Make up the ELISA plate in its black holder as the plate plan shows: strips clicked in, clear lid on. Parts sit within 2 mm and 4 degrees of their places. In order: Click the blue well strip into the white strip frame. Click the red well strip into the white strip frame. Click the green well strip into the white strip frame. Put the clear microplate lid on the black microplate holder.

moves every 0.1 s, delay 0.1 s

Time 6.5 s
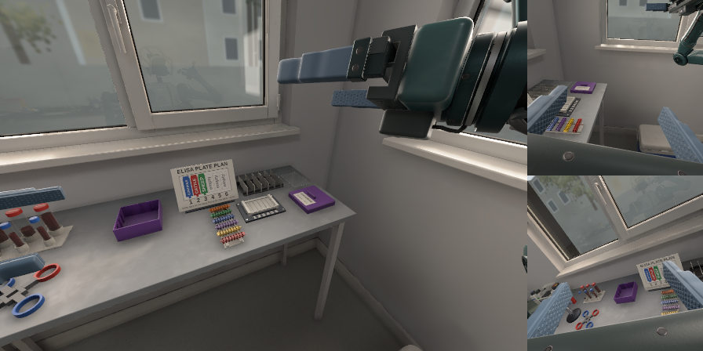C528 R515503317430507571570527566110e601556291 L432543302588506548546519413110e388599231 E505528

hold
R500498500 L500498500
R500493500e500493500 L500493500e500493500
R500485500e500485500 L500485500e501485500
R500479500e500479500 L500479500e500479500
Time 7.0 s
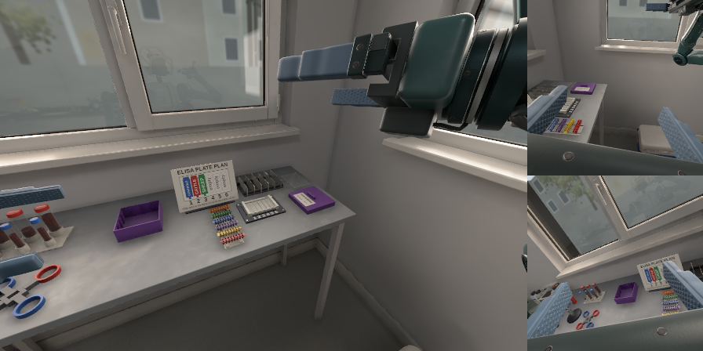C528 R515502317430507571570527566110e601556291 L432543302588506548546520413110e388599231 E505528

R500475500e499475501 L500475500e497476502
R500475500e499475501 L500475500e497477502
R500477500e499478501 L500478500e499478501
R500480500e500480500 L500480500e500480500
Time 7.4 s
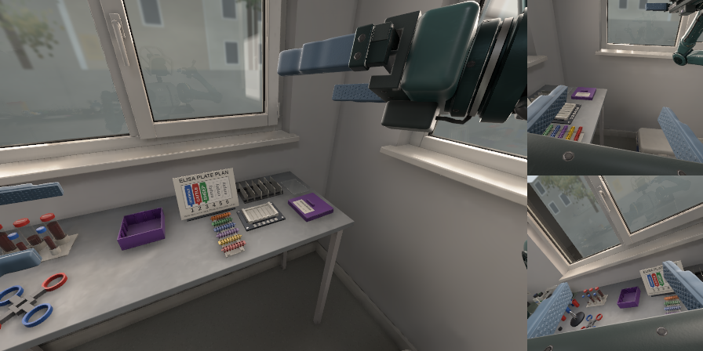C528 R515501317430507571570527566110e601555292 L432541302588507548546519413110e387598231 E505528

R500481500e500481500 L500480500e500480500
R500481500e500481500 L500481500e501481500
R500480500e500480500 L500480500e501480500
R500480500e500479500 L500479500e500479500
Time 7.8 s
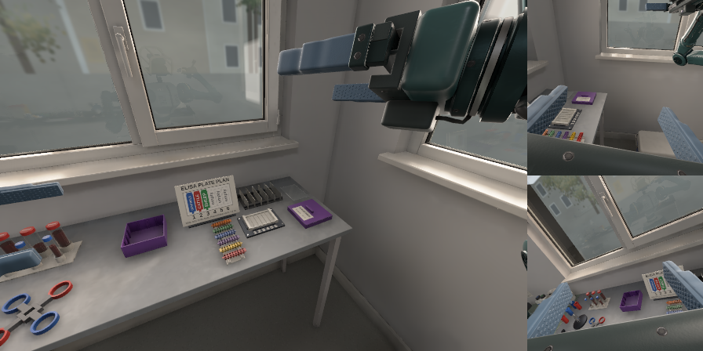C528 R515501317430507571570527566110e601555292 L432541302588506548546519413110e387598231 E505528

R500480500e501480499 L500480500e500480499
R500482500e501481499 L500482500e501481499
R500486500e501485498 L500486500e504484497
R500492500e501492498 L500492500e504490497
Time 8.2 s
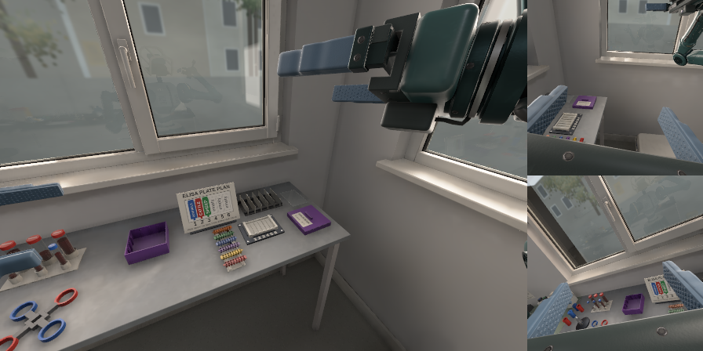C528 R515502317430507571570527566110e601556291 L432542302588506548546520413110e387599231 E505528

hold
hold
hold
hold
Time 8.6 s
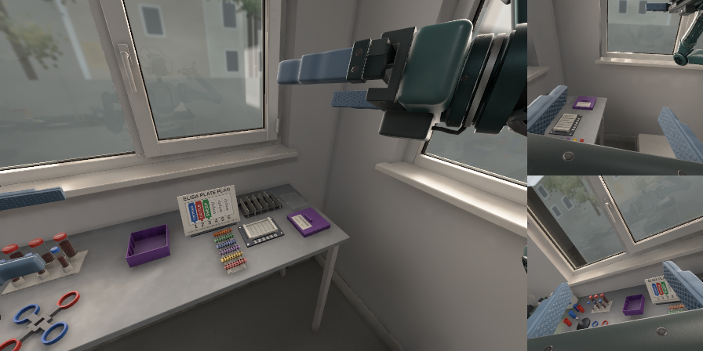C528 R515503317430507571570527566110e601557291 L432543302588506548546519413110e388599231 E505528

hold
B503500504
B513501515
B525501530
B537502544
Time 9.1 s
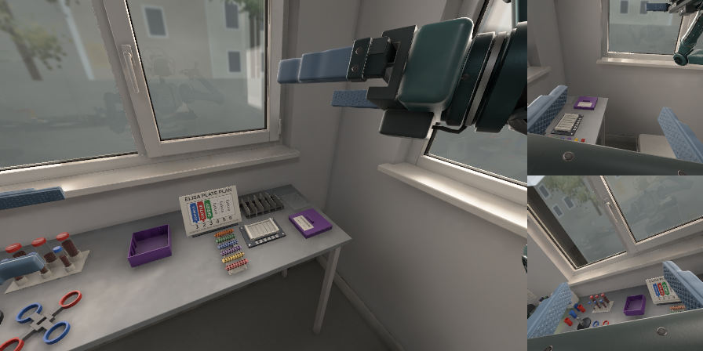C528 R515502317430506571570527566110e600557295 L432543302588506548546520413110e388600232 E505528

B547504556
B555505564
B559506570
B561506572
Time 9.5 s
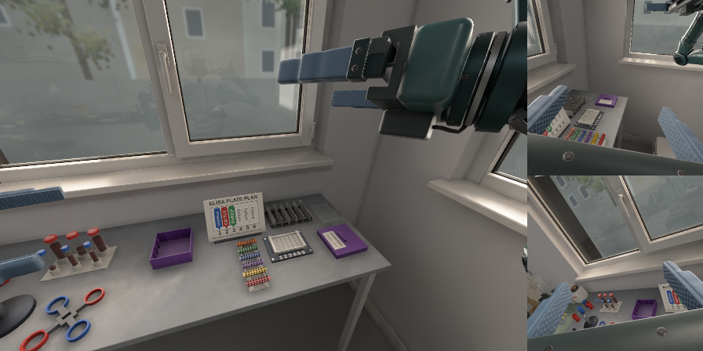C528 R515503317430506571570527566110e599556297 L432543302588506548546520413110e388599231 E505528

B561506572
B556505568
B550505560
B541504550
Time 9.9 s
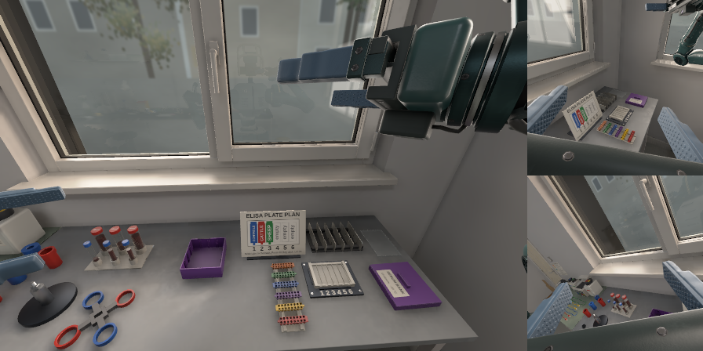C528 R515503317430507571570527566110e600556295 L432543302588507548546519413110e388599230 E505528

B531502537
B519501523
B507500509
hold
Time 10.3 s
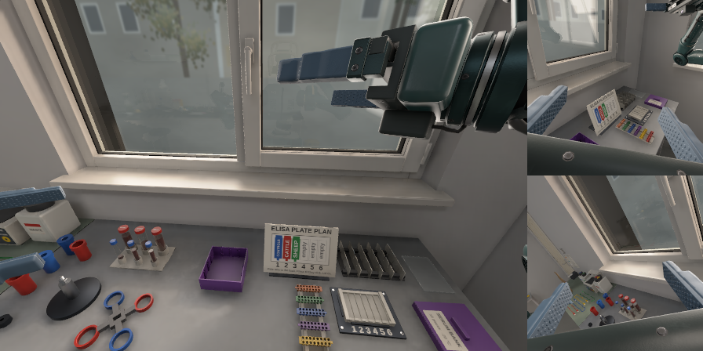C528 R515503317430507571570527566110e601556291 L432543302588507548546519413110e388599230 E505528

hold
hold
hold
hold
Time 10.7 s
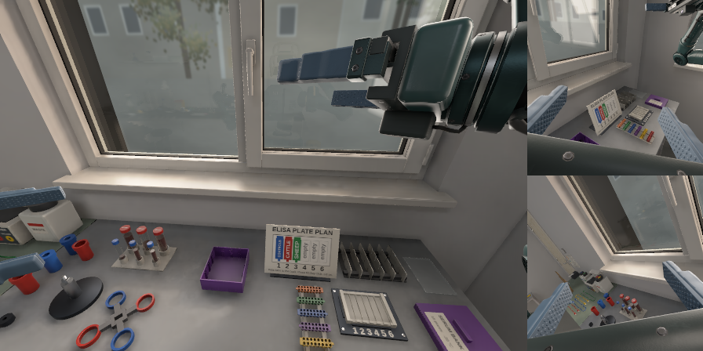C528 R515503317430507571570527566110e601556291 L432543302588506548546519413110e388599231 E505528

hold
E497503
E479518
E450543
E422567
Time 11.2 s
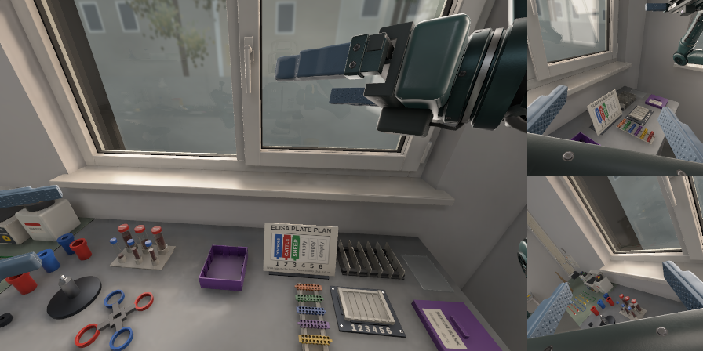C530 R511502317427507568567527569110e598556296 L428542299585506552550520415110e388599226 E502530

E410578
E420569
E448544
hold
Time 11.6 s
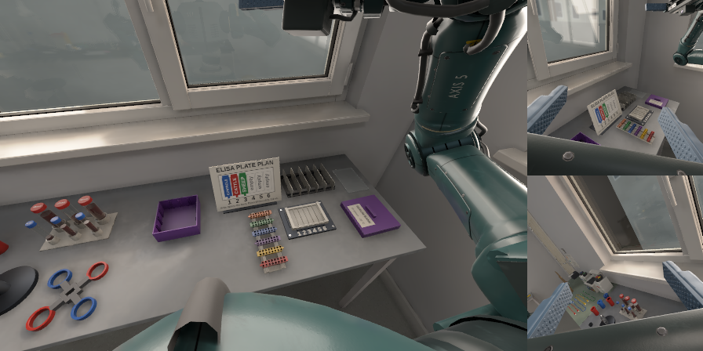C547 R479496319408507538539527588110e569549328 L409536273562506578576519438110e396592190 E482547

hold
hold
hold
hold
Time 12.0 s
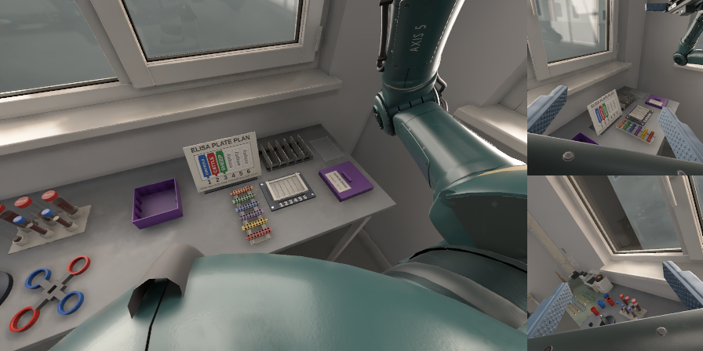C550 R475495318406506533534527590110e563549333 L406535268558506581579519442110e398592185 E479550

hold
R497513507497502497500
R494527514494504493500
R492538519491505490500
R492545520490506488500
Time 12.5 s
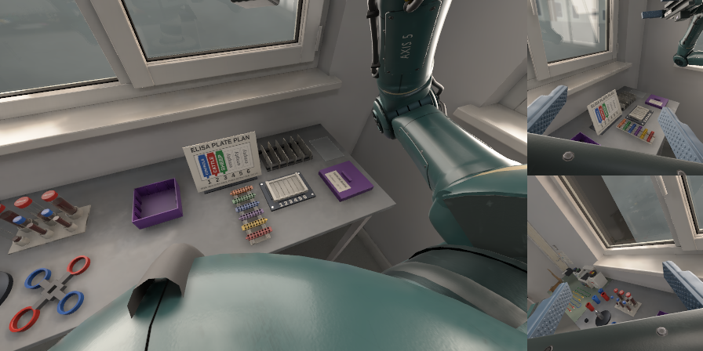C550 R472505323409517537540531586110e564551332 L406535268558506581579519442110e398592185 E479550

R494550520489507487500
R496552519489507487500
R499553516489507487500
R501553514490507487500
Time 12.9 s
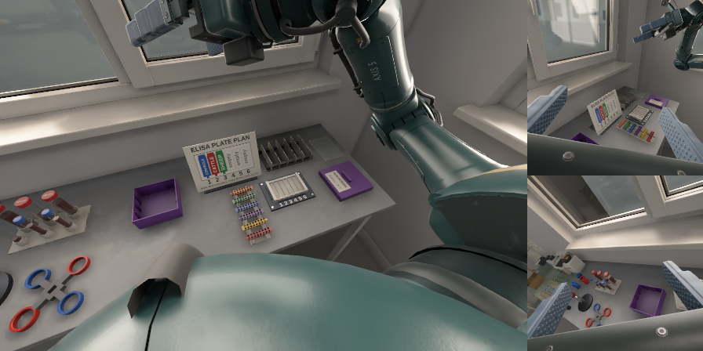C550 R470527331418541541555535576110e565557331 L406535268558506581579519442110e398592185 E479550

R503554512490507486500
R505554510490507486500
R508555508490507486500
R510554506491507486500
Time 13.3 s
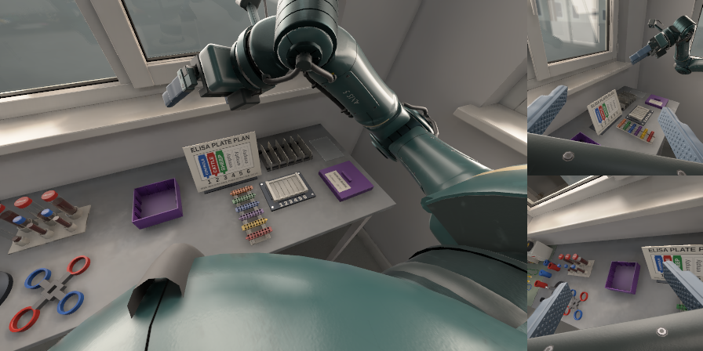C550 R472551336433562541570533564110e567563328 L406535268558506581579519442110e398592185 E479550

R512554504491507485500
R515554501492507485500
R517553499492506485500
R519552497492506485500
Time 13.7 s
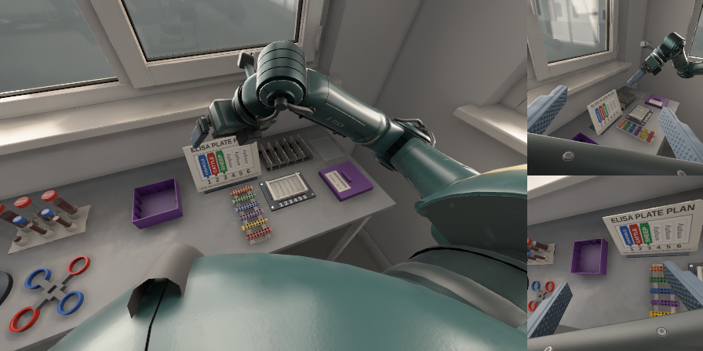C550 R479575337453580538582523552110e569568326 L406535268558506581579520442110e398592185 E479550

R521551495492507485500
R524551493493506485500
R524546492494505485500
R524542491494505486500
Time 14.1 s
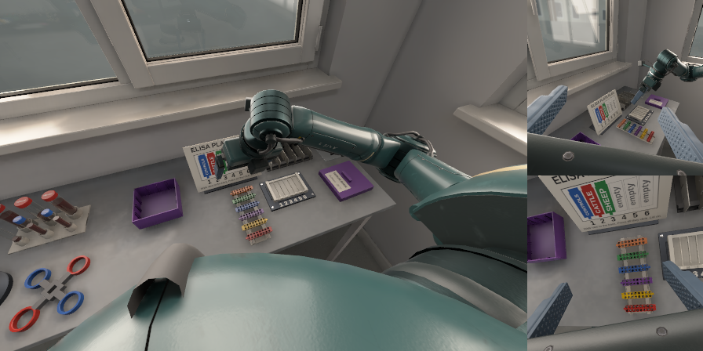C550 R488596335476592532590509542110e572573322 L406535268558506581579520442110e398592185 E479550

R520533491495504489500
R515523493496503492500
R508512496
hold
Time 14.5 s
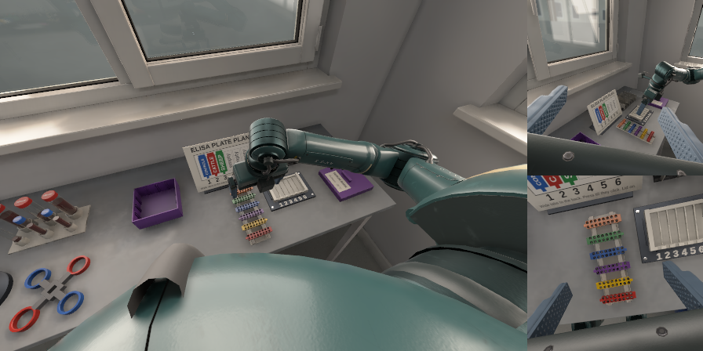C550 R495607332488595527593500538110e574576320 L406535268558506581579520442110e398592185 E479550

R500500500
hold
R499501501501500500484
R495510504503500500500
R491521508505501502500
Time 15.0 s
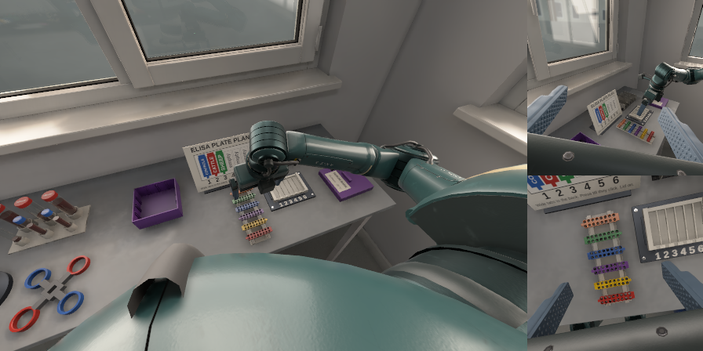C550 R494609333488595529593500538098e573577320 L406535268558506581579520442110e398592185 E479550

R487531511506501503500
R485536514508500503500
R486537513509500503500
R488535510508501504500
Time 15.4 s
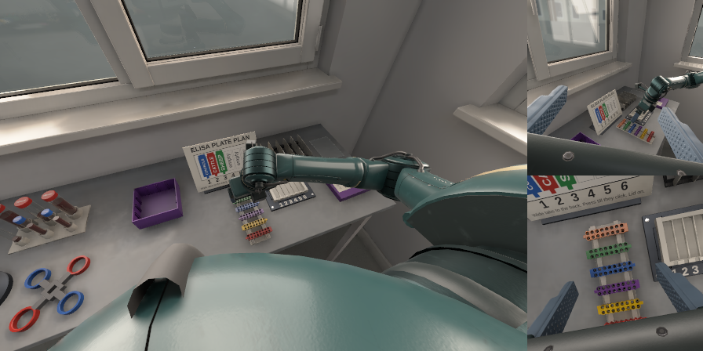C550 R488624338485591539593499537094e572582317 L406535268558506581579519442110e398592185 E479550

R492529507505500503500
R496522503503500501500
R499512501
hold
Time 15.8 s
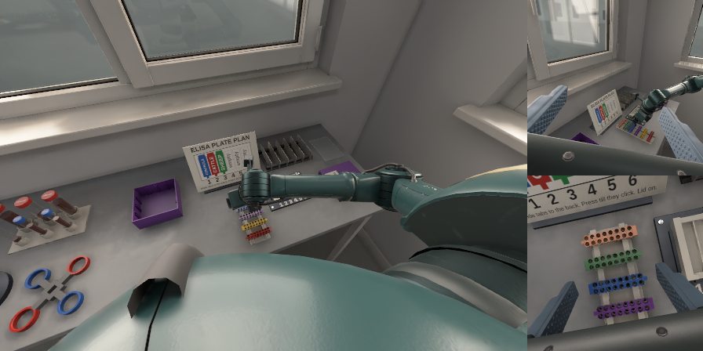C550 R486633340483588544593499536094e571586314 L406535268558506581579519442110e398591185 E479550

hold
hold
R500505500
R500510500
R499511500
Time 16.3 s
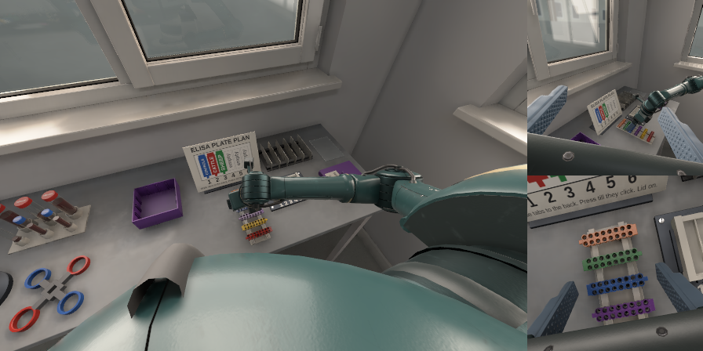C550 R486635340483588544593500536094e571587313 L406535268558506581579520442110e398592185 E479550

R500509500
R500507500
R500505500
R500503500
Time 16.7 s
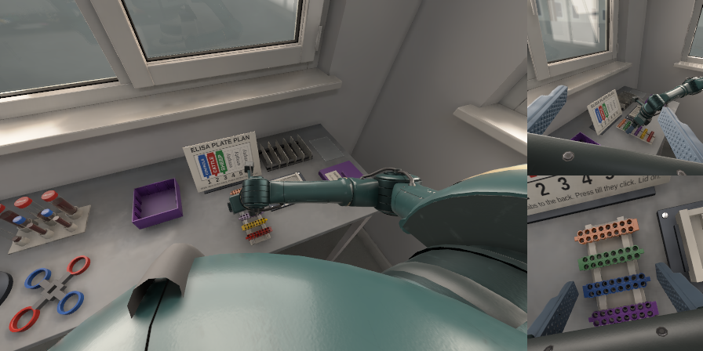C550 R486639341483588544593500536094e571588313 L406535268558506581579520442110e398592185 E479550

hold
hold
R500500500500500501485
hold
hold
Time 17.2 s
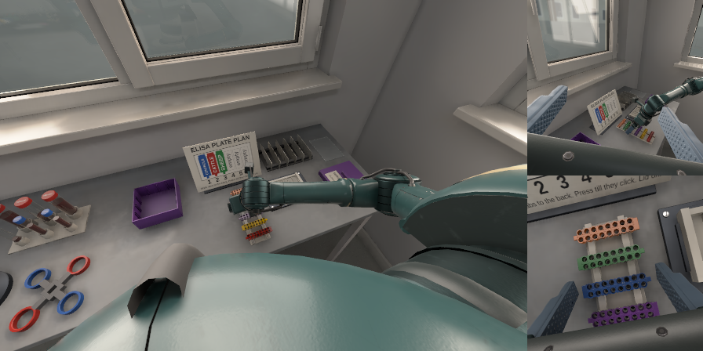C550 R486639341483588544593500536085e571588312 L406535268558506581579519442110e398592185 E479550

hold
hold
R500500500500500500496
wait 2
R500489500500502500500
R501478500500505500500
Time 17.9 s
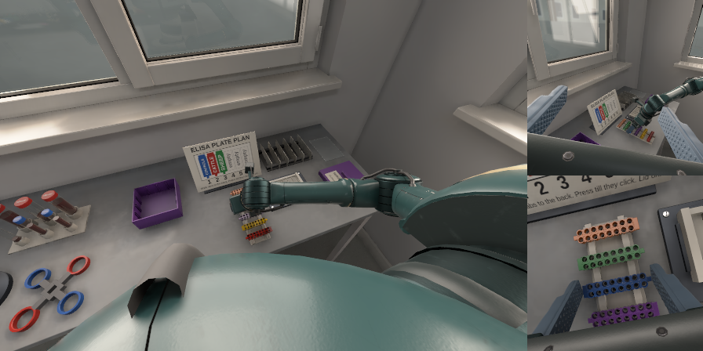C550 R486637340483588545594500535082e571588313 L406535268558506581579519442110e398592185 E479550

R502478501500511499500
R504484503500516499500e489498505
R505488504500518500500e489495508
R507489505500518500500e491491510
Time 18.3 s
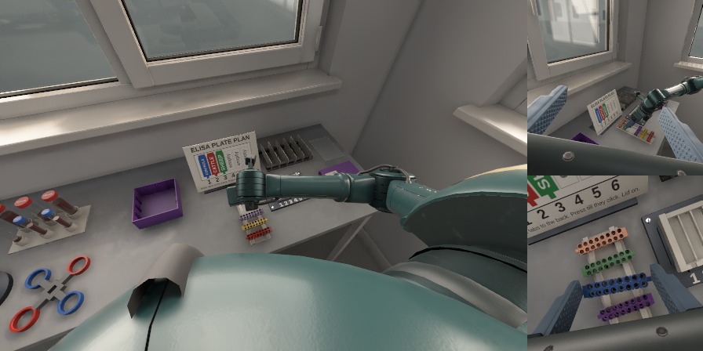C550 R488629341493588547599500515082e567586315 L406535268558506581579519442110e398592185 E479550

R509490506500518499500e492490510
R510491507500518499500e493489510
R511493508500518500500e494489509
R512494508500518500500e496489509
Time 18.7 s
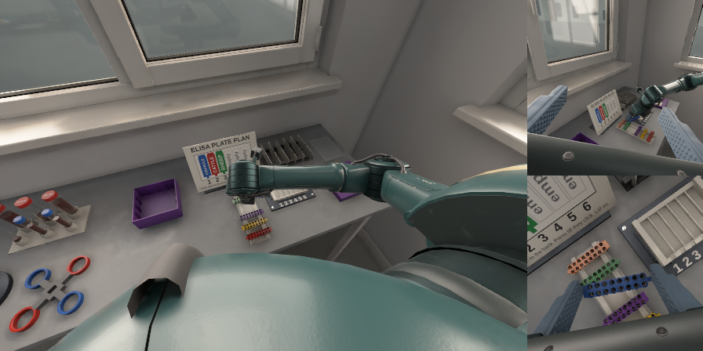C550 R492625344506588548599500488082e564582319 L406535268558506581579520442110e398592185 E479550

R512496508499518500500e496489509
R512497508499518499500e496489508
R513498508500518499500e496489507
R513499508500518500500e497489507
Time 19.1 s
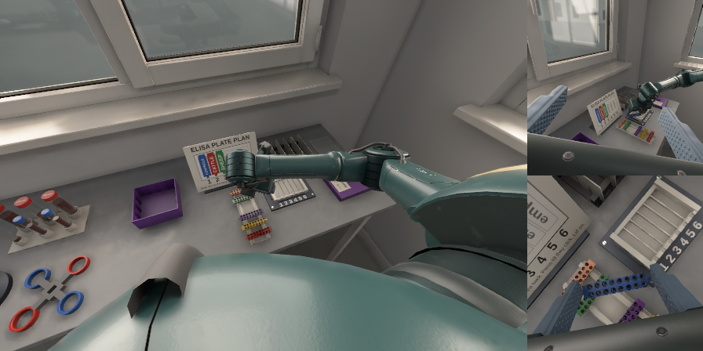C550 R497624348518588544592500461082e563577323 L406535268558506581579520442110e398592185 E479550

R513500508500519500500e498490506
R512500507500518500500e497490506
R512500506500518499500e498490506
R513501507500518499500e499490505
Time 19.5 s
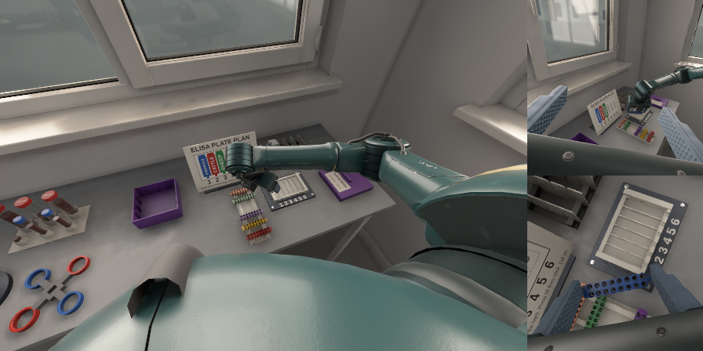C550 R503624351530588537578500438082e562572325 L406535268558506581579519442110e398591185 E479550

R513501507500518500500e499490505
R513502506500518500500e500490505
R512503506500518500500e498492504
R511505506500518500500e496492504
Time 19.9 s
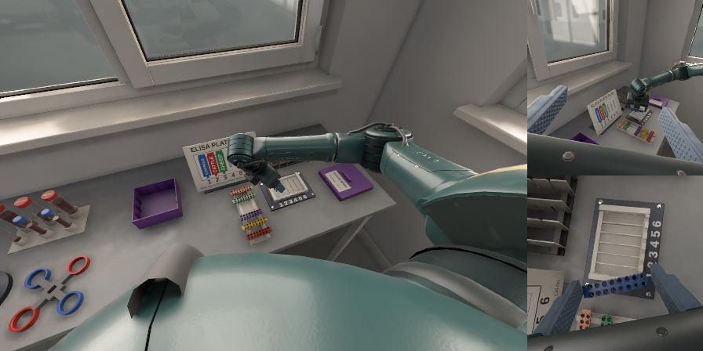C550 R508625353539588527558500419082e561568327 L406535268558506581579519442110e398591185 E479550

R509507505500517500500
R506510504500516500500
R503514503500511500500
R501516502500507499500
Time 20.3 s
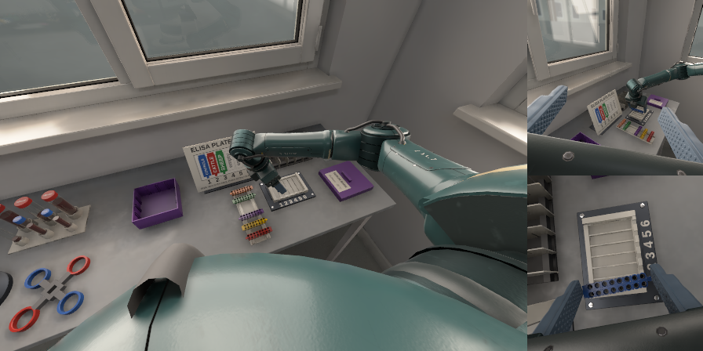C550 R511629355544588518538500408082e559569327 L406535268558506581579519442110e398592185 E479550

R500510501
R499503500
hold
hold
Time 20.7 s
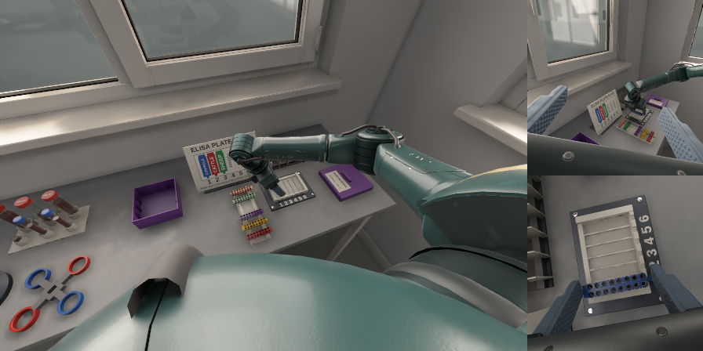C550 R511632356545588517536500407082e558570327 L406535268558506581579520442110e398591185 E479550

R500504501
R500508501500501500500
R500509501
R500509501500501500500
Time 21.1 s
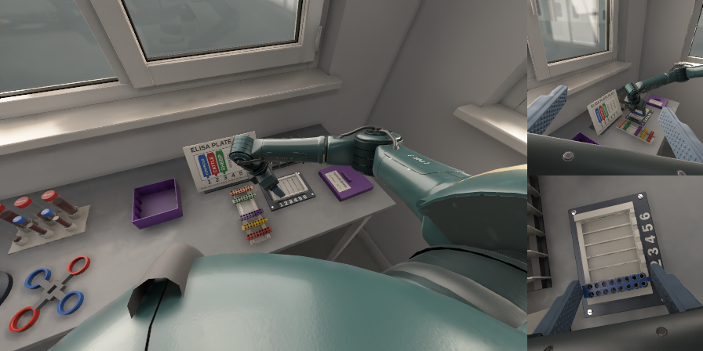C550 R511634356545588516535500406082e557571326 L406535268558506581579519442110e398591185 E479550

R499507500
R499506500
R500505500
R501504500
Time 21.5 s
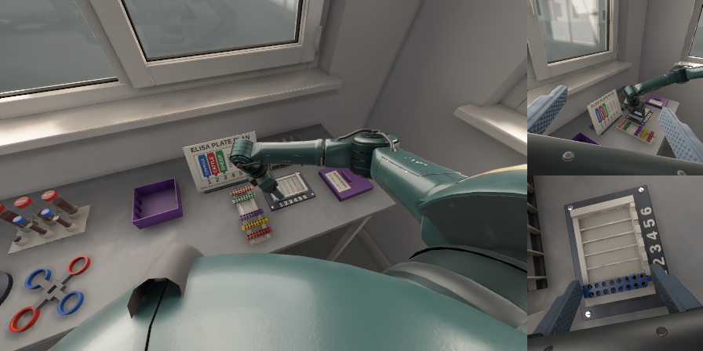C550 R511637356545588516534500406082e557573326 L406535268558506581579520442110e398591185 E479550

R500503500
R500503500
hold
hold
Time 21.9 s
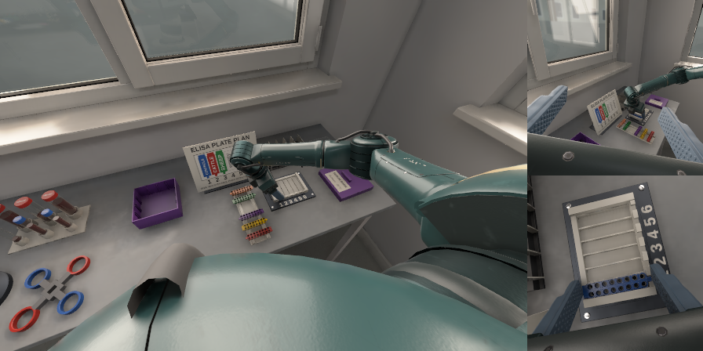C550 R511638356545588516534500406082e556573326 L406535268558506581579520442110e398592185 E479550

R500501500500500500510
R500501500500500500508
hold
hold
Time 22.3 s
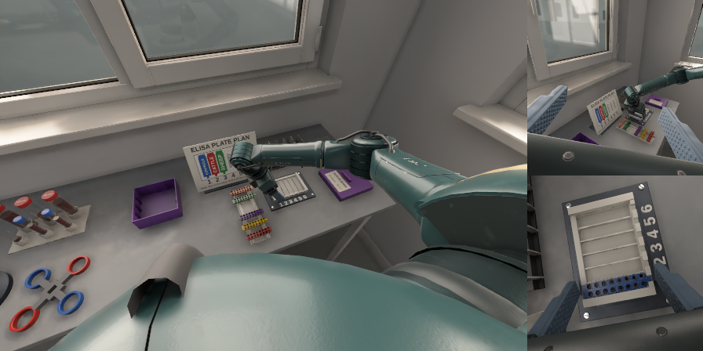C550 R511638356545588517534500406090e556573326 L406535268558506581579520442110e398591185 E479550

R501497500
R502493500
R502492501
hold
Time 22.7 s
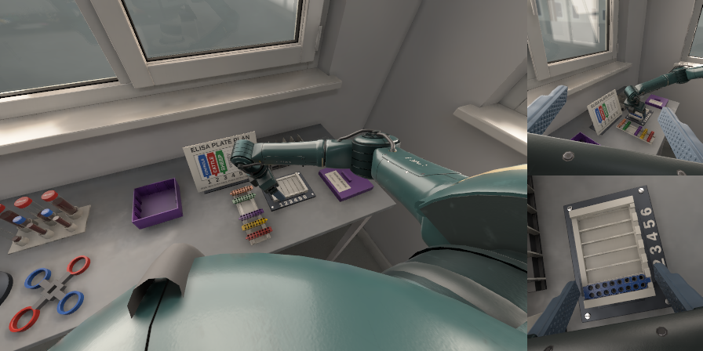C550 R512636356545588516534500406090e557572326 L406535268558506581579520442110e398592185 E479550

hold
hold
R499500500500500500470
R499501500
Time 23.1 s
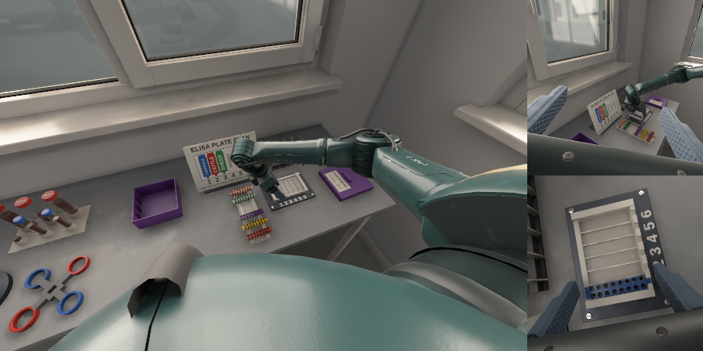C550 R511636356545588516534500406085e557572326 L406535268558506581579520442110e398591185 E479550

R499503500
R500504500
R500504500
R501505500
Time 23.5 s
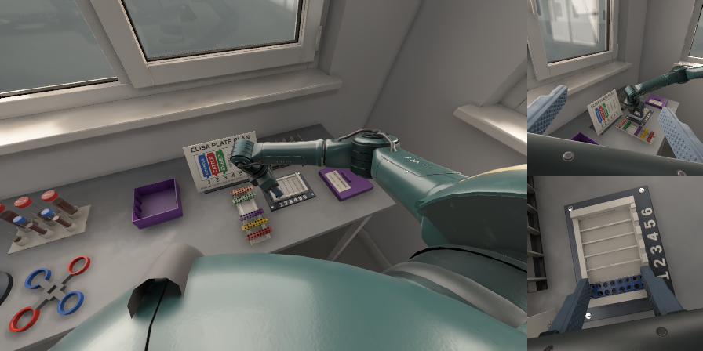C550 R511637356545588516534500406060e557572326 L406535268558506581579520442110e398591185 E479550

R501508500
R501510500
R501511500
R501510500
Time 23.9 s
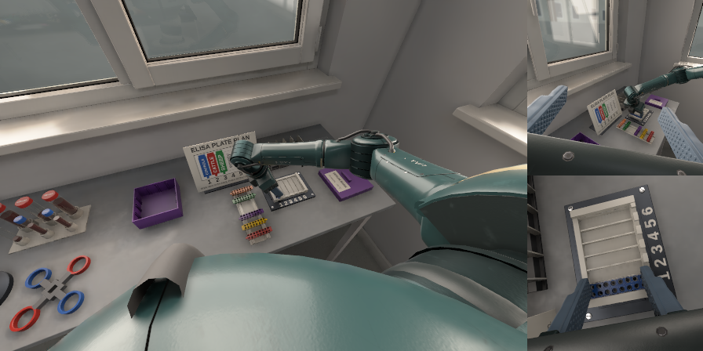C550 R511637357545587517534501406059e556573327 L406535269558506581579520442110e398592186 E479550

R501503500
R501496500
R501494500
hold
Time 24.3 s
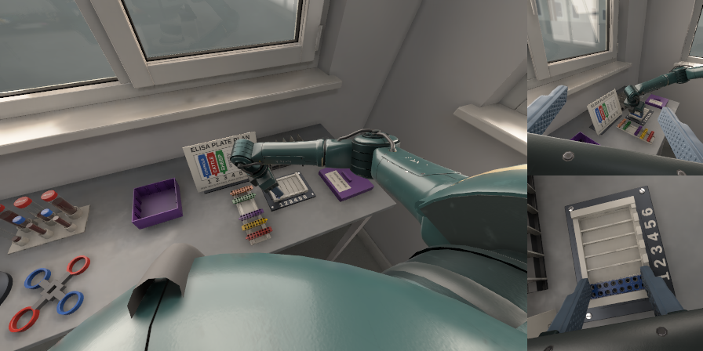C550 R511636356545588516534500406060e557572326 L406535268558507581579519442110e398591185 E479550

hold
hold
R499490499500497500534
R499480498500494500500
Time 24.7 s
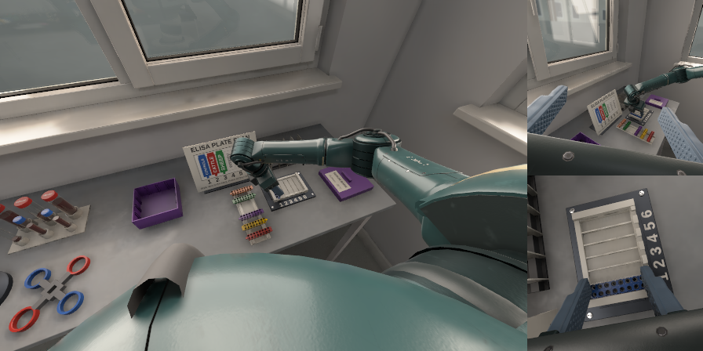C550 R511634356545588517536500407061e558571326 L406535268558506581579519442110e398591185 E479550

R498478495500489501500
R497484491500484501500
R495489488500482500500
R494491486500482500500
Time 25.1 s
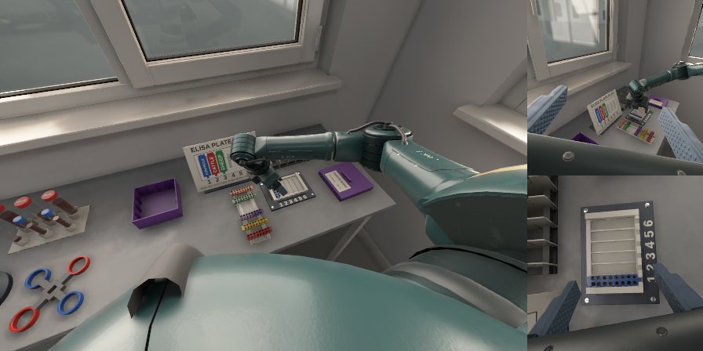C550 R510627353540588526555501416094e562568327 L406535268558506581579520442110e398591185 E479550

R493493485499482500500
R494495484499482500500
R494497484500482500500
R493497484500482501500
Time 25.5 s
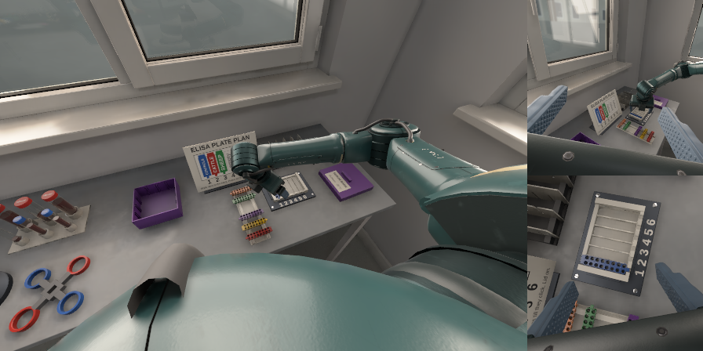C550 R507624346531588536575500434094e565567328 L406535268558506581579520442110e398591185 E479550

R493498483499482501500
R493499482499482500500
R493500482500482500500e502496501
R493499482500482501500e503495501
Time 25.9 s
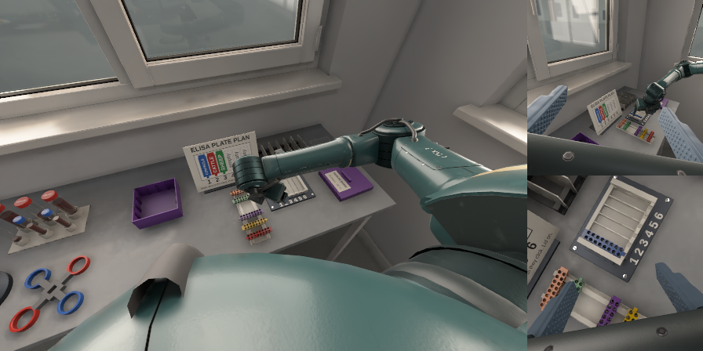C550 R504624338520588543591500458094e566565328 L406535268558506581579519442110e398592185 E479550

R493500482499482500500
R493501482499482500500
R492501482499482500500
R493502482500482501500
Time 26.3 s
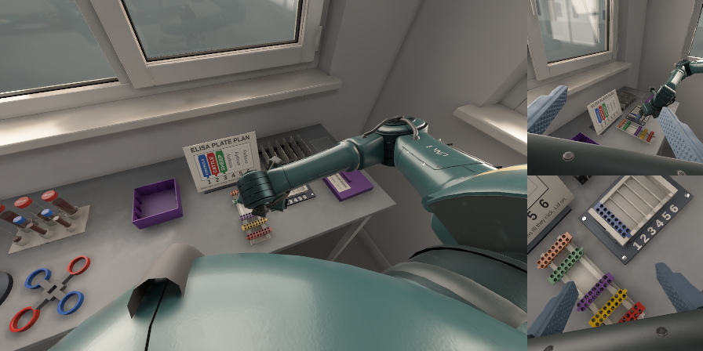C550 R501624331508589545599500484094e567565328 L406535268558506581579519442110e398592185 E479550

R493503481500481501500
R493503481499482500500
R493504481499482500500
R493506482500482500500
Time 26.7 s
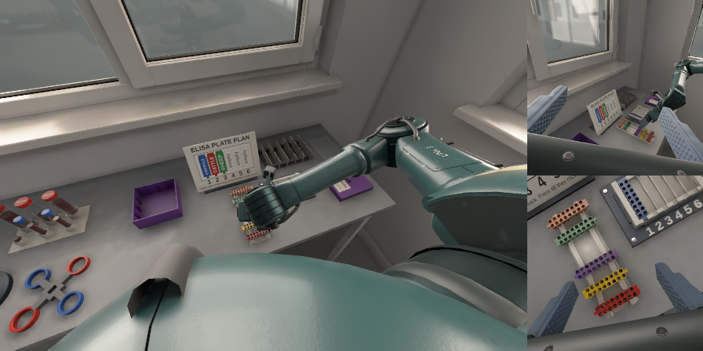C550 R498626322495589546599500511094e568565327 L406535268558506581579519442110e398592185 E479550

R494509484500482500500e501500500
R495511487499484500500e501499500
R497514492499489500500e502501499
R498516496500493500500
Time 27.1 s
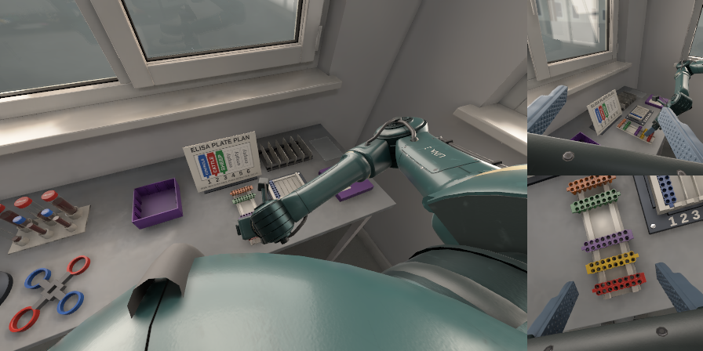C550 R495630317485589543594500534094e569565327 L406535268558506581579520442110e398592185 E479550

R499511499
R500504500
hold
hold
R500506500
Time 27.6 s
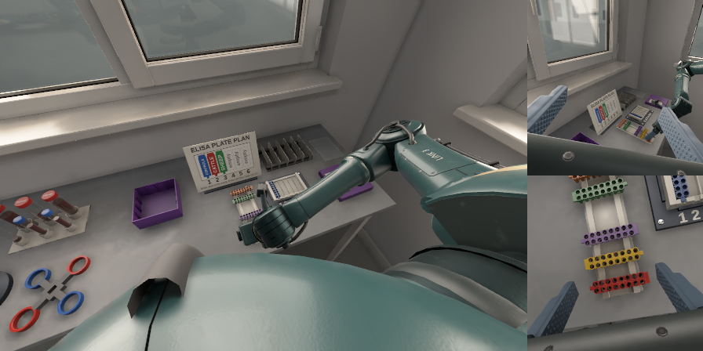C550 R495633317484589543593500536094e569567327 L406535268558506581579520442110e398592185 E479550

R500511501
R501511501
R501509501
R500508500
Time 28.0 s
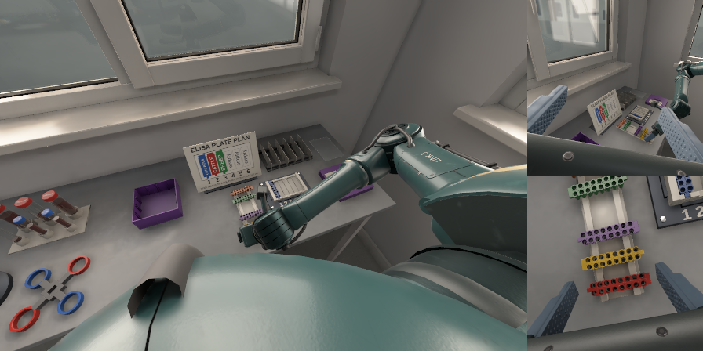C550 R495637317484589543593500536094e569569326 L406535268558506581579519442110e398592185 E479550

R500506499499500501500
hold
hold
hold
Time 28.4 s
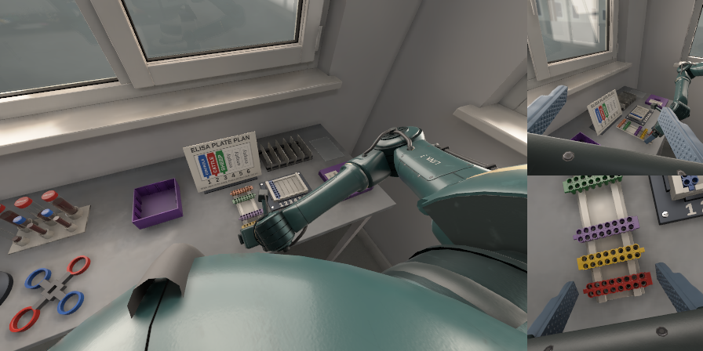C550 R495639317483589542593501536094e569569325 L406535268558506581579520442110e398592185 E479550

R499500500501500500485
hold
hold
R500500501
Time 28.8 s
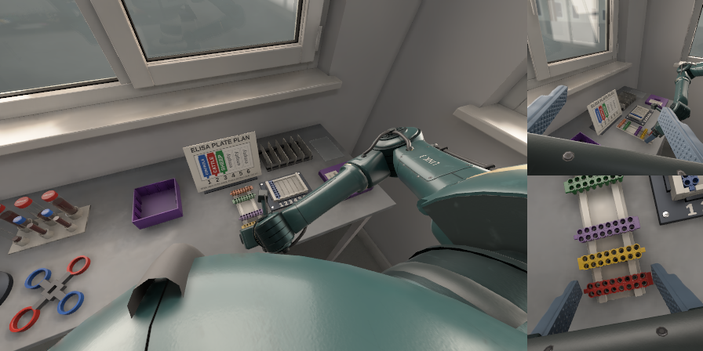C550 R495639317483589543593500536082e569570325 L406535268558506581579519442110e398592185 E479550

hold
hold
R500500500500500500496
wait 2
R500487500500498500500
R500475502500494500500e505481507
R501474506500488500500e512475507
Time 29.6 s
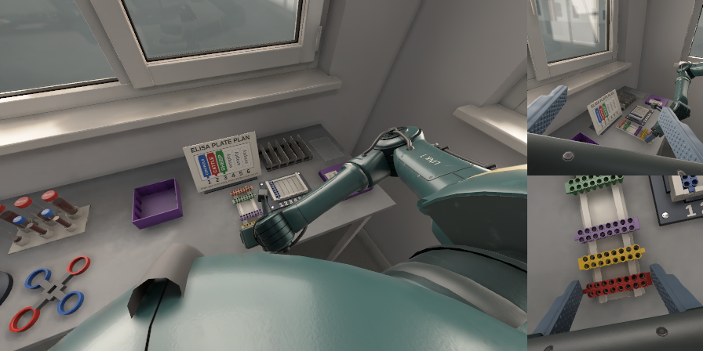C550 R495635317482589542592500538082e570566327 L406535268558506581579519442110e398592185 E479550

R503480510500483500500
R505485513500481500500
R506488517500481500500
R506491519500481500500
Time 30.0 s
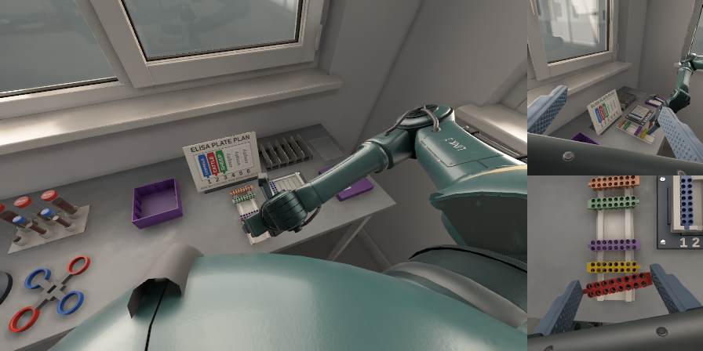C550 R497627322473589537580500560082e580555327 L406535268558506581579520442110e398591185 E479550

R507493519500481500500
R508495519500481500500
R508497520500480500500e518478494
R508499520500480500500
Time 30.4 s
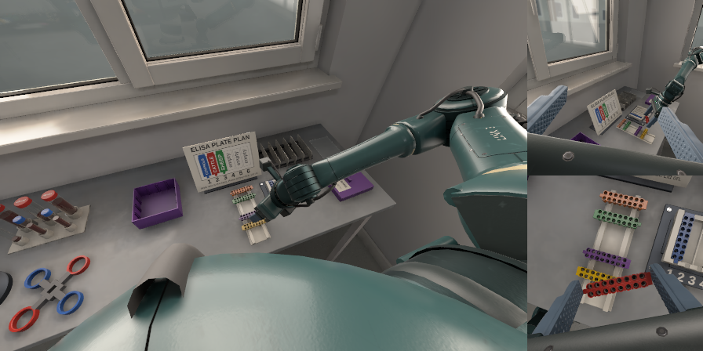C550 R500624330464589527560500580082e590546324 L406535268558506581579520442110e398591185 E479550

R508499520500481500500
R508500520500481500500
R509501520500480500500
R509502520500480500500e504493498
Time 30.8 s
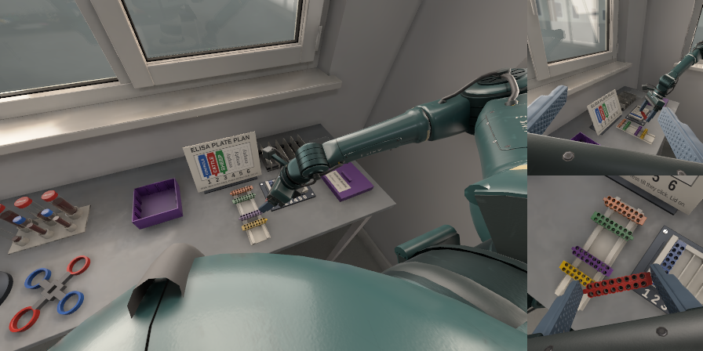C550 R503624339457589515534500594082e593539323 L406535268558506581579520442110e398592185 E479550

R509502520500480500500e504499498
R509503519500480500500
R509503519500480500500
R508504518500480501500
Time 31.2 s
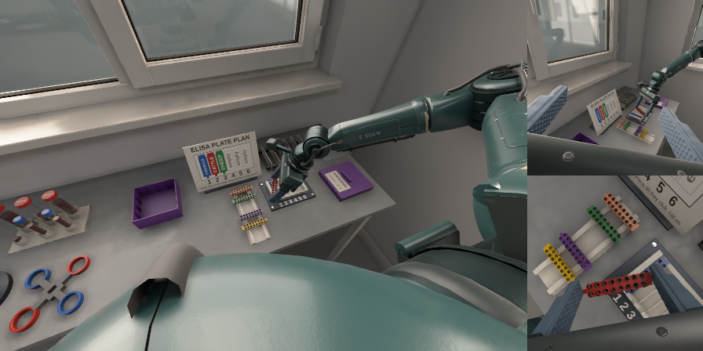C550 R508625348455589502505500600082e593540322 L406535268558506581579519442110e398591185 E479550

R509507518500480501500
R509510516501481500500
R507513513501482500500
R504516508500487500500
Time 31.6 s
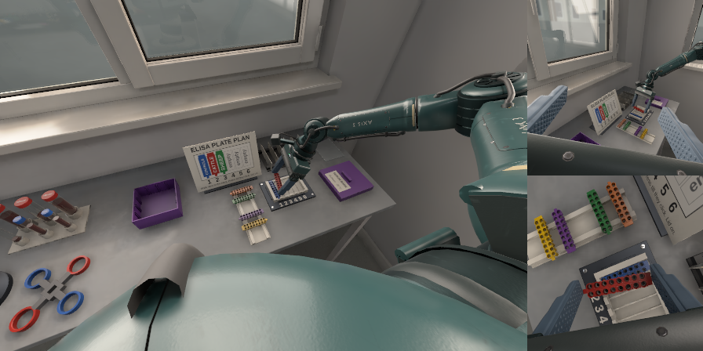C550 R511628355456589489477500597082e590545324 L406535268558506581579520442110e398591185 E479550

R502518503500492500500
R501512501
R500504500
hold
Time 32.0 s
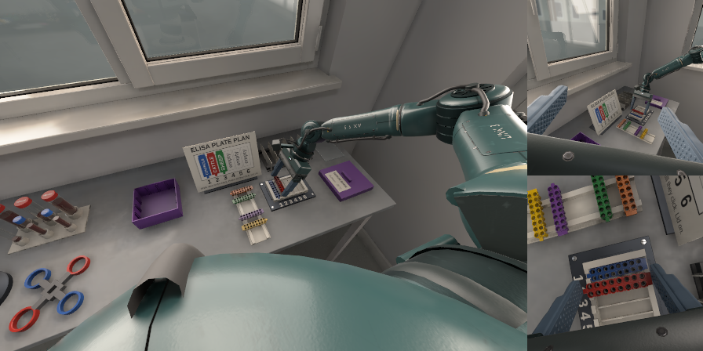C550 R512634357457589485467500594082e587548325 L406535268558506581579520442110e398591185 E479550

R500500500500499500500
hold
hold
R500504500
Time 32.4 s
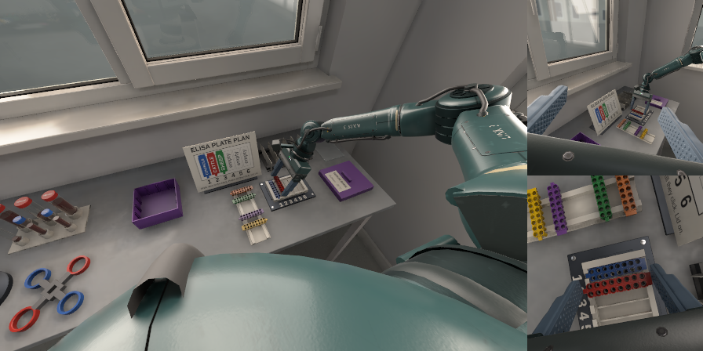C550 R512634357457589484466500594082e587548325 L406535268558506581579520442110e398591185 E479550

R500507500
R500507500
R500506500
R500505500
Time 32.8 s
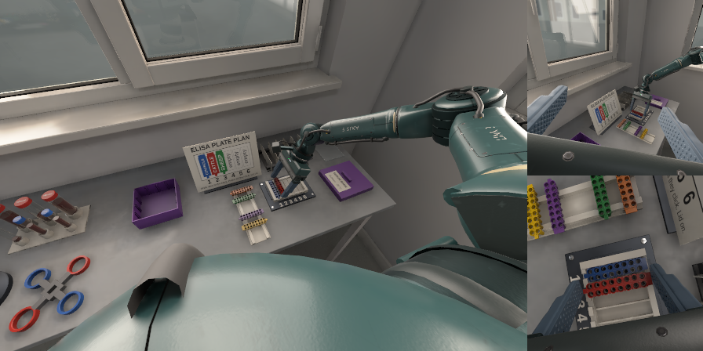C550 R512636357457589484466500594082e586550325 L406535268558506581579519442110e398591185 E479550

R500504500
R500503500
R500503500
hold
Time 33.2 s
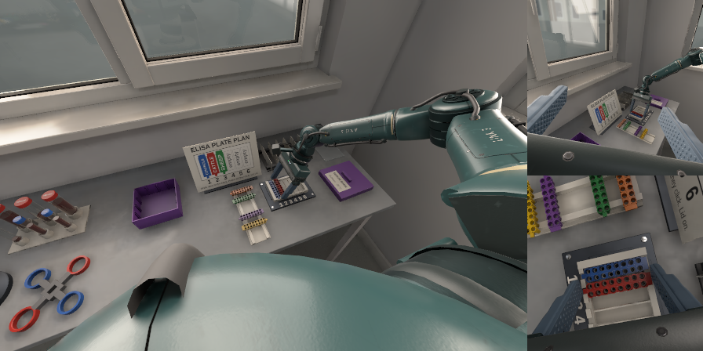C550 R512638357457589485466500594082e586551325 L406535268558506581579520442110e398591185 E479550

hold
R500501500500500500510
R500500500500500500508
hold
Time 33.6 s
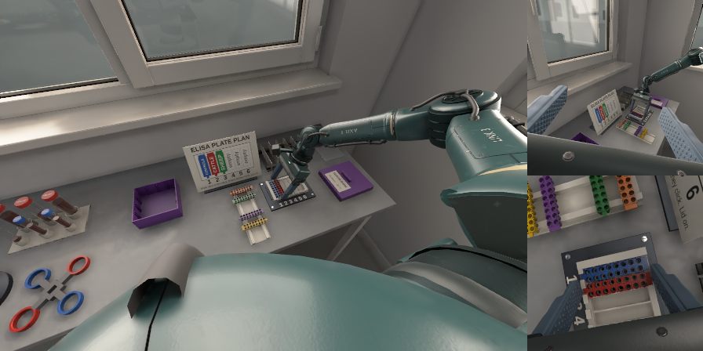C550 R512638357457589485466500594090e586551325 L406535268558506581579520442110e398592185 E479550

hold
hold
R499496499
R498492499
hold
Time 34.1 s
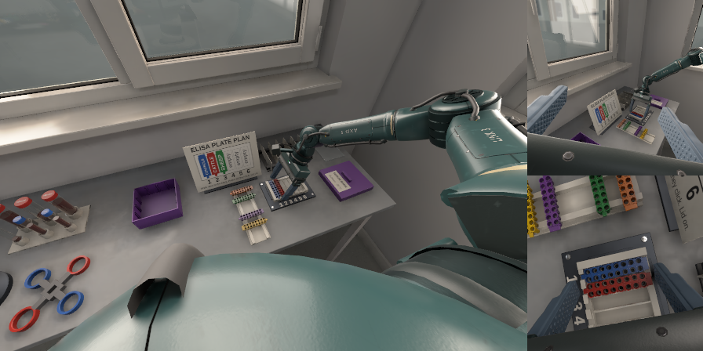C550 R512637357457589485466500594090e586550325 L406535268558506581579519442110e398592185 E479550

R500498500
hold
hold
R500500500500500500470
R500501500
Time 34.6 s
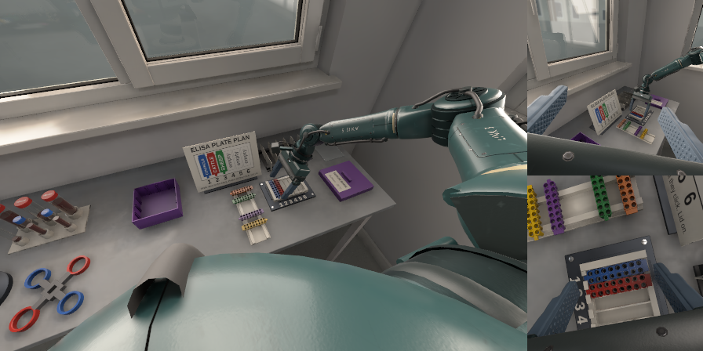C550 R512636357457589485466500594090e586550325 L406535268558506581579520442110e398591185 E479550

R500502500
R500504500
R500505500
R500505500
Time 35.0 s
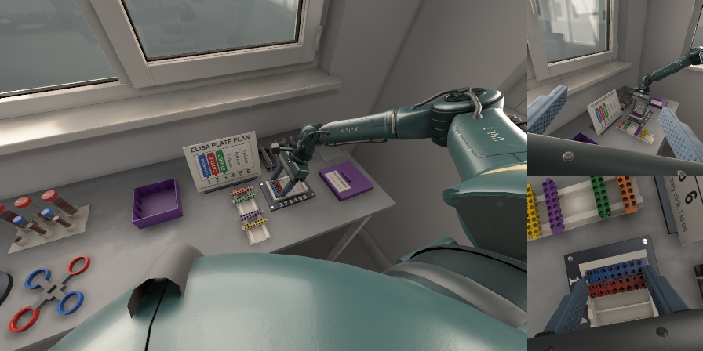C550 R512637357457589485466500594060e586550325 L406535268558506581579520442110e398591185 E479550

R501508500
R501510500
R501511500
R501510500
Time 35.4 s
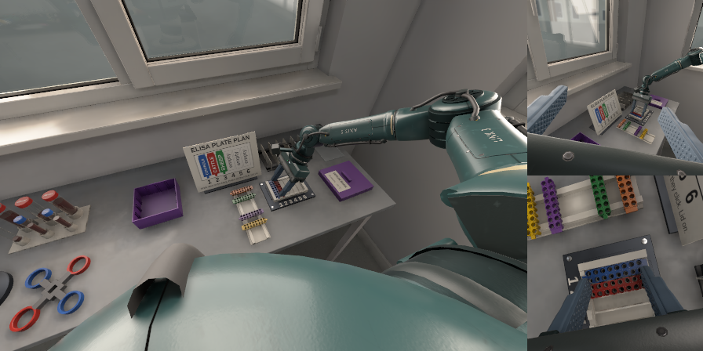C550 R511637357456589485466499594060e586551326 L406535269558506581579520442110e398592186 E479550

R501503500
R500496500
R500494500
hold
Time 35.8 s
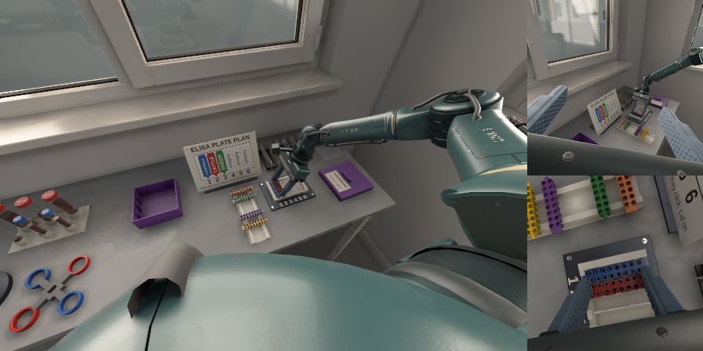C550 R512636356457589485466500594060e587550325 L406535268558507581579519442110e398591185 E479550

hold
R500500500
R500498500500500500534
R499489500500503500500e503489500
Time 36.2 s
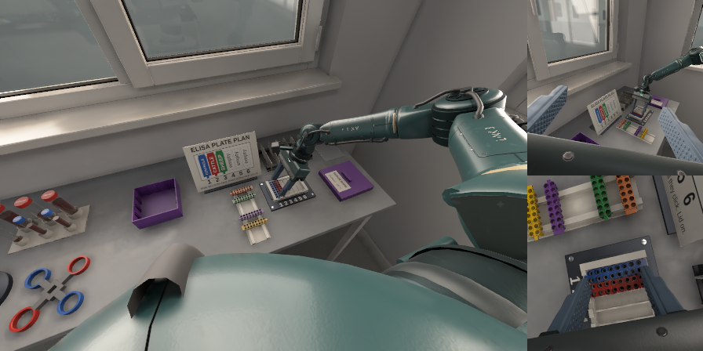C550 R512635357457589485466500594061e587549325 L406535268558506581579520442110e398591185 E479550

R498481500500507500500e506485499
R496481500500513500500
R492485499500517500500
R489489498500518500500
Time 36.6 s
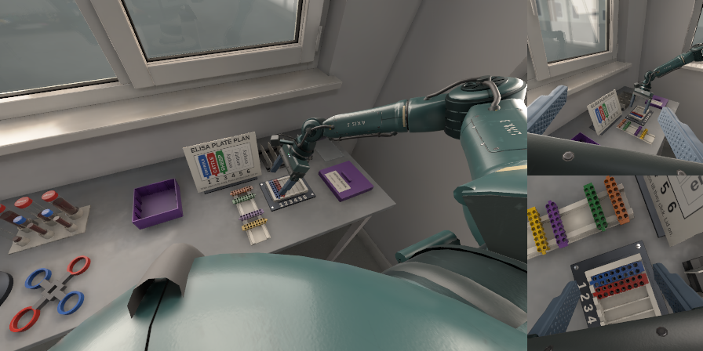C550 R510628356455589493483500599094e590544324 L406535268558506581579520442110e398592185 E479550

R486490497500519500500
R485492496500520500500
R485494496500519500500
R485497496499519501500
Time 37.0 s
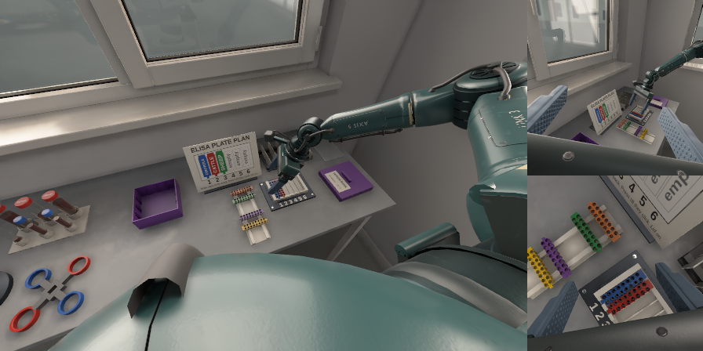C550 R504625355454589506512499599094e588539325 L406535268558506581579519442110e398592185 E479550

R485498495499520501500e493500503
R485498495500520500500e493504504 Le498501500
R485499496500520500500
R485500496500519500500
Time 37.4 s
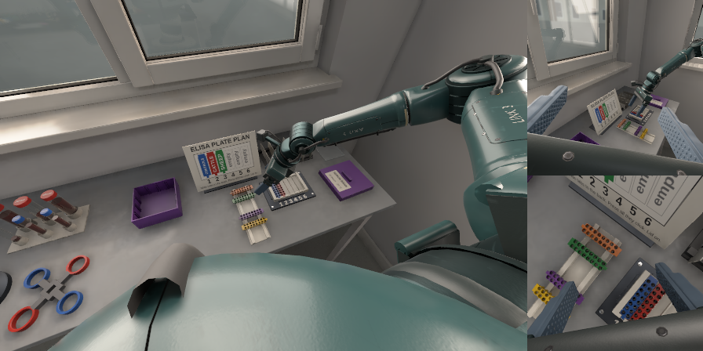C550 R497623353457588519540500592094e585539327 L406535268558506581579520442110e397591185 E479550

R486501496500520500500
R485501495500520500500
R486501496500519500500
R486502495501519500500
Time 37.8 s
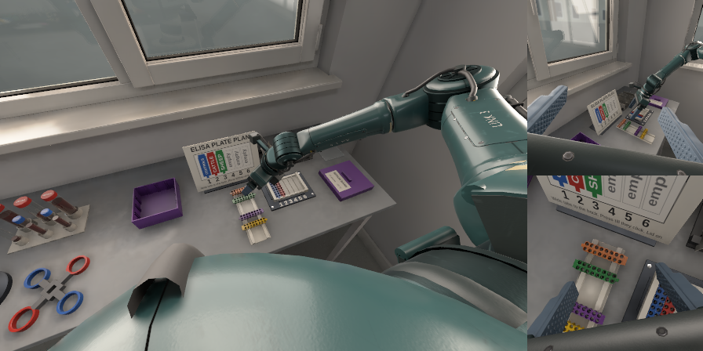C550 R491624351464588530564500577094e578544329 L406535268558506581579520442110e398591185 E479550

R487504495501520500500
R487506495500520501500e477512505
R488507496500519501500e474509505
R490509497500518500500e474509504
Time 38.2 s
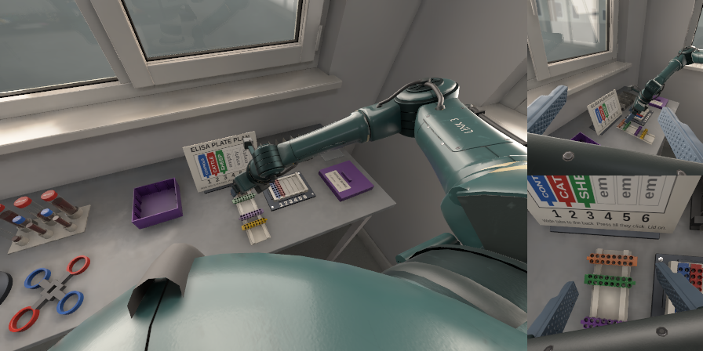C550 R485626349474588540584500555094e569549332 L406535268558506581579520442110e398591185 E479550

R493512497500517500500e477511502
R496514498501513500500
R499516498500508500500
R500511500
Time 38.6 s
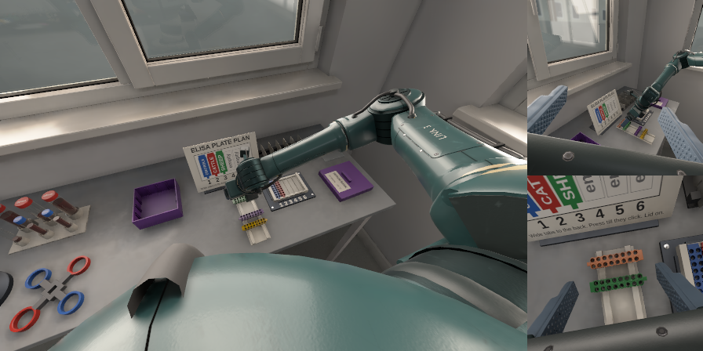C550 R483632348482588545593500537094e561555332 L406536268558506581579519442110e398592185 E479550

R500504500500501500500
R500500500
hold
R500501500
R500505501
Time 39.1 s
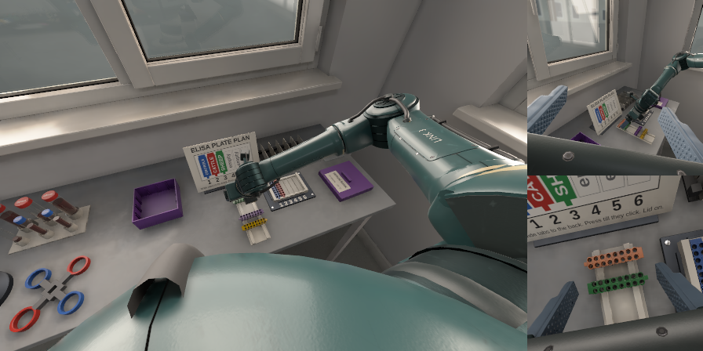C550 R483633348482588545593500536094e561556332 L406536268558506581579519442110e398592185 E479550

R500509501
R500510500
R500509500
R500506500
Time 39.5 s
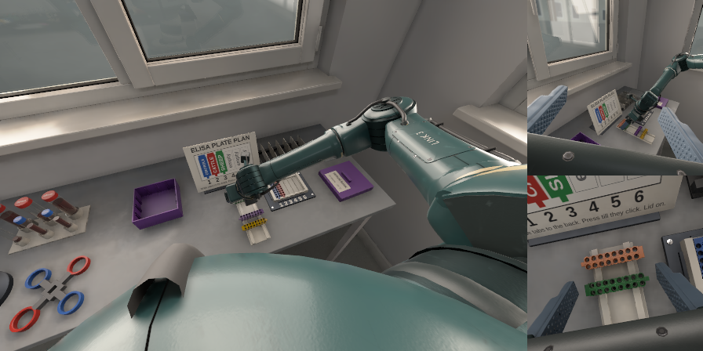C550 R483637349482588545593500536094e560558331 L406536268558506581579519442110e398592185 E479550

R500504500
R500503500
hold
hold
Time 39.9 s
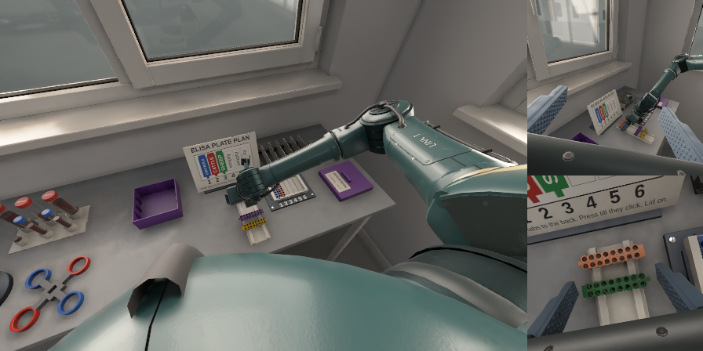C550 R483639349482588545593500536094e560559331 L406536268558506581579520442110e398592185 E479550

hold
R500499500500500500485
hold
hold
hold
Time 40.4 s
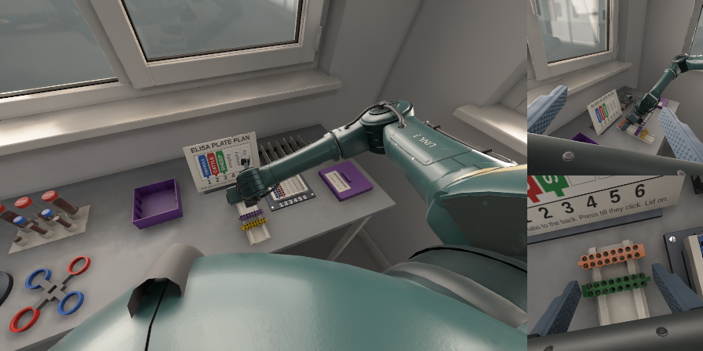C550 R483639349482588545593500536082e560559331 L406536268558506581579520442110e398592185 E479550

hold
R499500500500501500496
hold
hold
hold
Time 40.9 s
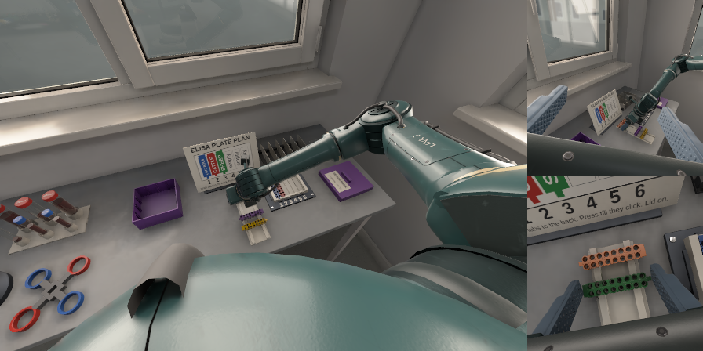C550 R483639349483588545593500536082e560559331 L406536268558506581579519442110e398592185 E479550

R501488500500502500500
R502477501500505500500e501486504
R504477502500510499500
R507483503500515499500
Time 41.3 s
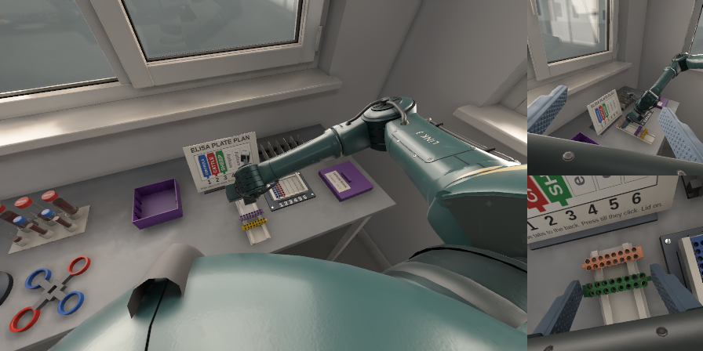C550 R483632349485587546595500531082e560555332 L406535268558506581579520442110e398591185 E479550

R510487504500518500500
R513489505500519500500
R515491506500518499500
R516492506500518499500
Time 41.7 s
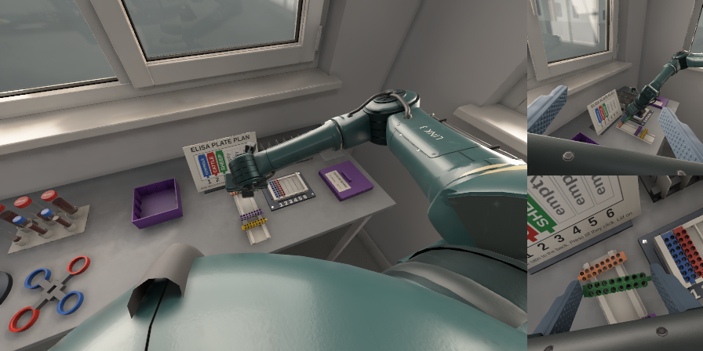C550 R488626350498588548600500505082e560554332 L406535268558506581579520442110e398591185 E479550

R517494506501519500500
R518496506501519500500
R518497506500518499500
R518497506500518499500e502498500
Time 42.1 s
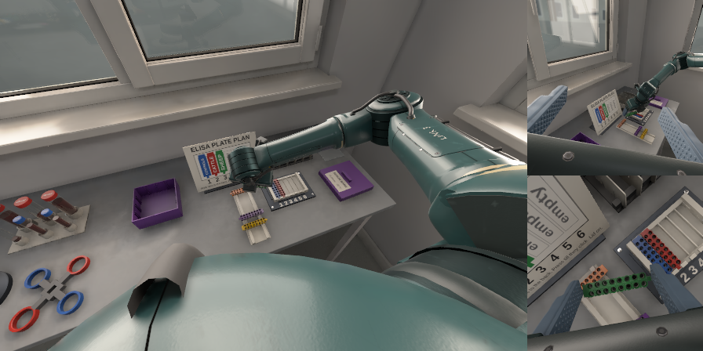C550 R496624353511587547597500477082e561555332 L406535268558506581579520442110e398591185 E479550

R518498505500518500500
R519499505500518500500
R519500504500519499500
R518500504500519499500
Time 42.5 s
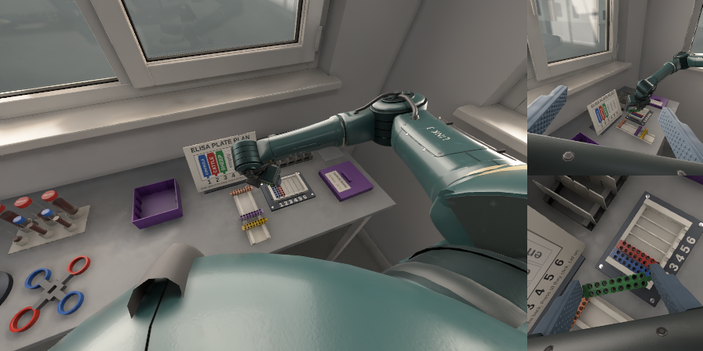C550 R504623355524587542587500451082e563555332 L406535268558506581579520442110e398592185 E479550

R518501503500518500500
R518502504500518500500
R518503504500518500500
R517505505500518499500
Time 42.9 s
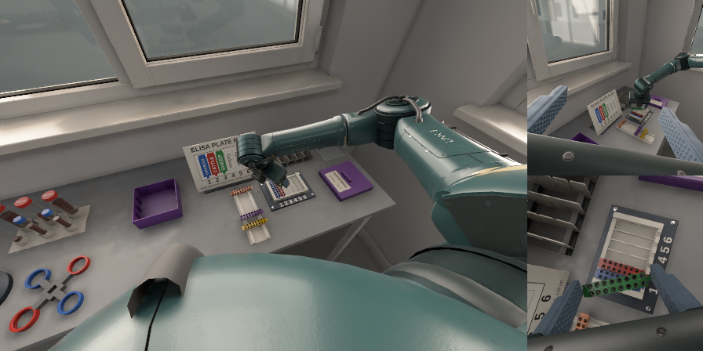C550 R512624357535587534570500429082e565557331 L406535268558506581579520442110e398592185 E479550

R515508505500518499500
R513510505500518500500
R510512504500517500500
R507513503501515500500
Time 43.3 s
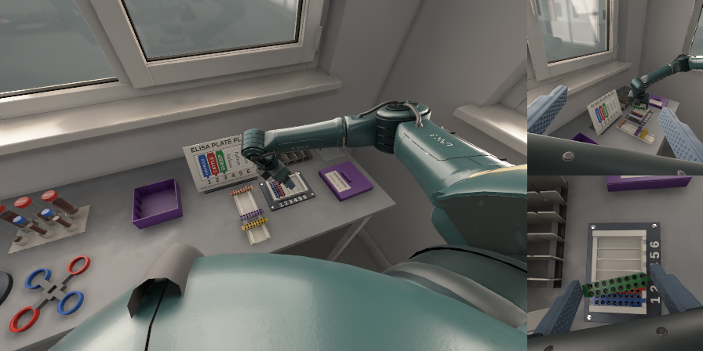C550 R518628359543588523548500412082e565560330 L406535268558506581579519442110e398592185 E479550

R504516501501511500500
R502517500500507500500
R500511500500503500500
R499504500500501500500
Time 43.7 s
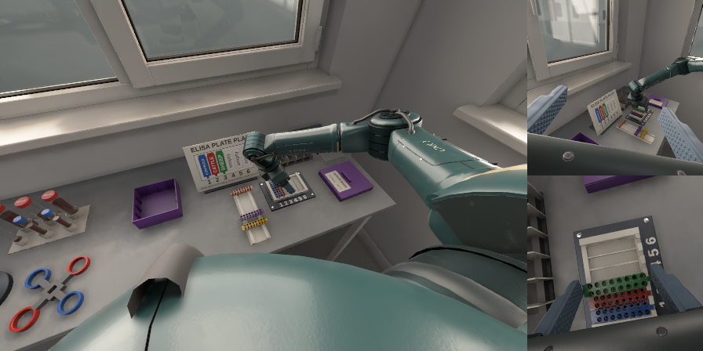C550 R520634359546587517535500406082e563563329 L406535268558506581579520442110e398591185 E479550

hold
hold
R501501500e500497501
R501503500
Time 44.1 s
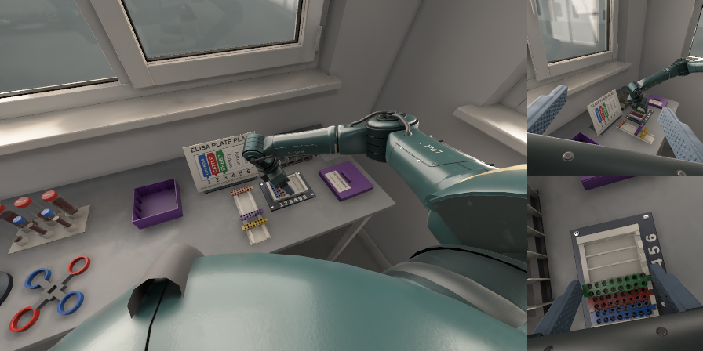C550 R519635359546587517534500406082e563563329 L406535268558506581579520442110e398591185 E479550

R500505500
R500506500
R500505500
R500504500
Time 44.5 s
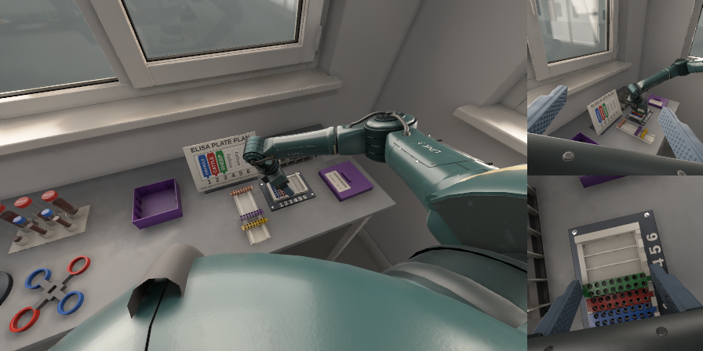C550 R520637359546587517534500406082e562564329 L406535268558506581579520442110e398592185 E479550

R500503500
R500503500
hold
hold
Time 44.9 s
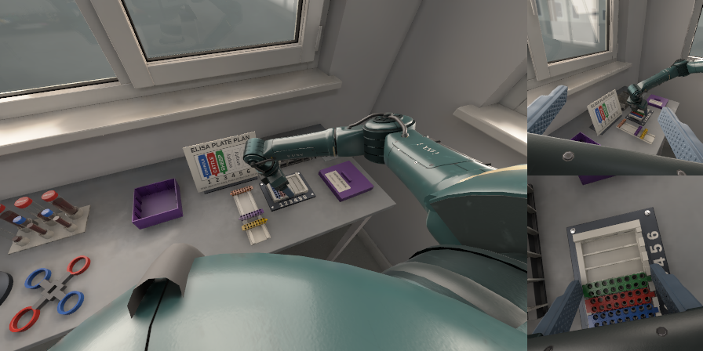C550 R519638359546587517534500406082e562564329 L406535268558506581579519442110e398592185 E479550

hold
R500500500500500500510
R500500500500500500508
hold
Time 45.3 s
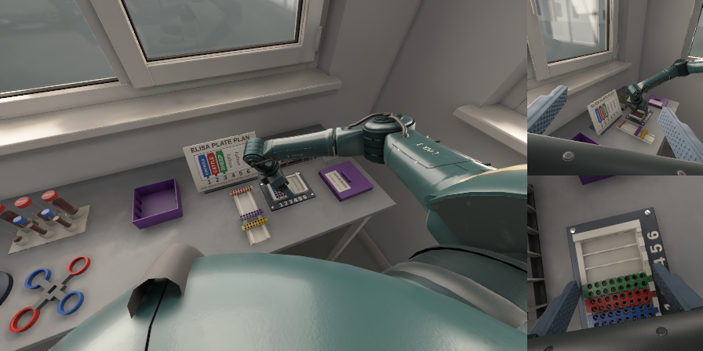C550 R519638359546587517534500406090e562564329 L406535268558506581579519442110e398592185 E479550

hold
R501498501
R502494501
R502493501
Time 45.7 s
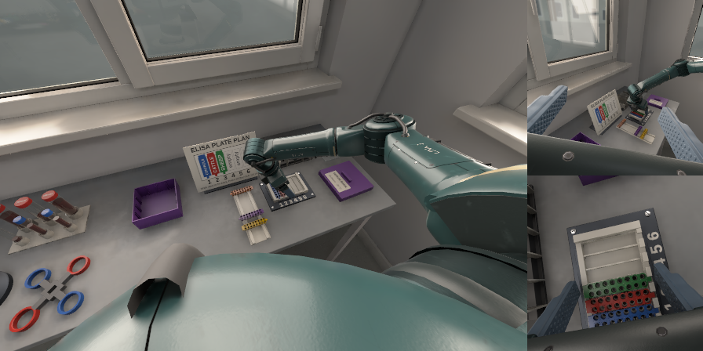C550 R520637359546587517534500406090e562564329 L406535268558506581579519442110e398592185 E479550

R501496500
hold
R500500500
hold
R500500500500500500470
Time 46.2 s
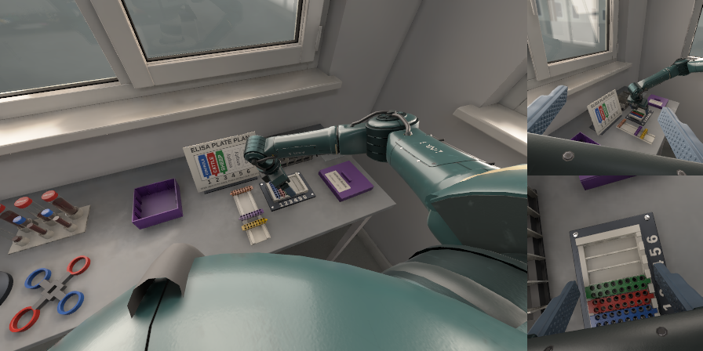C550 R520636360546587517534500406090e563563329 L406535268558506581579520442110e398592185 E479550

R500501500
R500502500
R500504500
R500504500
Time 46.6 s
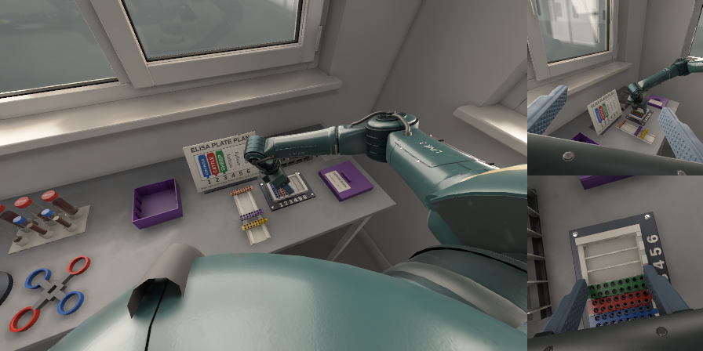C550 R520637360546587517534500406060e563563329 L406535268558506581579520442110e398592185 E479550

R500505500
R500507500
R500509500
R501511500
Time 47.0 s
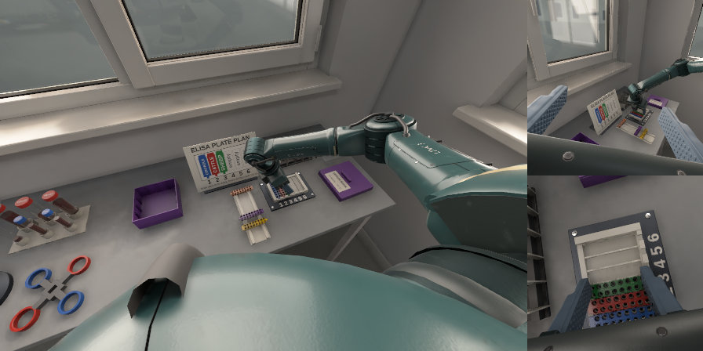C550 R520637360546587517534501406059e562564330 L406535269558506581579520442110e398592186 E479550

R501512500
R501507500
R501499500
R501495500
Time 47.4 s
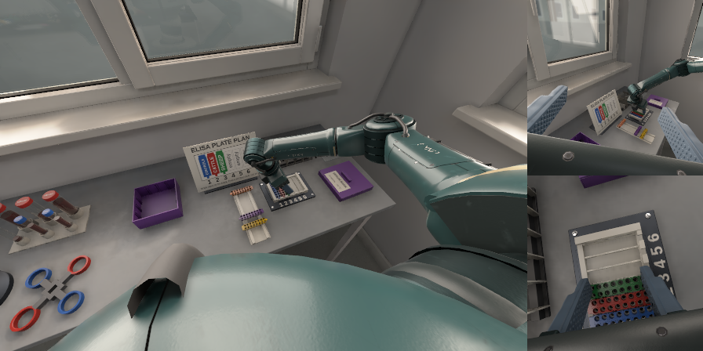C550 R520637360546587517534501406060e562564329 L406536268558506581579519442110e398592185 E479550

R500495500
hold
hold
R500500500
R501493501500498500540
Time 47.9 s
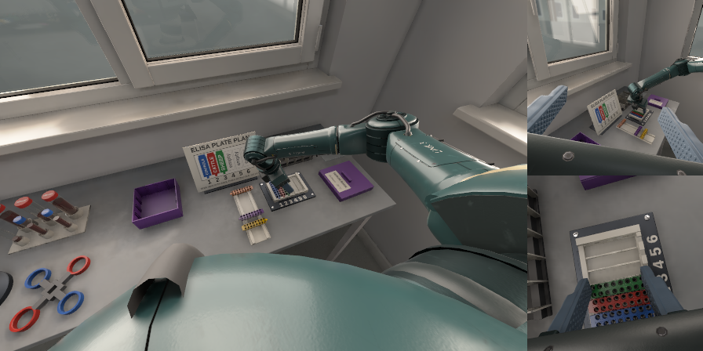C550 R520636360546587517534500406060e563563329 L406535268558506581579520442110e398591185 E479550

R502482502500496500540
R505477507500492500540
R512481514500487499539
R517487520500483499500
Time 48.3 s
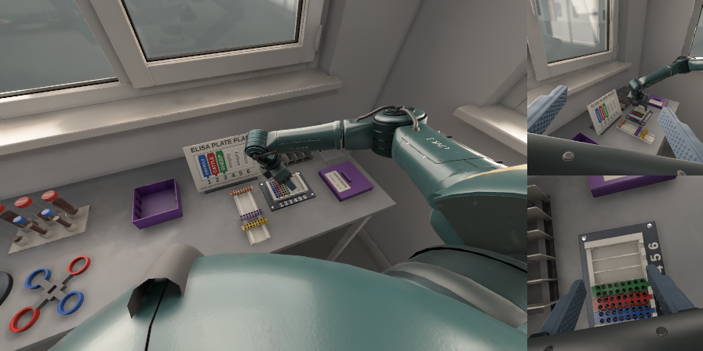C550 R522629362544587521543500410082e568558330 L406535268558506581579520442110e398592185 E479550

R519491524500481499500
R520494525500481500500
R520496525501482500500
R520497524501482500500
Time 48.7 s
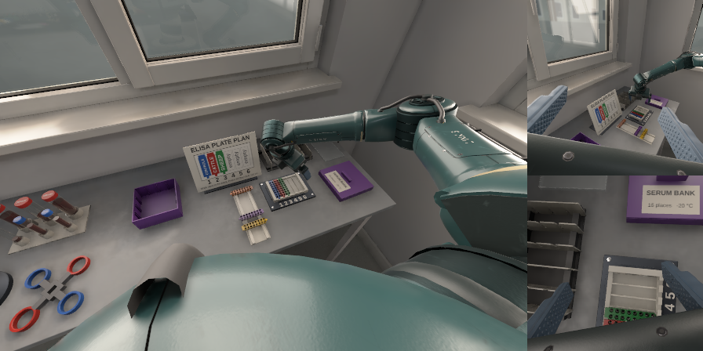C550 R530625372537587533566500425107e578554328 L406535268558506581579519442110e398592185 E479550

R520497524500482500500
R520498524501482500500e521488493
R520499524501482499500e520490492
R519499524501482499500
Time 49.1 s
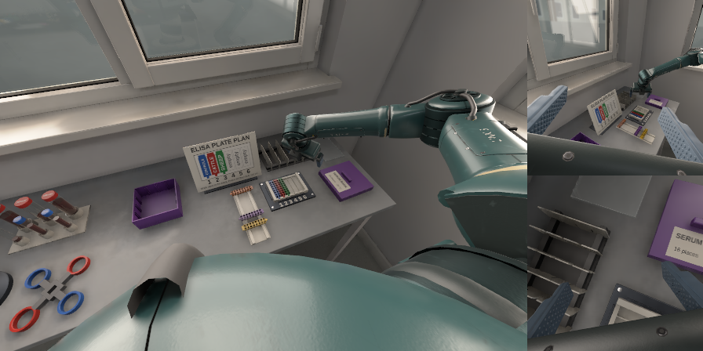C550 R539624382528586543584500446107e587550325 L406535268558506581579519442110e398591185 E479550

R519500524500482500500
R519500523500481500500
R520500523501481500500
R520501523501482500500
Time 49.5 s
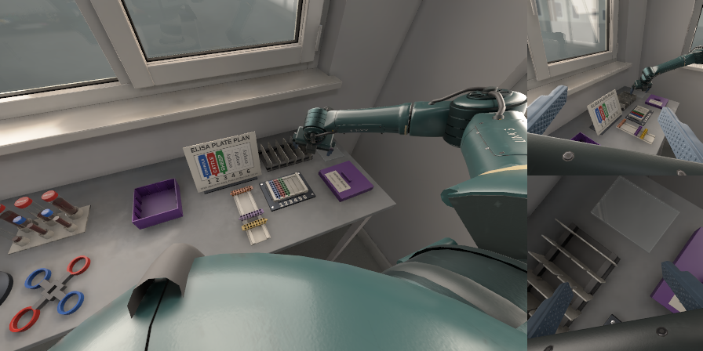C550 R547624393516586549596499471107e594548321 L406535268558506581579520442110e398592185 E479550

R520502523501482500500
R519502523501482500500
R519502522500481501500
R519504522500481501500
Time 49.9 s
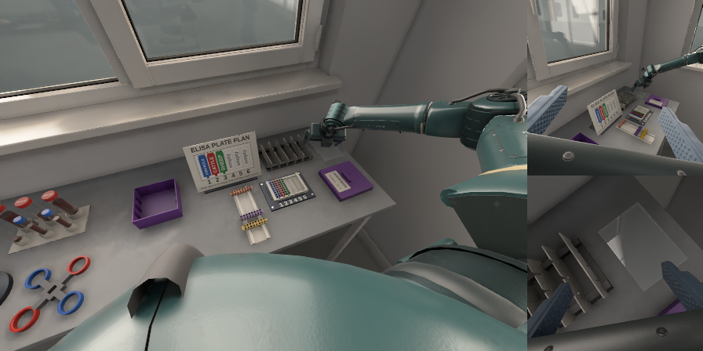C550 R556624403502585552600500497107e597548319 L406535268558506581579520442110e398592185 E479550

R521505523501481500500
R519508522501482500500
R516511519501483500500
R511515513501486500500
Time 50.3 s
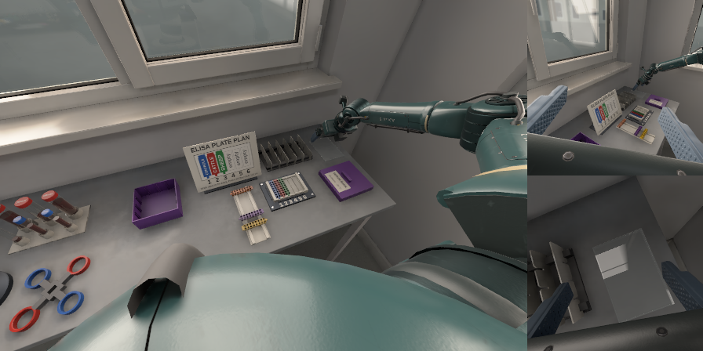C550 R565627412487585551597500524107e595551319 L406535268558506581579520442110e398592185 E479550

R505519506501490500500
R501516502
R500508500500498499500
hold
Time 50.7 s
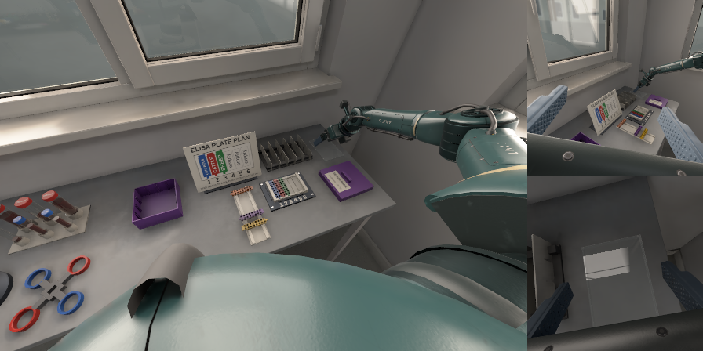C550 R567634415481584550593500536107e592556320 L406535268558506581579519442110e398592185 E479550

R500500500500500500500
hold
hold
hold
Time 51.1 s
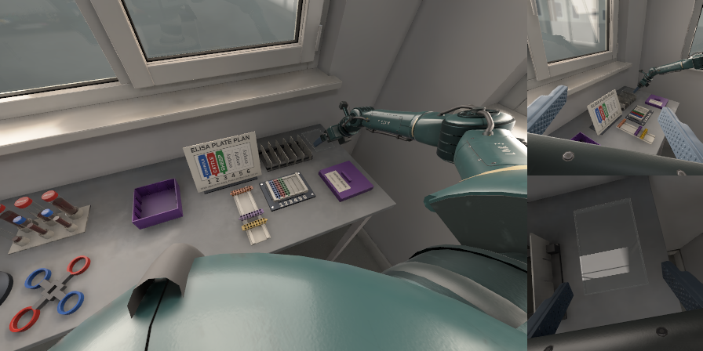C550 R567634415481584550593500536107e592556320 L406535268558506581579520442110e398592185 E479550

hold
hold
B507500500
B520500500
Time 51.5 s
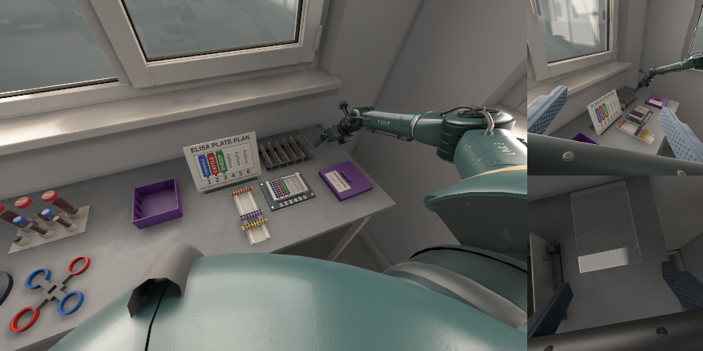C550 R566633415481584550593500536107e592556321 L406535269558506581579520442110e398592186 E479550

B531500500
B531500500
B520500500
hold
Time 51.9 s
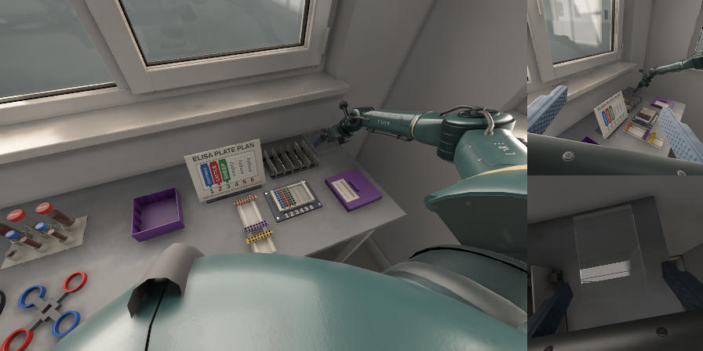C550 R567634414481585550593500536107e592556319 L406536268558507581579519442110e398591184 E479550

hold
hold
hold
hold
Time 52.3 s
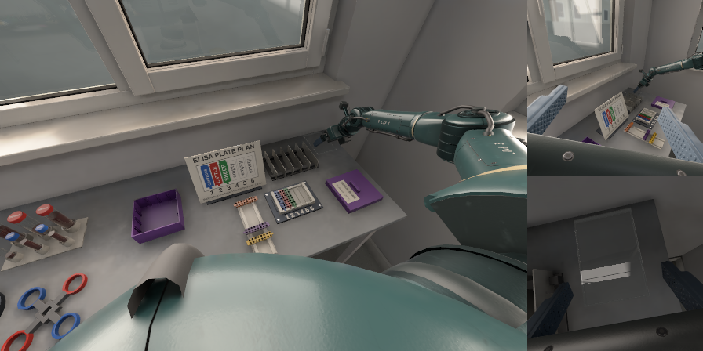C550 R567634415481584550593500536107e592556320 L406535268558506581579519442110e398592185 E479550

hold
hold
hold
R496505506503501501500
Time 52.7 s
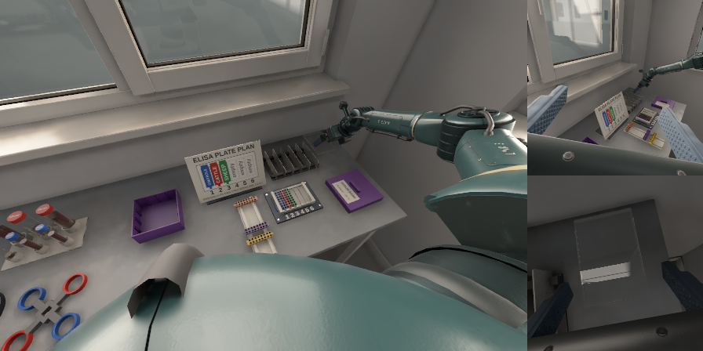C550 R567634415481584550593500536107e592556320 L406535268558506581579519442110e398592185 E479550

R492509512505501502500
R491511514505501503500
R492509513505501503500
R495509508504501501500
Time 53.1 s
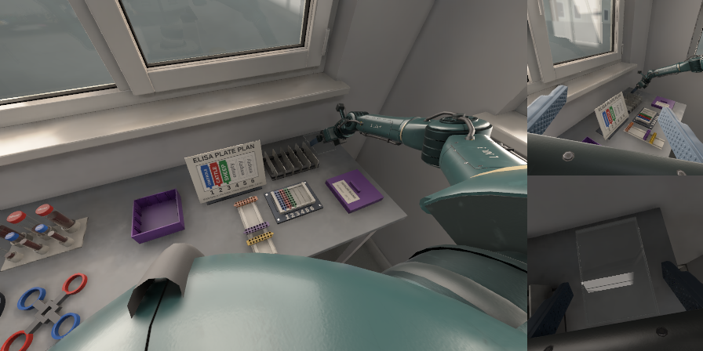C550 R563638420478580556594501535107e586562322 L406535268558506581579519442110e398592185 E479550

R497509504
R499508502501500500500
R500507501
hold
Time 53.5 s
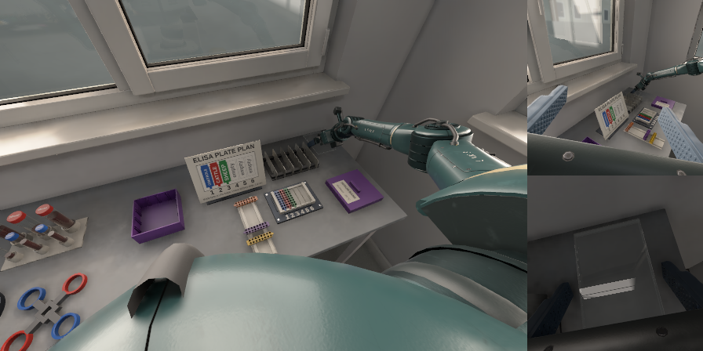C550 R563641421478579558594500534107e583565322 L406535268558506581579519442110e398592185 E479550

hold
hold
hold
R500500500500500501481
hold
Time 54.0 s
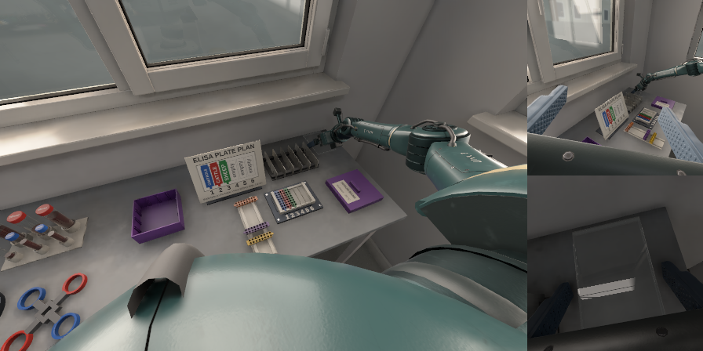C550 R562641421478578558594501534107e582565322 L406535268558506581579520442110e398592185 E479550

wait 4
R500500500500500500496
hold
hold
R504489493500501499500
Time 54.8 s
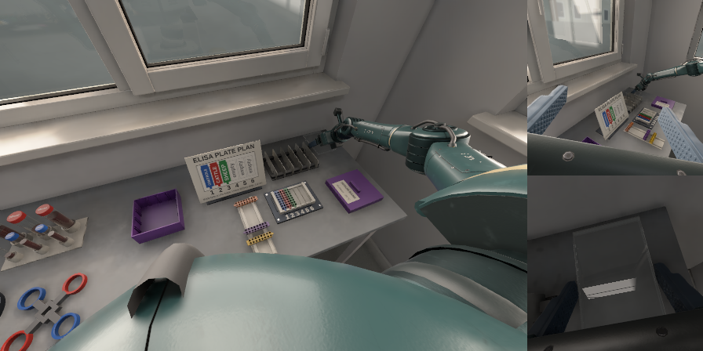C550 R562641421478578558594501534091e583565322 L406535268558506581579520442110e398592185 E479550

R508479485500503499500
R507475481500506500500
R501477480499510501500
R496478482499512501500
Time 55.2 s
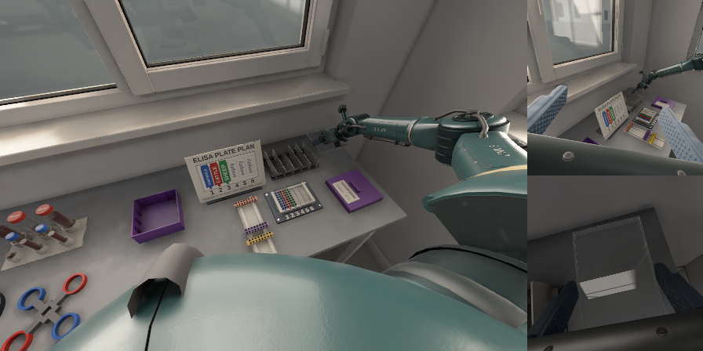C550 R565633415482578560596500528091e595553319 L406535268558506581579520442110e398592185 E479550

R486476488500515500500
R477476492500518500500
R475482487500519500500
R477490477500519500500
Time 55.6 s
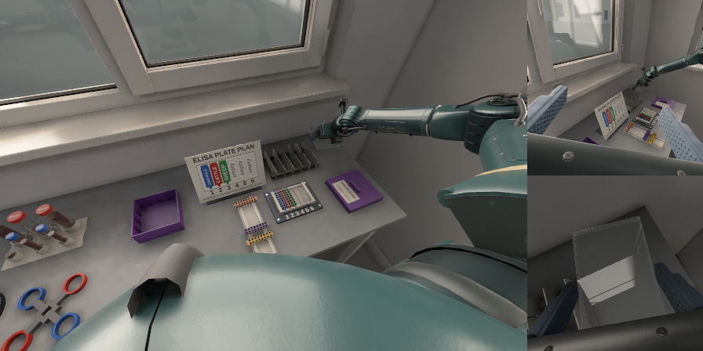C550 R558623410496579562600501505091e597548319 L406535268558506581579519442110e398592185 E479550

R480495471500519500500
R481497469500519500500
R483499469500519500500
R482499468500519500500
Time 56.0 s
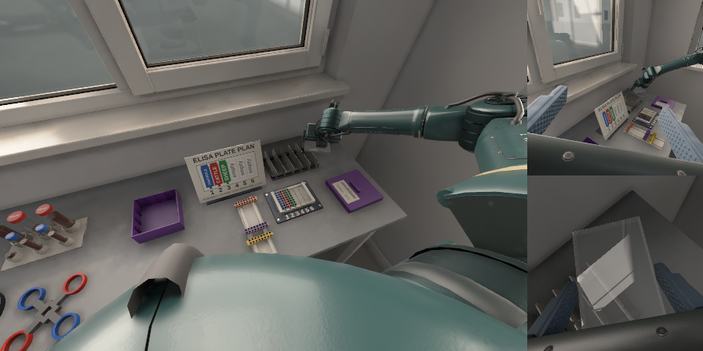C550 R549621397514578560597501477091e595550320 L406535268558506581579520442110e398592185 E479550

R483500467500519499500
R482501466500519499500
R483500467500519500500
R483499467500519500500
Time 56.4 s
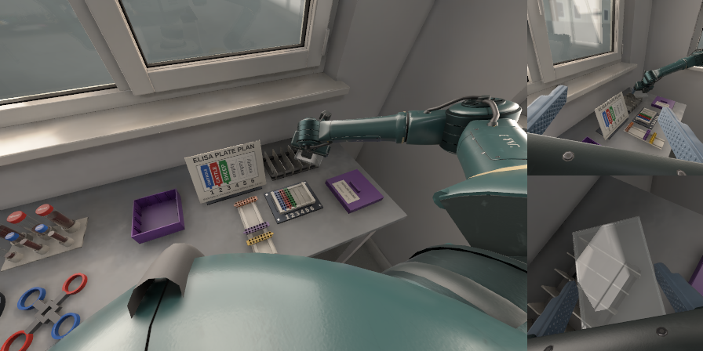C550 R542621383530578555587501451091e588553323 L406535268558506581579520442110e398592185 E479550

R483500466499519499500
R483500466499519499500
R482500466500519500500
R483502465500518500500
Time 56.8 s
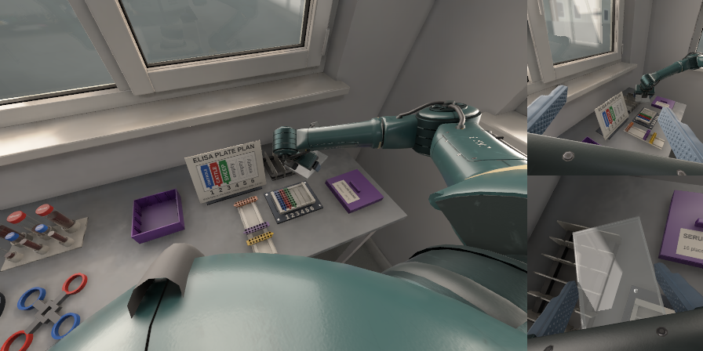C550 R534621368545578543570500428091e578558327 L406535268558506581579519442110e398592185 E479550

R483506466500518500500e476513504
R484511466499519500500e474511504
R484515469499518499500e473513502
R485518475500516499500
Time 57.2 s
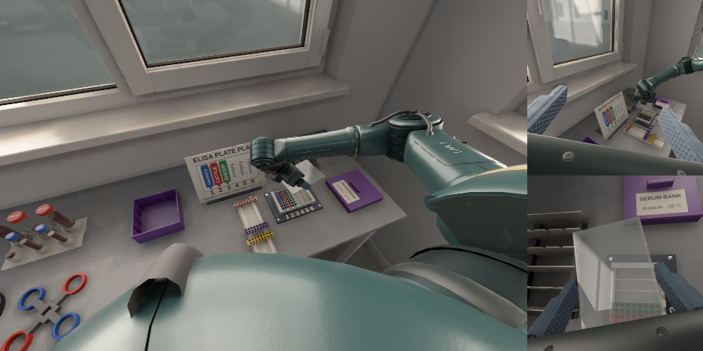C550 R526624353555578529547500412091e567564328 L406535268558506581579520442110e398592185 E479550

R490521485500511500500
R495520493500506501500
R498512498
R499504500
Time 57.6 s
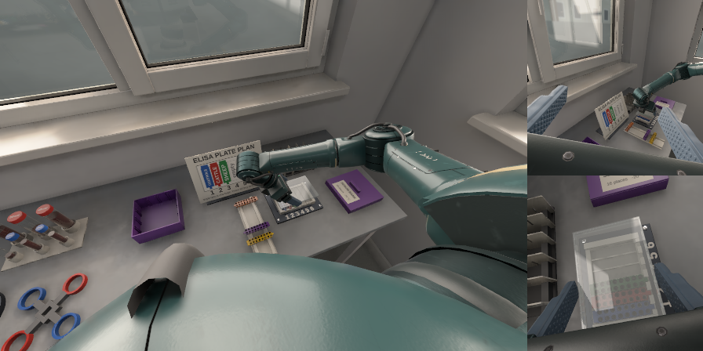C550 R523633347559578521534500406091e562570327 L406536268558506581579519442110e398592185 E479550

hold
hold
R500501501497500500500
R501502502495500501500
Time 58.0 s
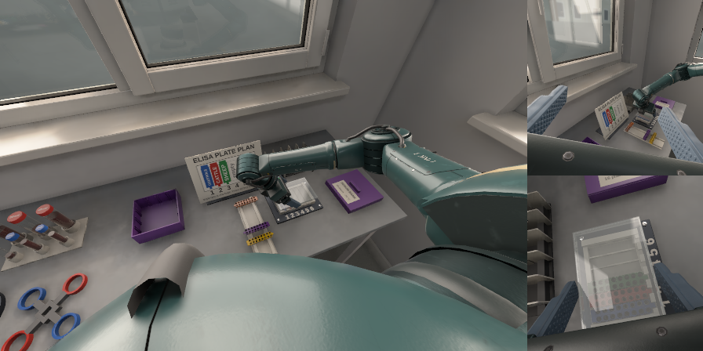C550 R522633347558579520534499406091e562570327 L406536268558506581579519442110e398592185 E479550

R501502503494500501500
R502502503495500501500
R501504502497500501500
R500505501
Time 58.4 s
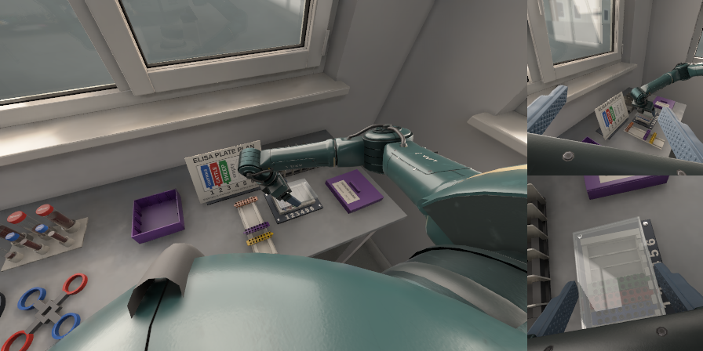C550 R523635349557581514534492406091e563569327 L406536268558506581579519442110e398592185 E479550

R498504499
R496502498500500499500
R497502498501500497500
R499503499502500496500
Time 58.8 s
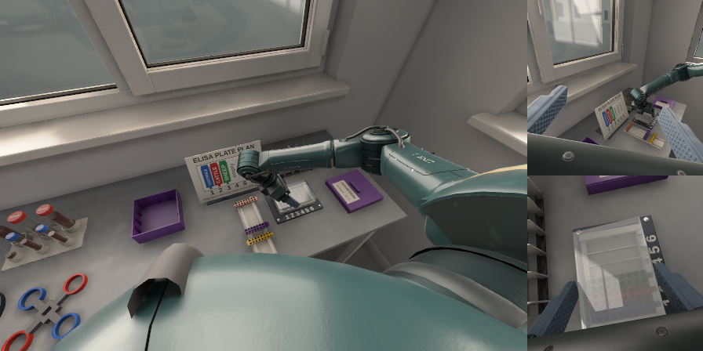C550 R522636348558580514534492406091e560570327 L406536268558506581579520442110e398592185 E479550

R501503498502500497500
R502501497
R502501497502500501500
R501502499503500501500
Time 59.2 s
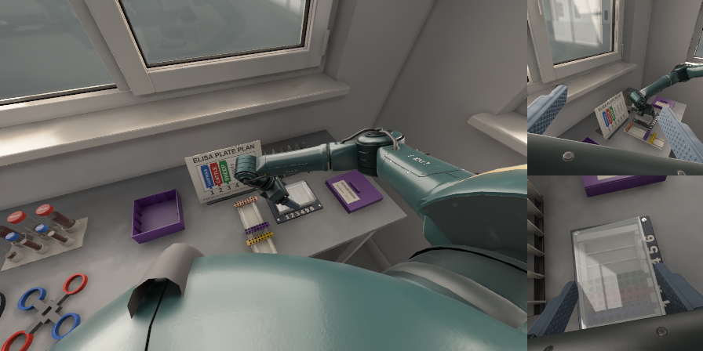C550 R522637347560578517534494406091e560571326 L406536268558506581579520442110e398592185 E479550

R500503500504500501500
R500503501503500501500
R500502501502500501500
R500502501502500501500
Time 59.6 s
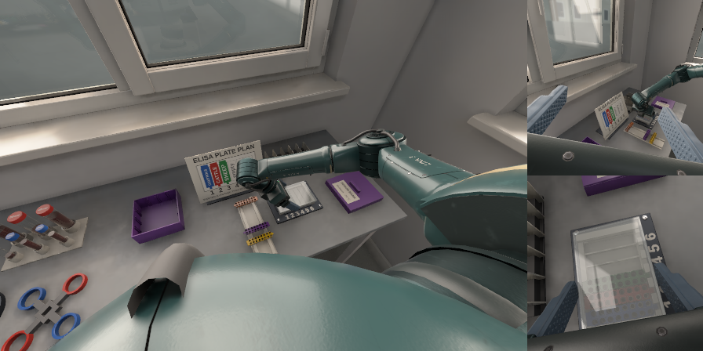C550 R522638347559578520534499406091e561572326 L406536268558506581579520442110e398592185 E479550

hold
hold
hold
R500500500500500500510
hold
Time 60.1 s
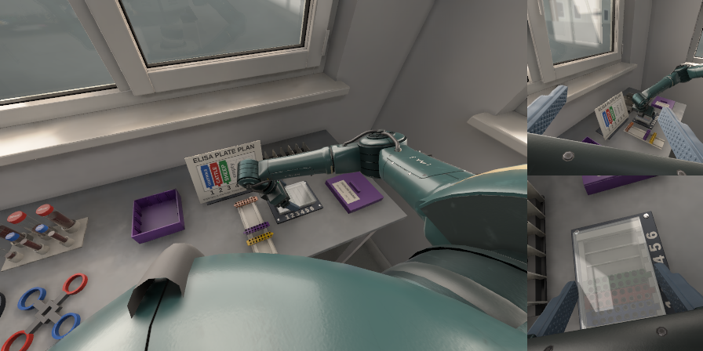C550 R522638348558578521534500406091e561572326 L406536268558506581579520442110e398592185 E479550

hold
hold
R500494500
R500484500
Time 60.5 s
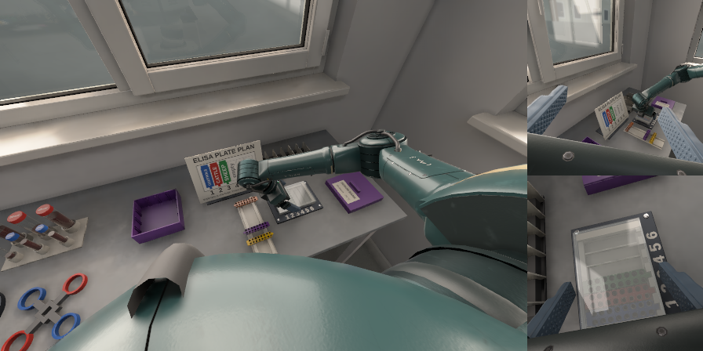C550 R522638347558578521534500406101e561571326 L406536268558506581579519442110e398592185 E479550

R501472499
R502461497e507478509
R502455494e506465513
R504455489e505460512
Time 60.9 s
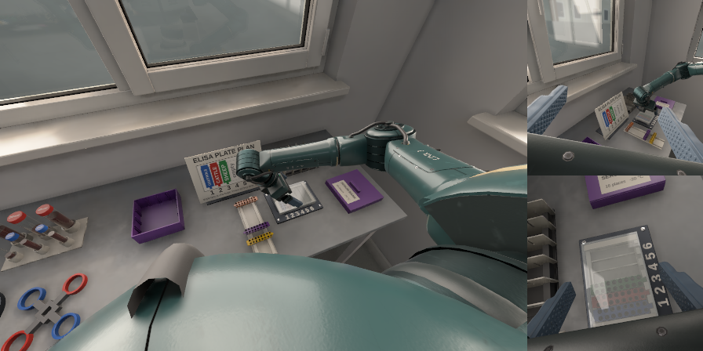C550 R523624346558579522534501406101e564562330 L406535268558506581579520442110e398592185 E479550

R505460487e505462509
R505471488e503469506
R504482491e501478504
R502492496e500492501
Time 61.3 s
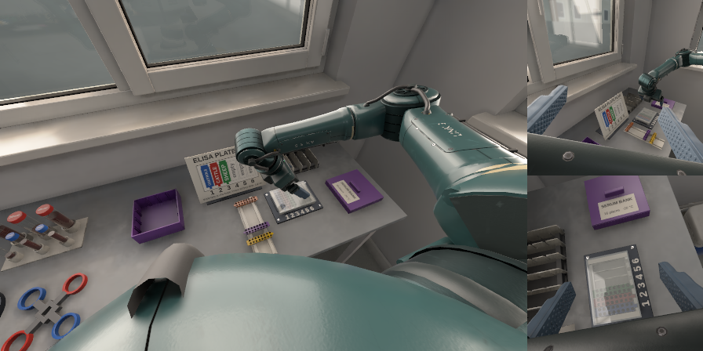C550 R525609341558578522534501406101e566548333 L406535268558506581579520442110e398592185 E479550

Re500499500
hold
hold
hold
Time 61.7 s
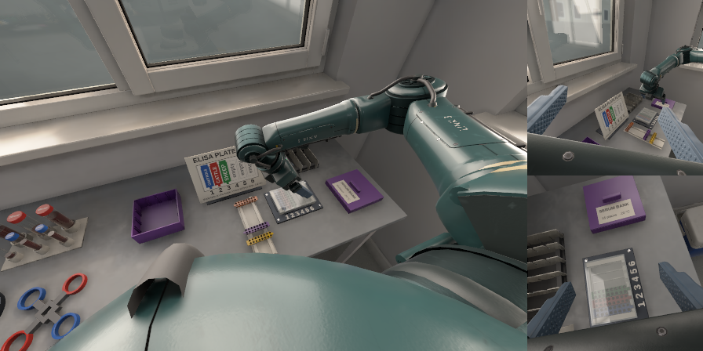C550 R525608341558578521534500406101e566548332 L406535268558506581579519442110e398592185 E479550

hold
hold
hold
hold
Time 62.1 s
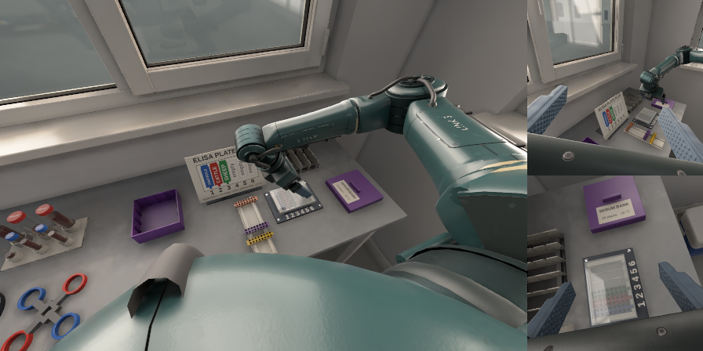C550 R525608341558578521534500406101e566548332 L406535268558506581579519442110e398592185 E479550

hold
hold
hold
hold
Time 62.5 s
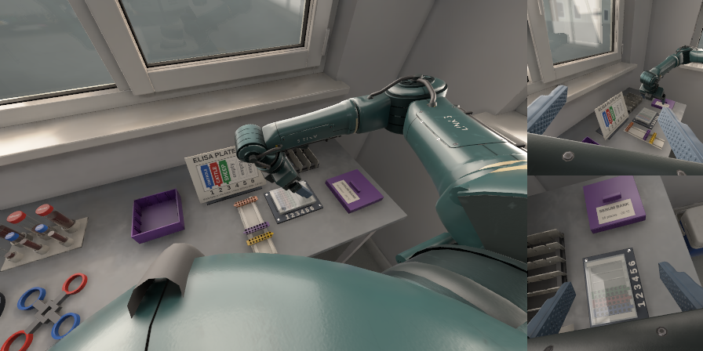C550 R525608341558578521534500406101e566548332 L406535268558506581579520442110e398592185 E479550

done
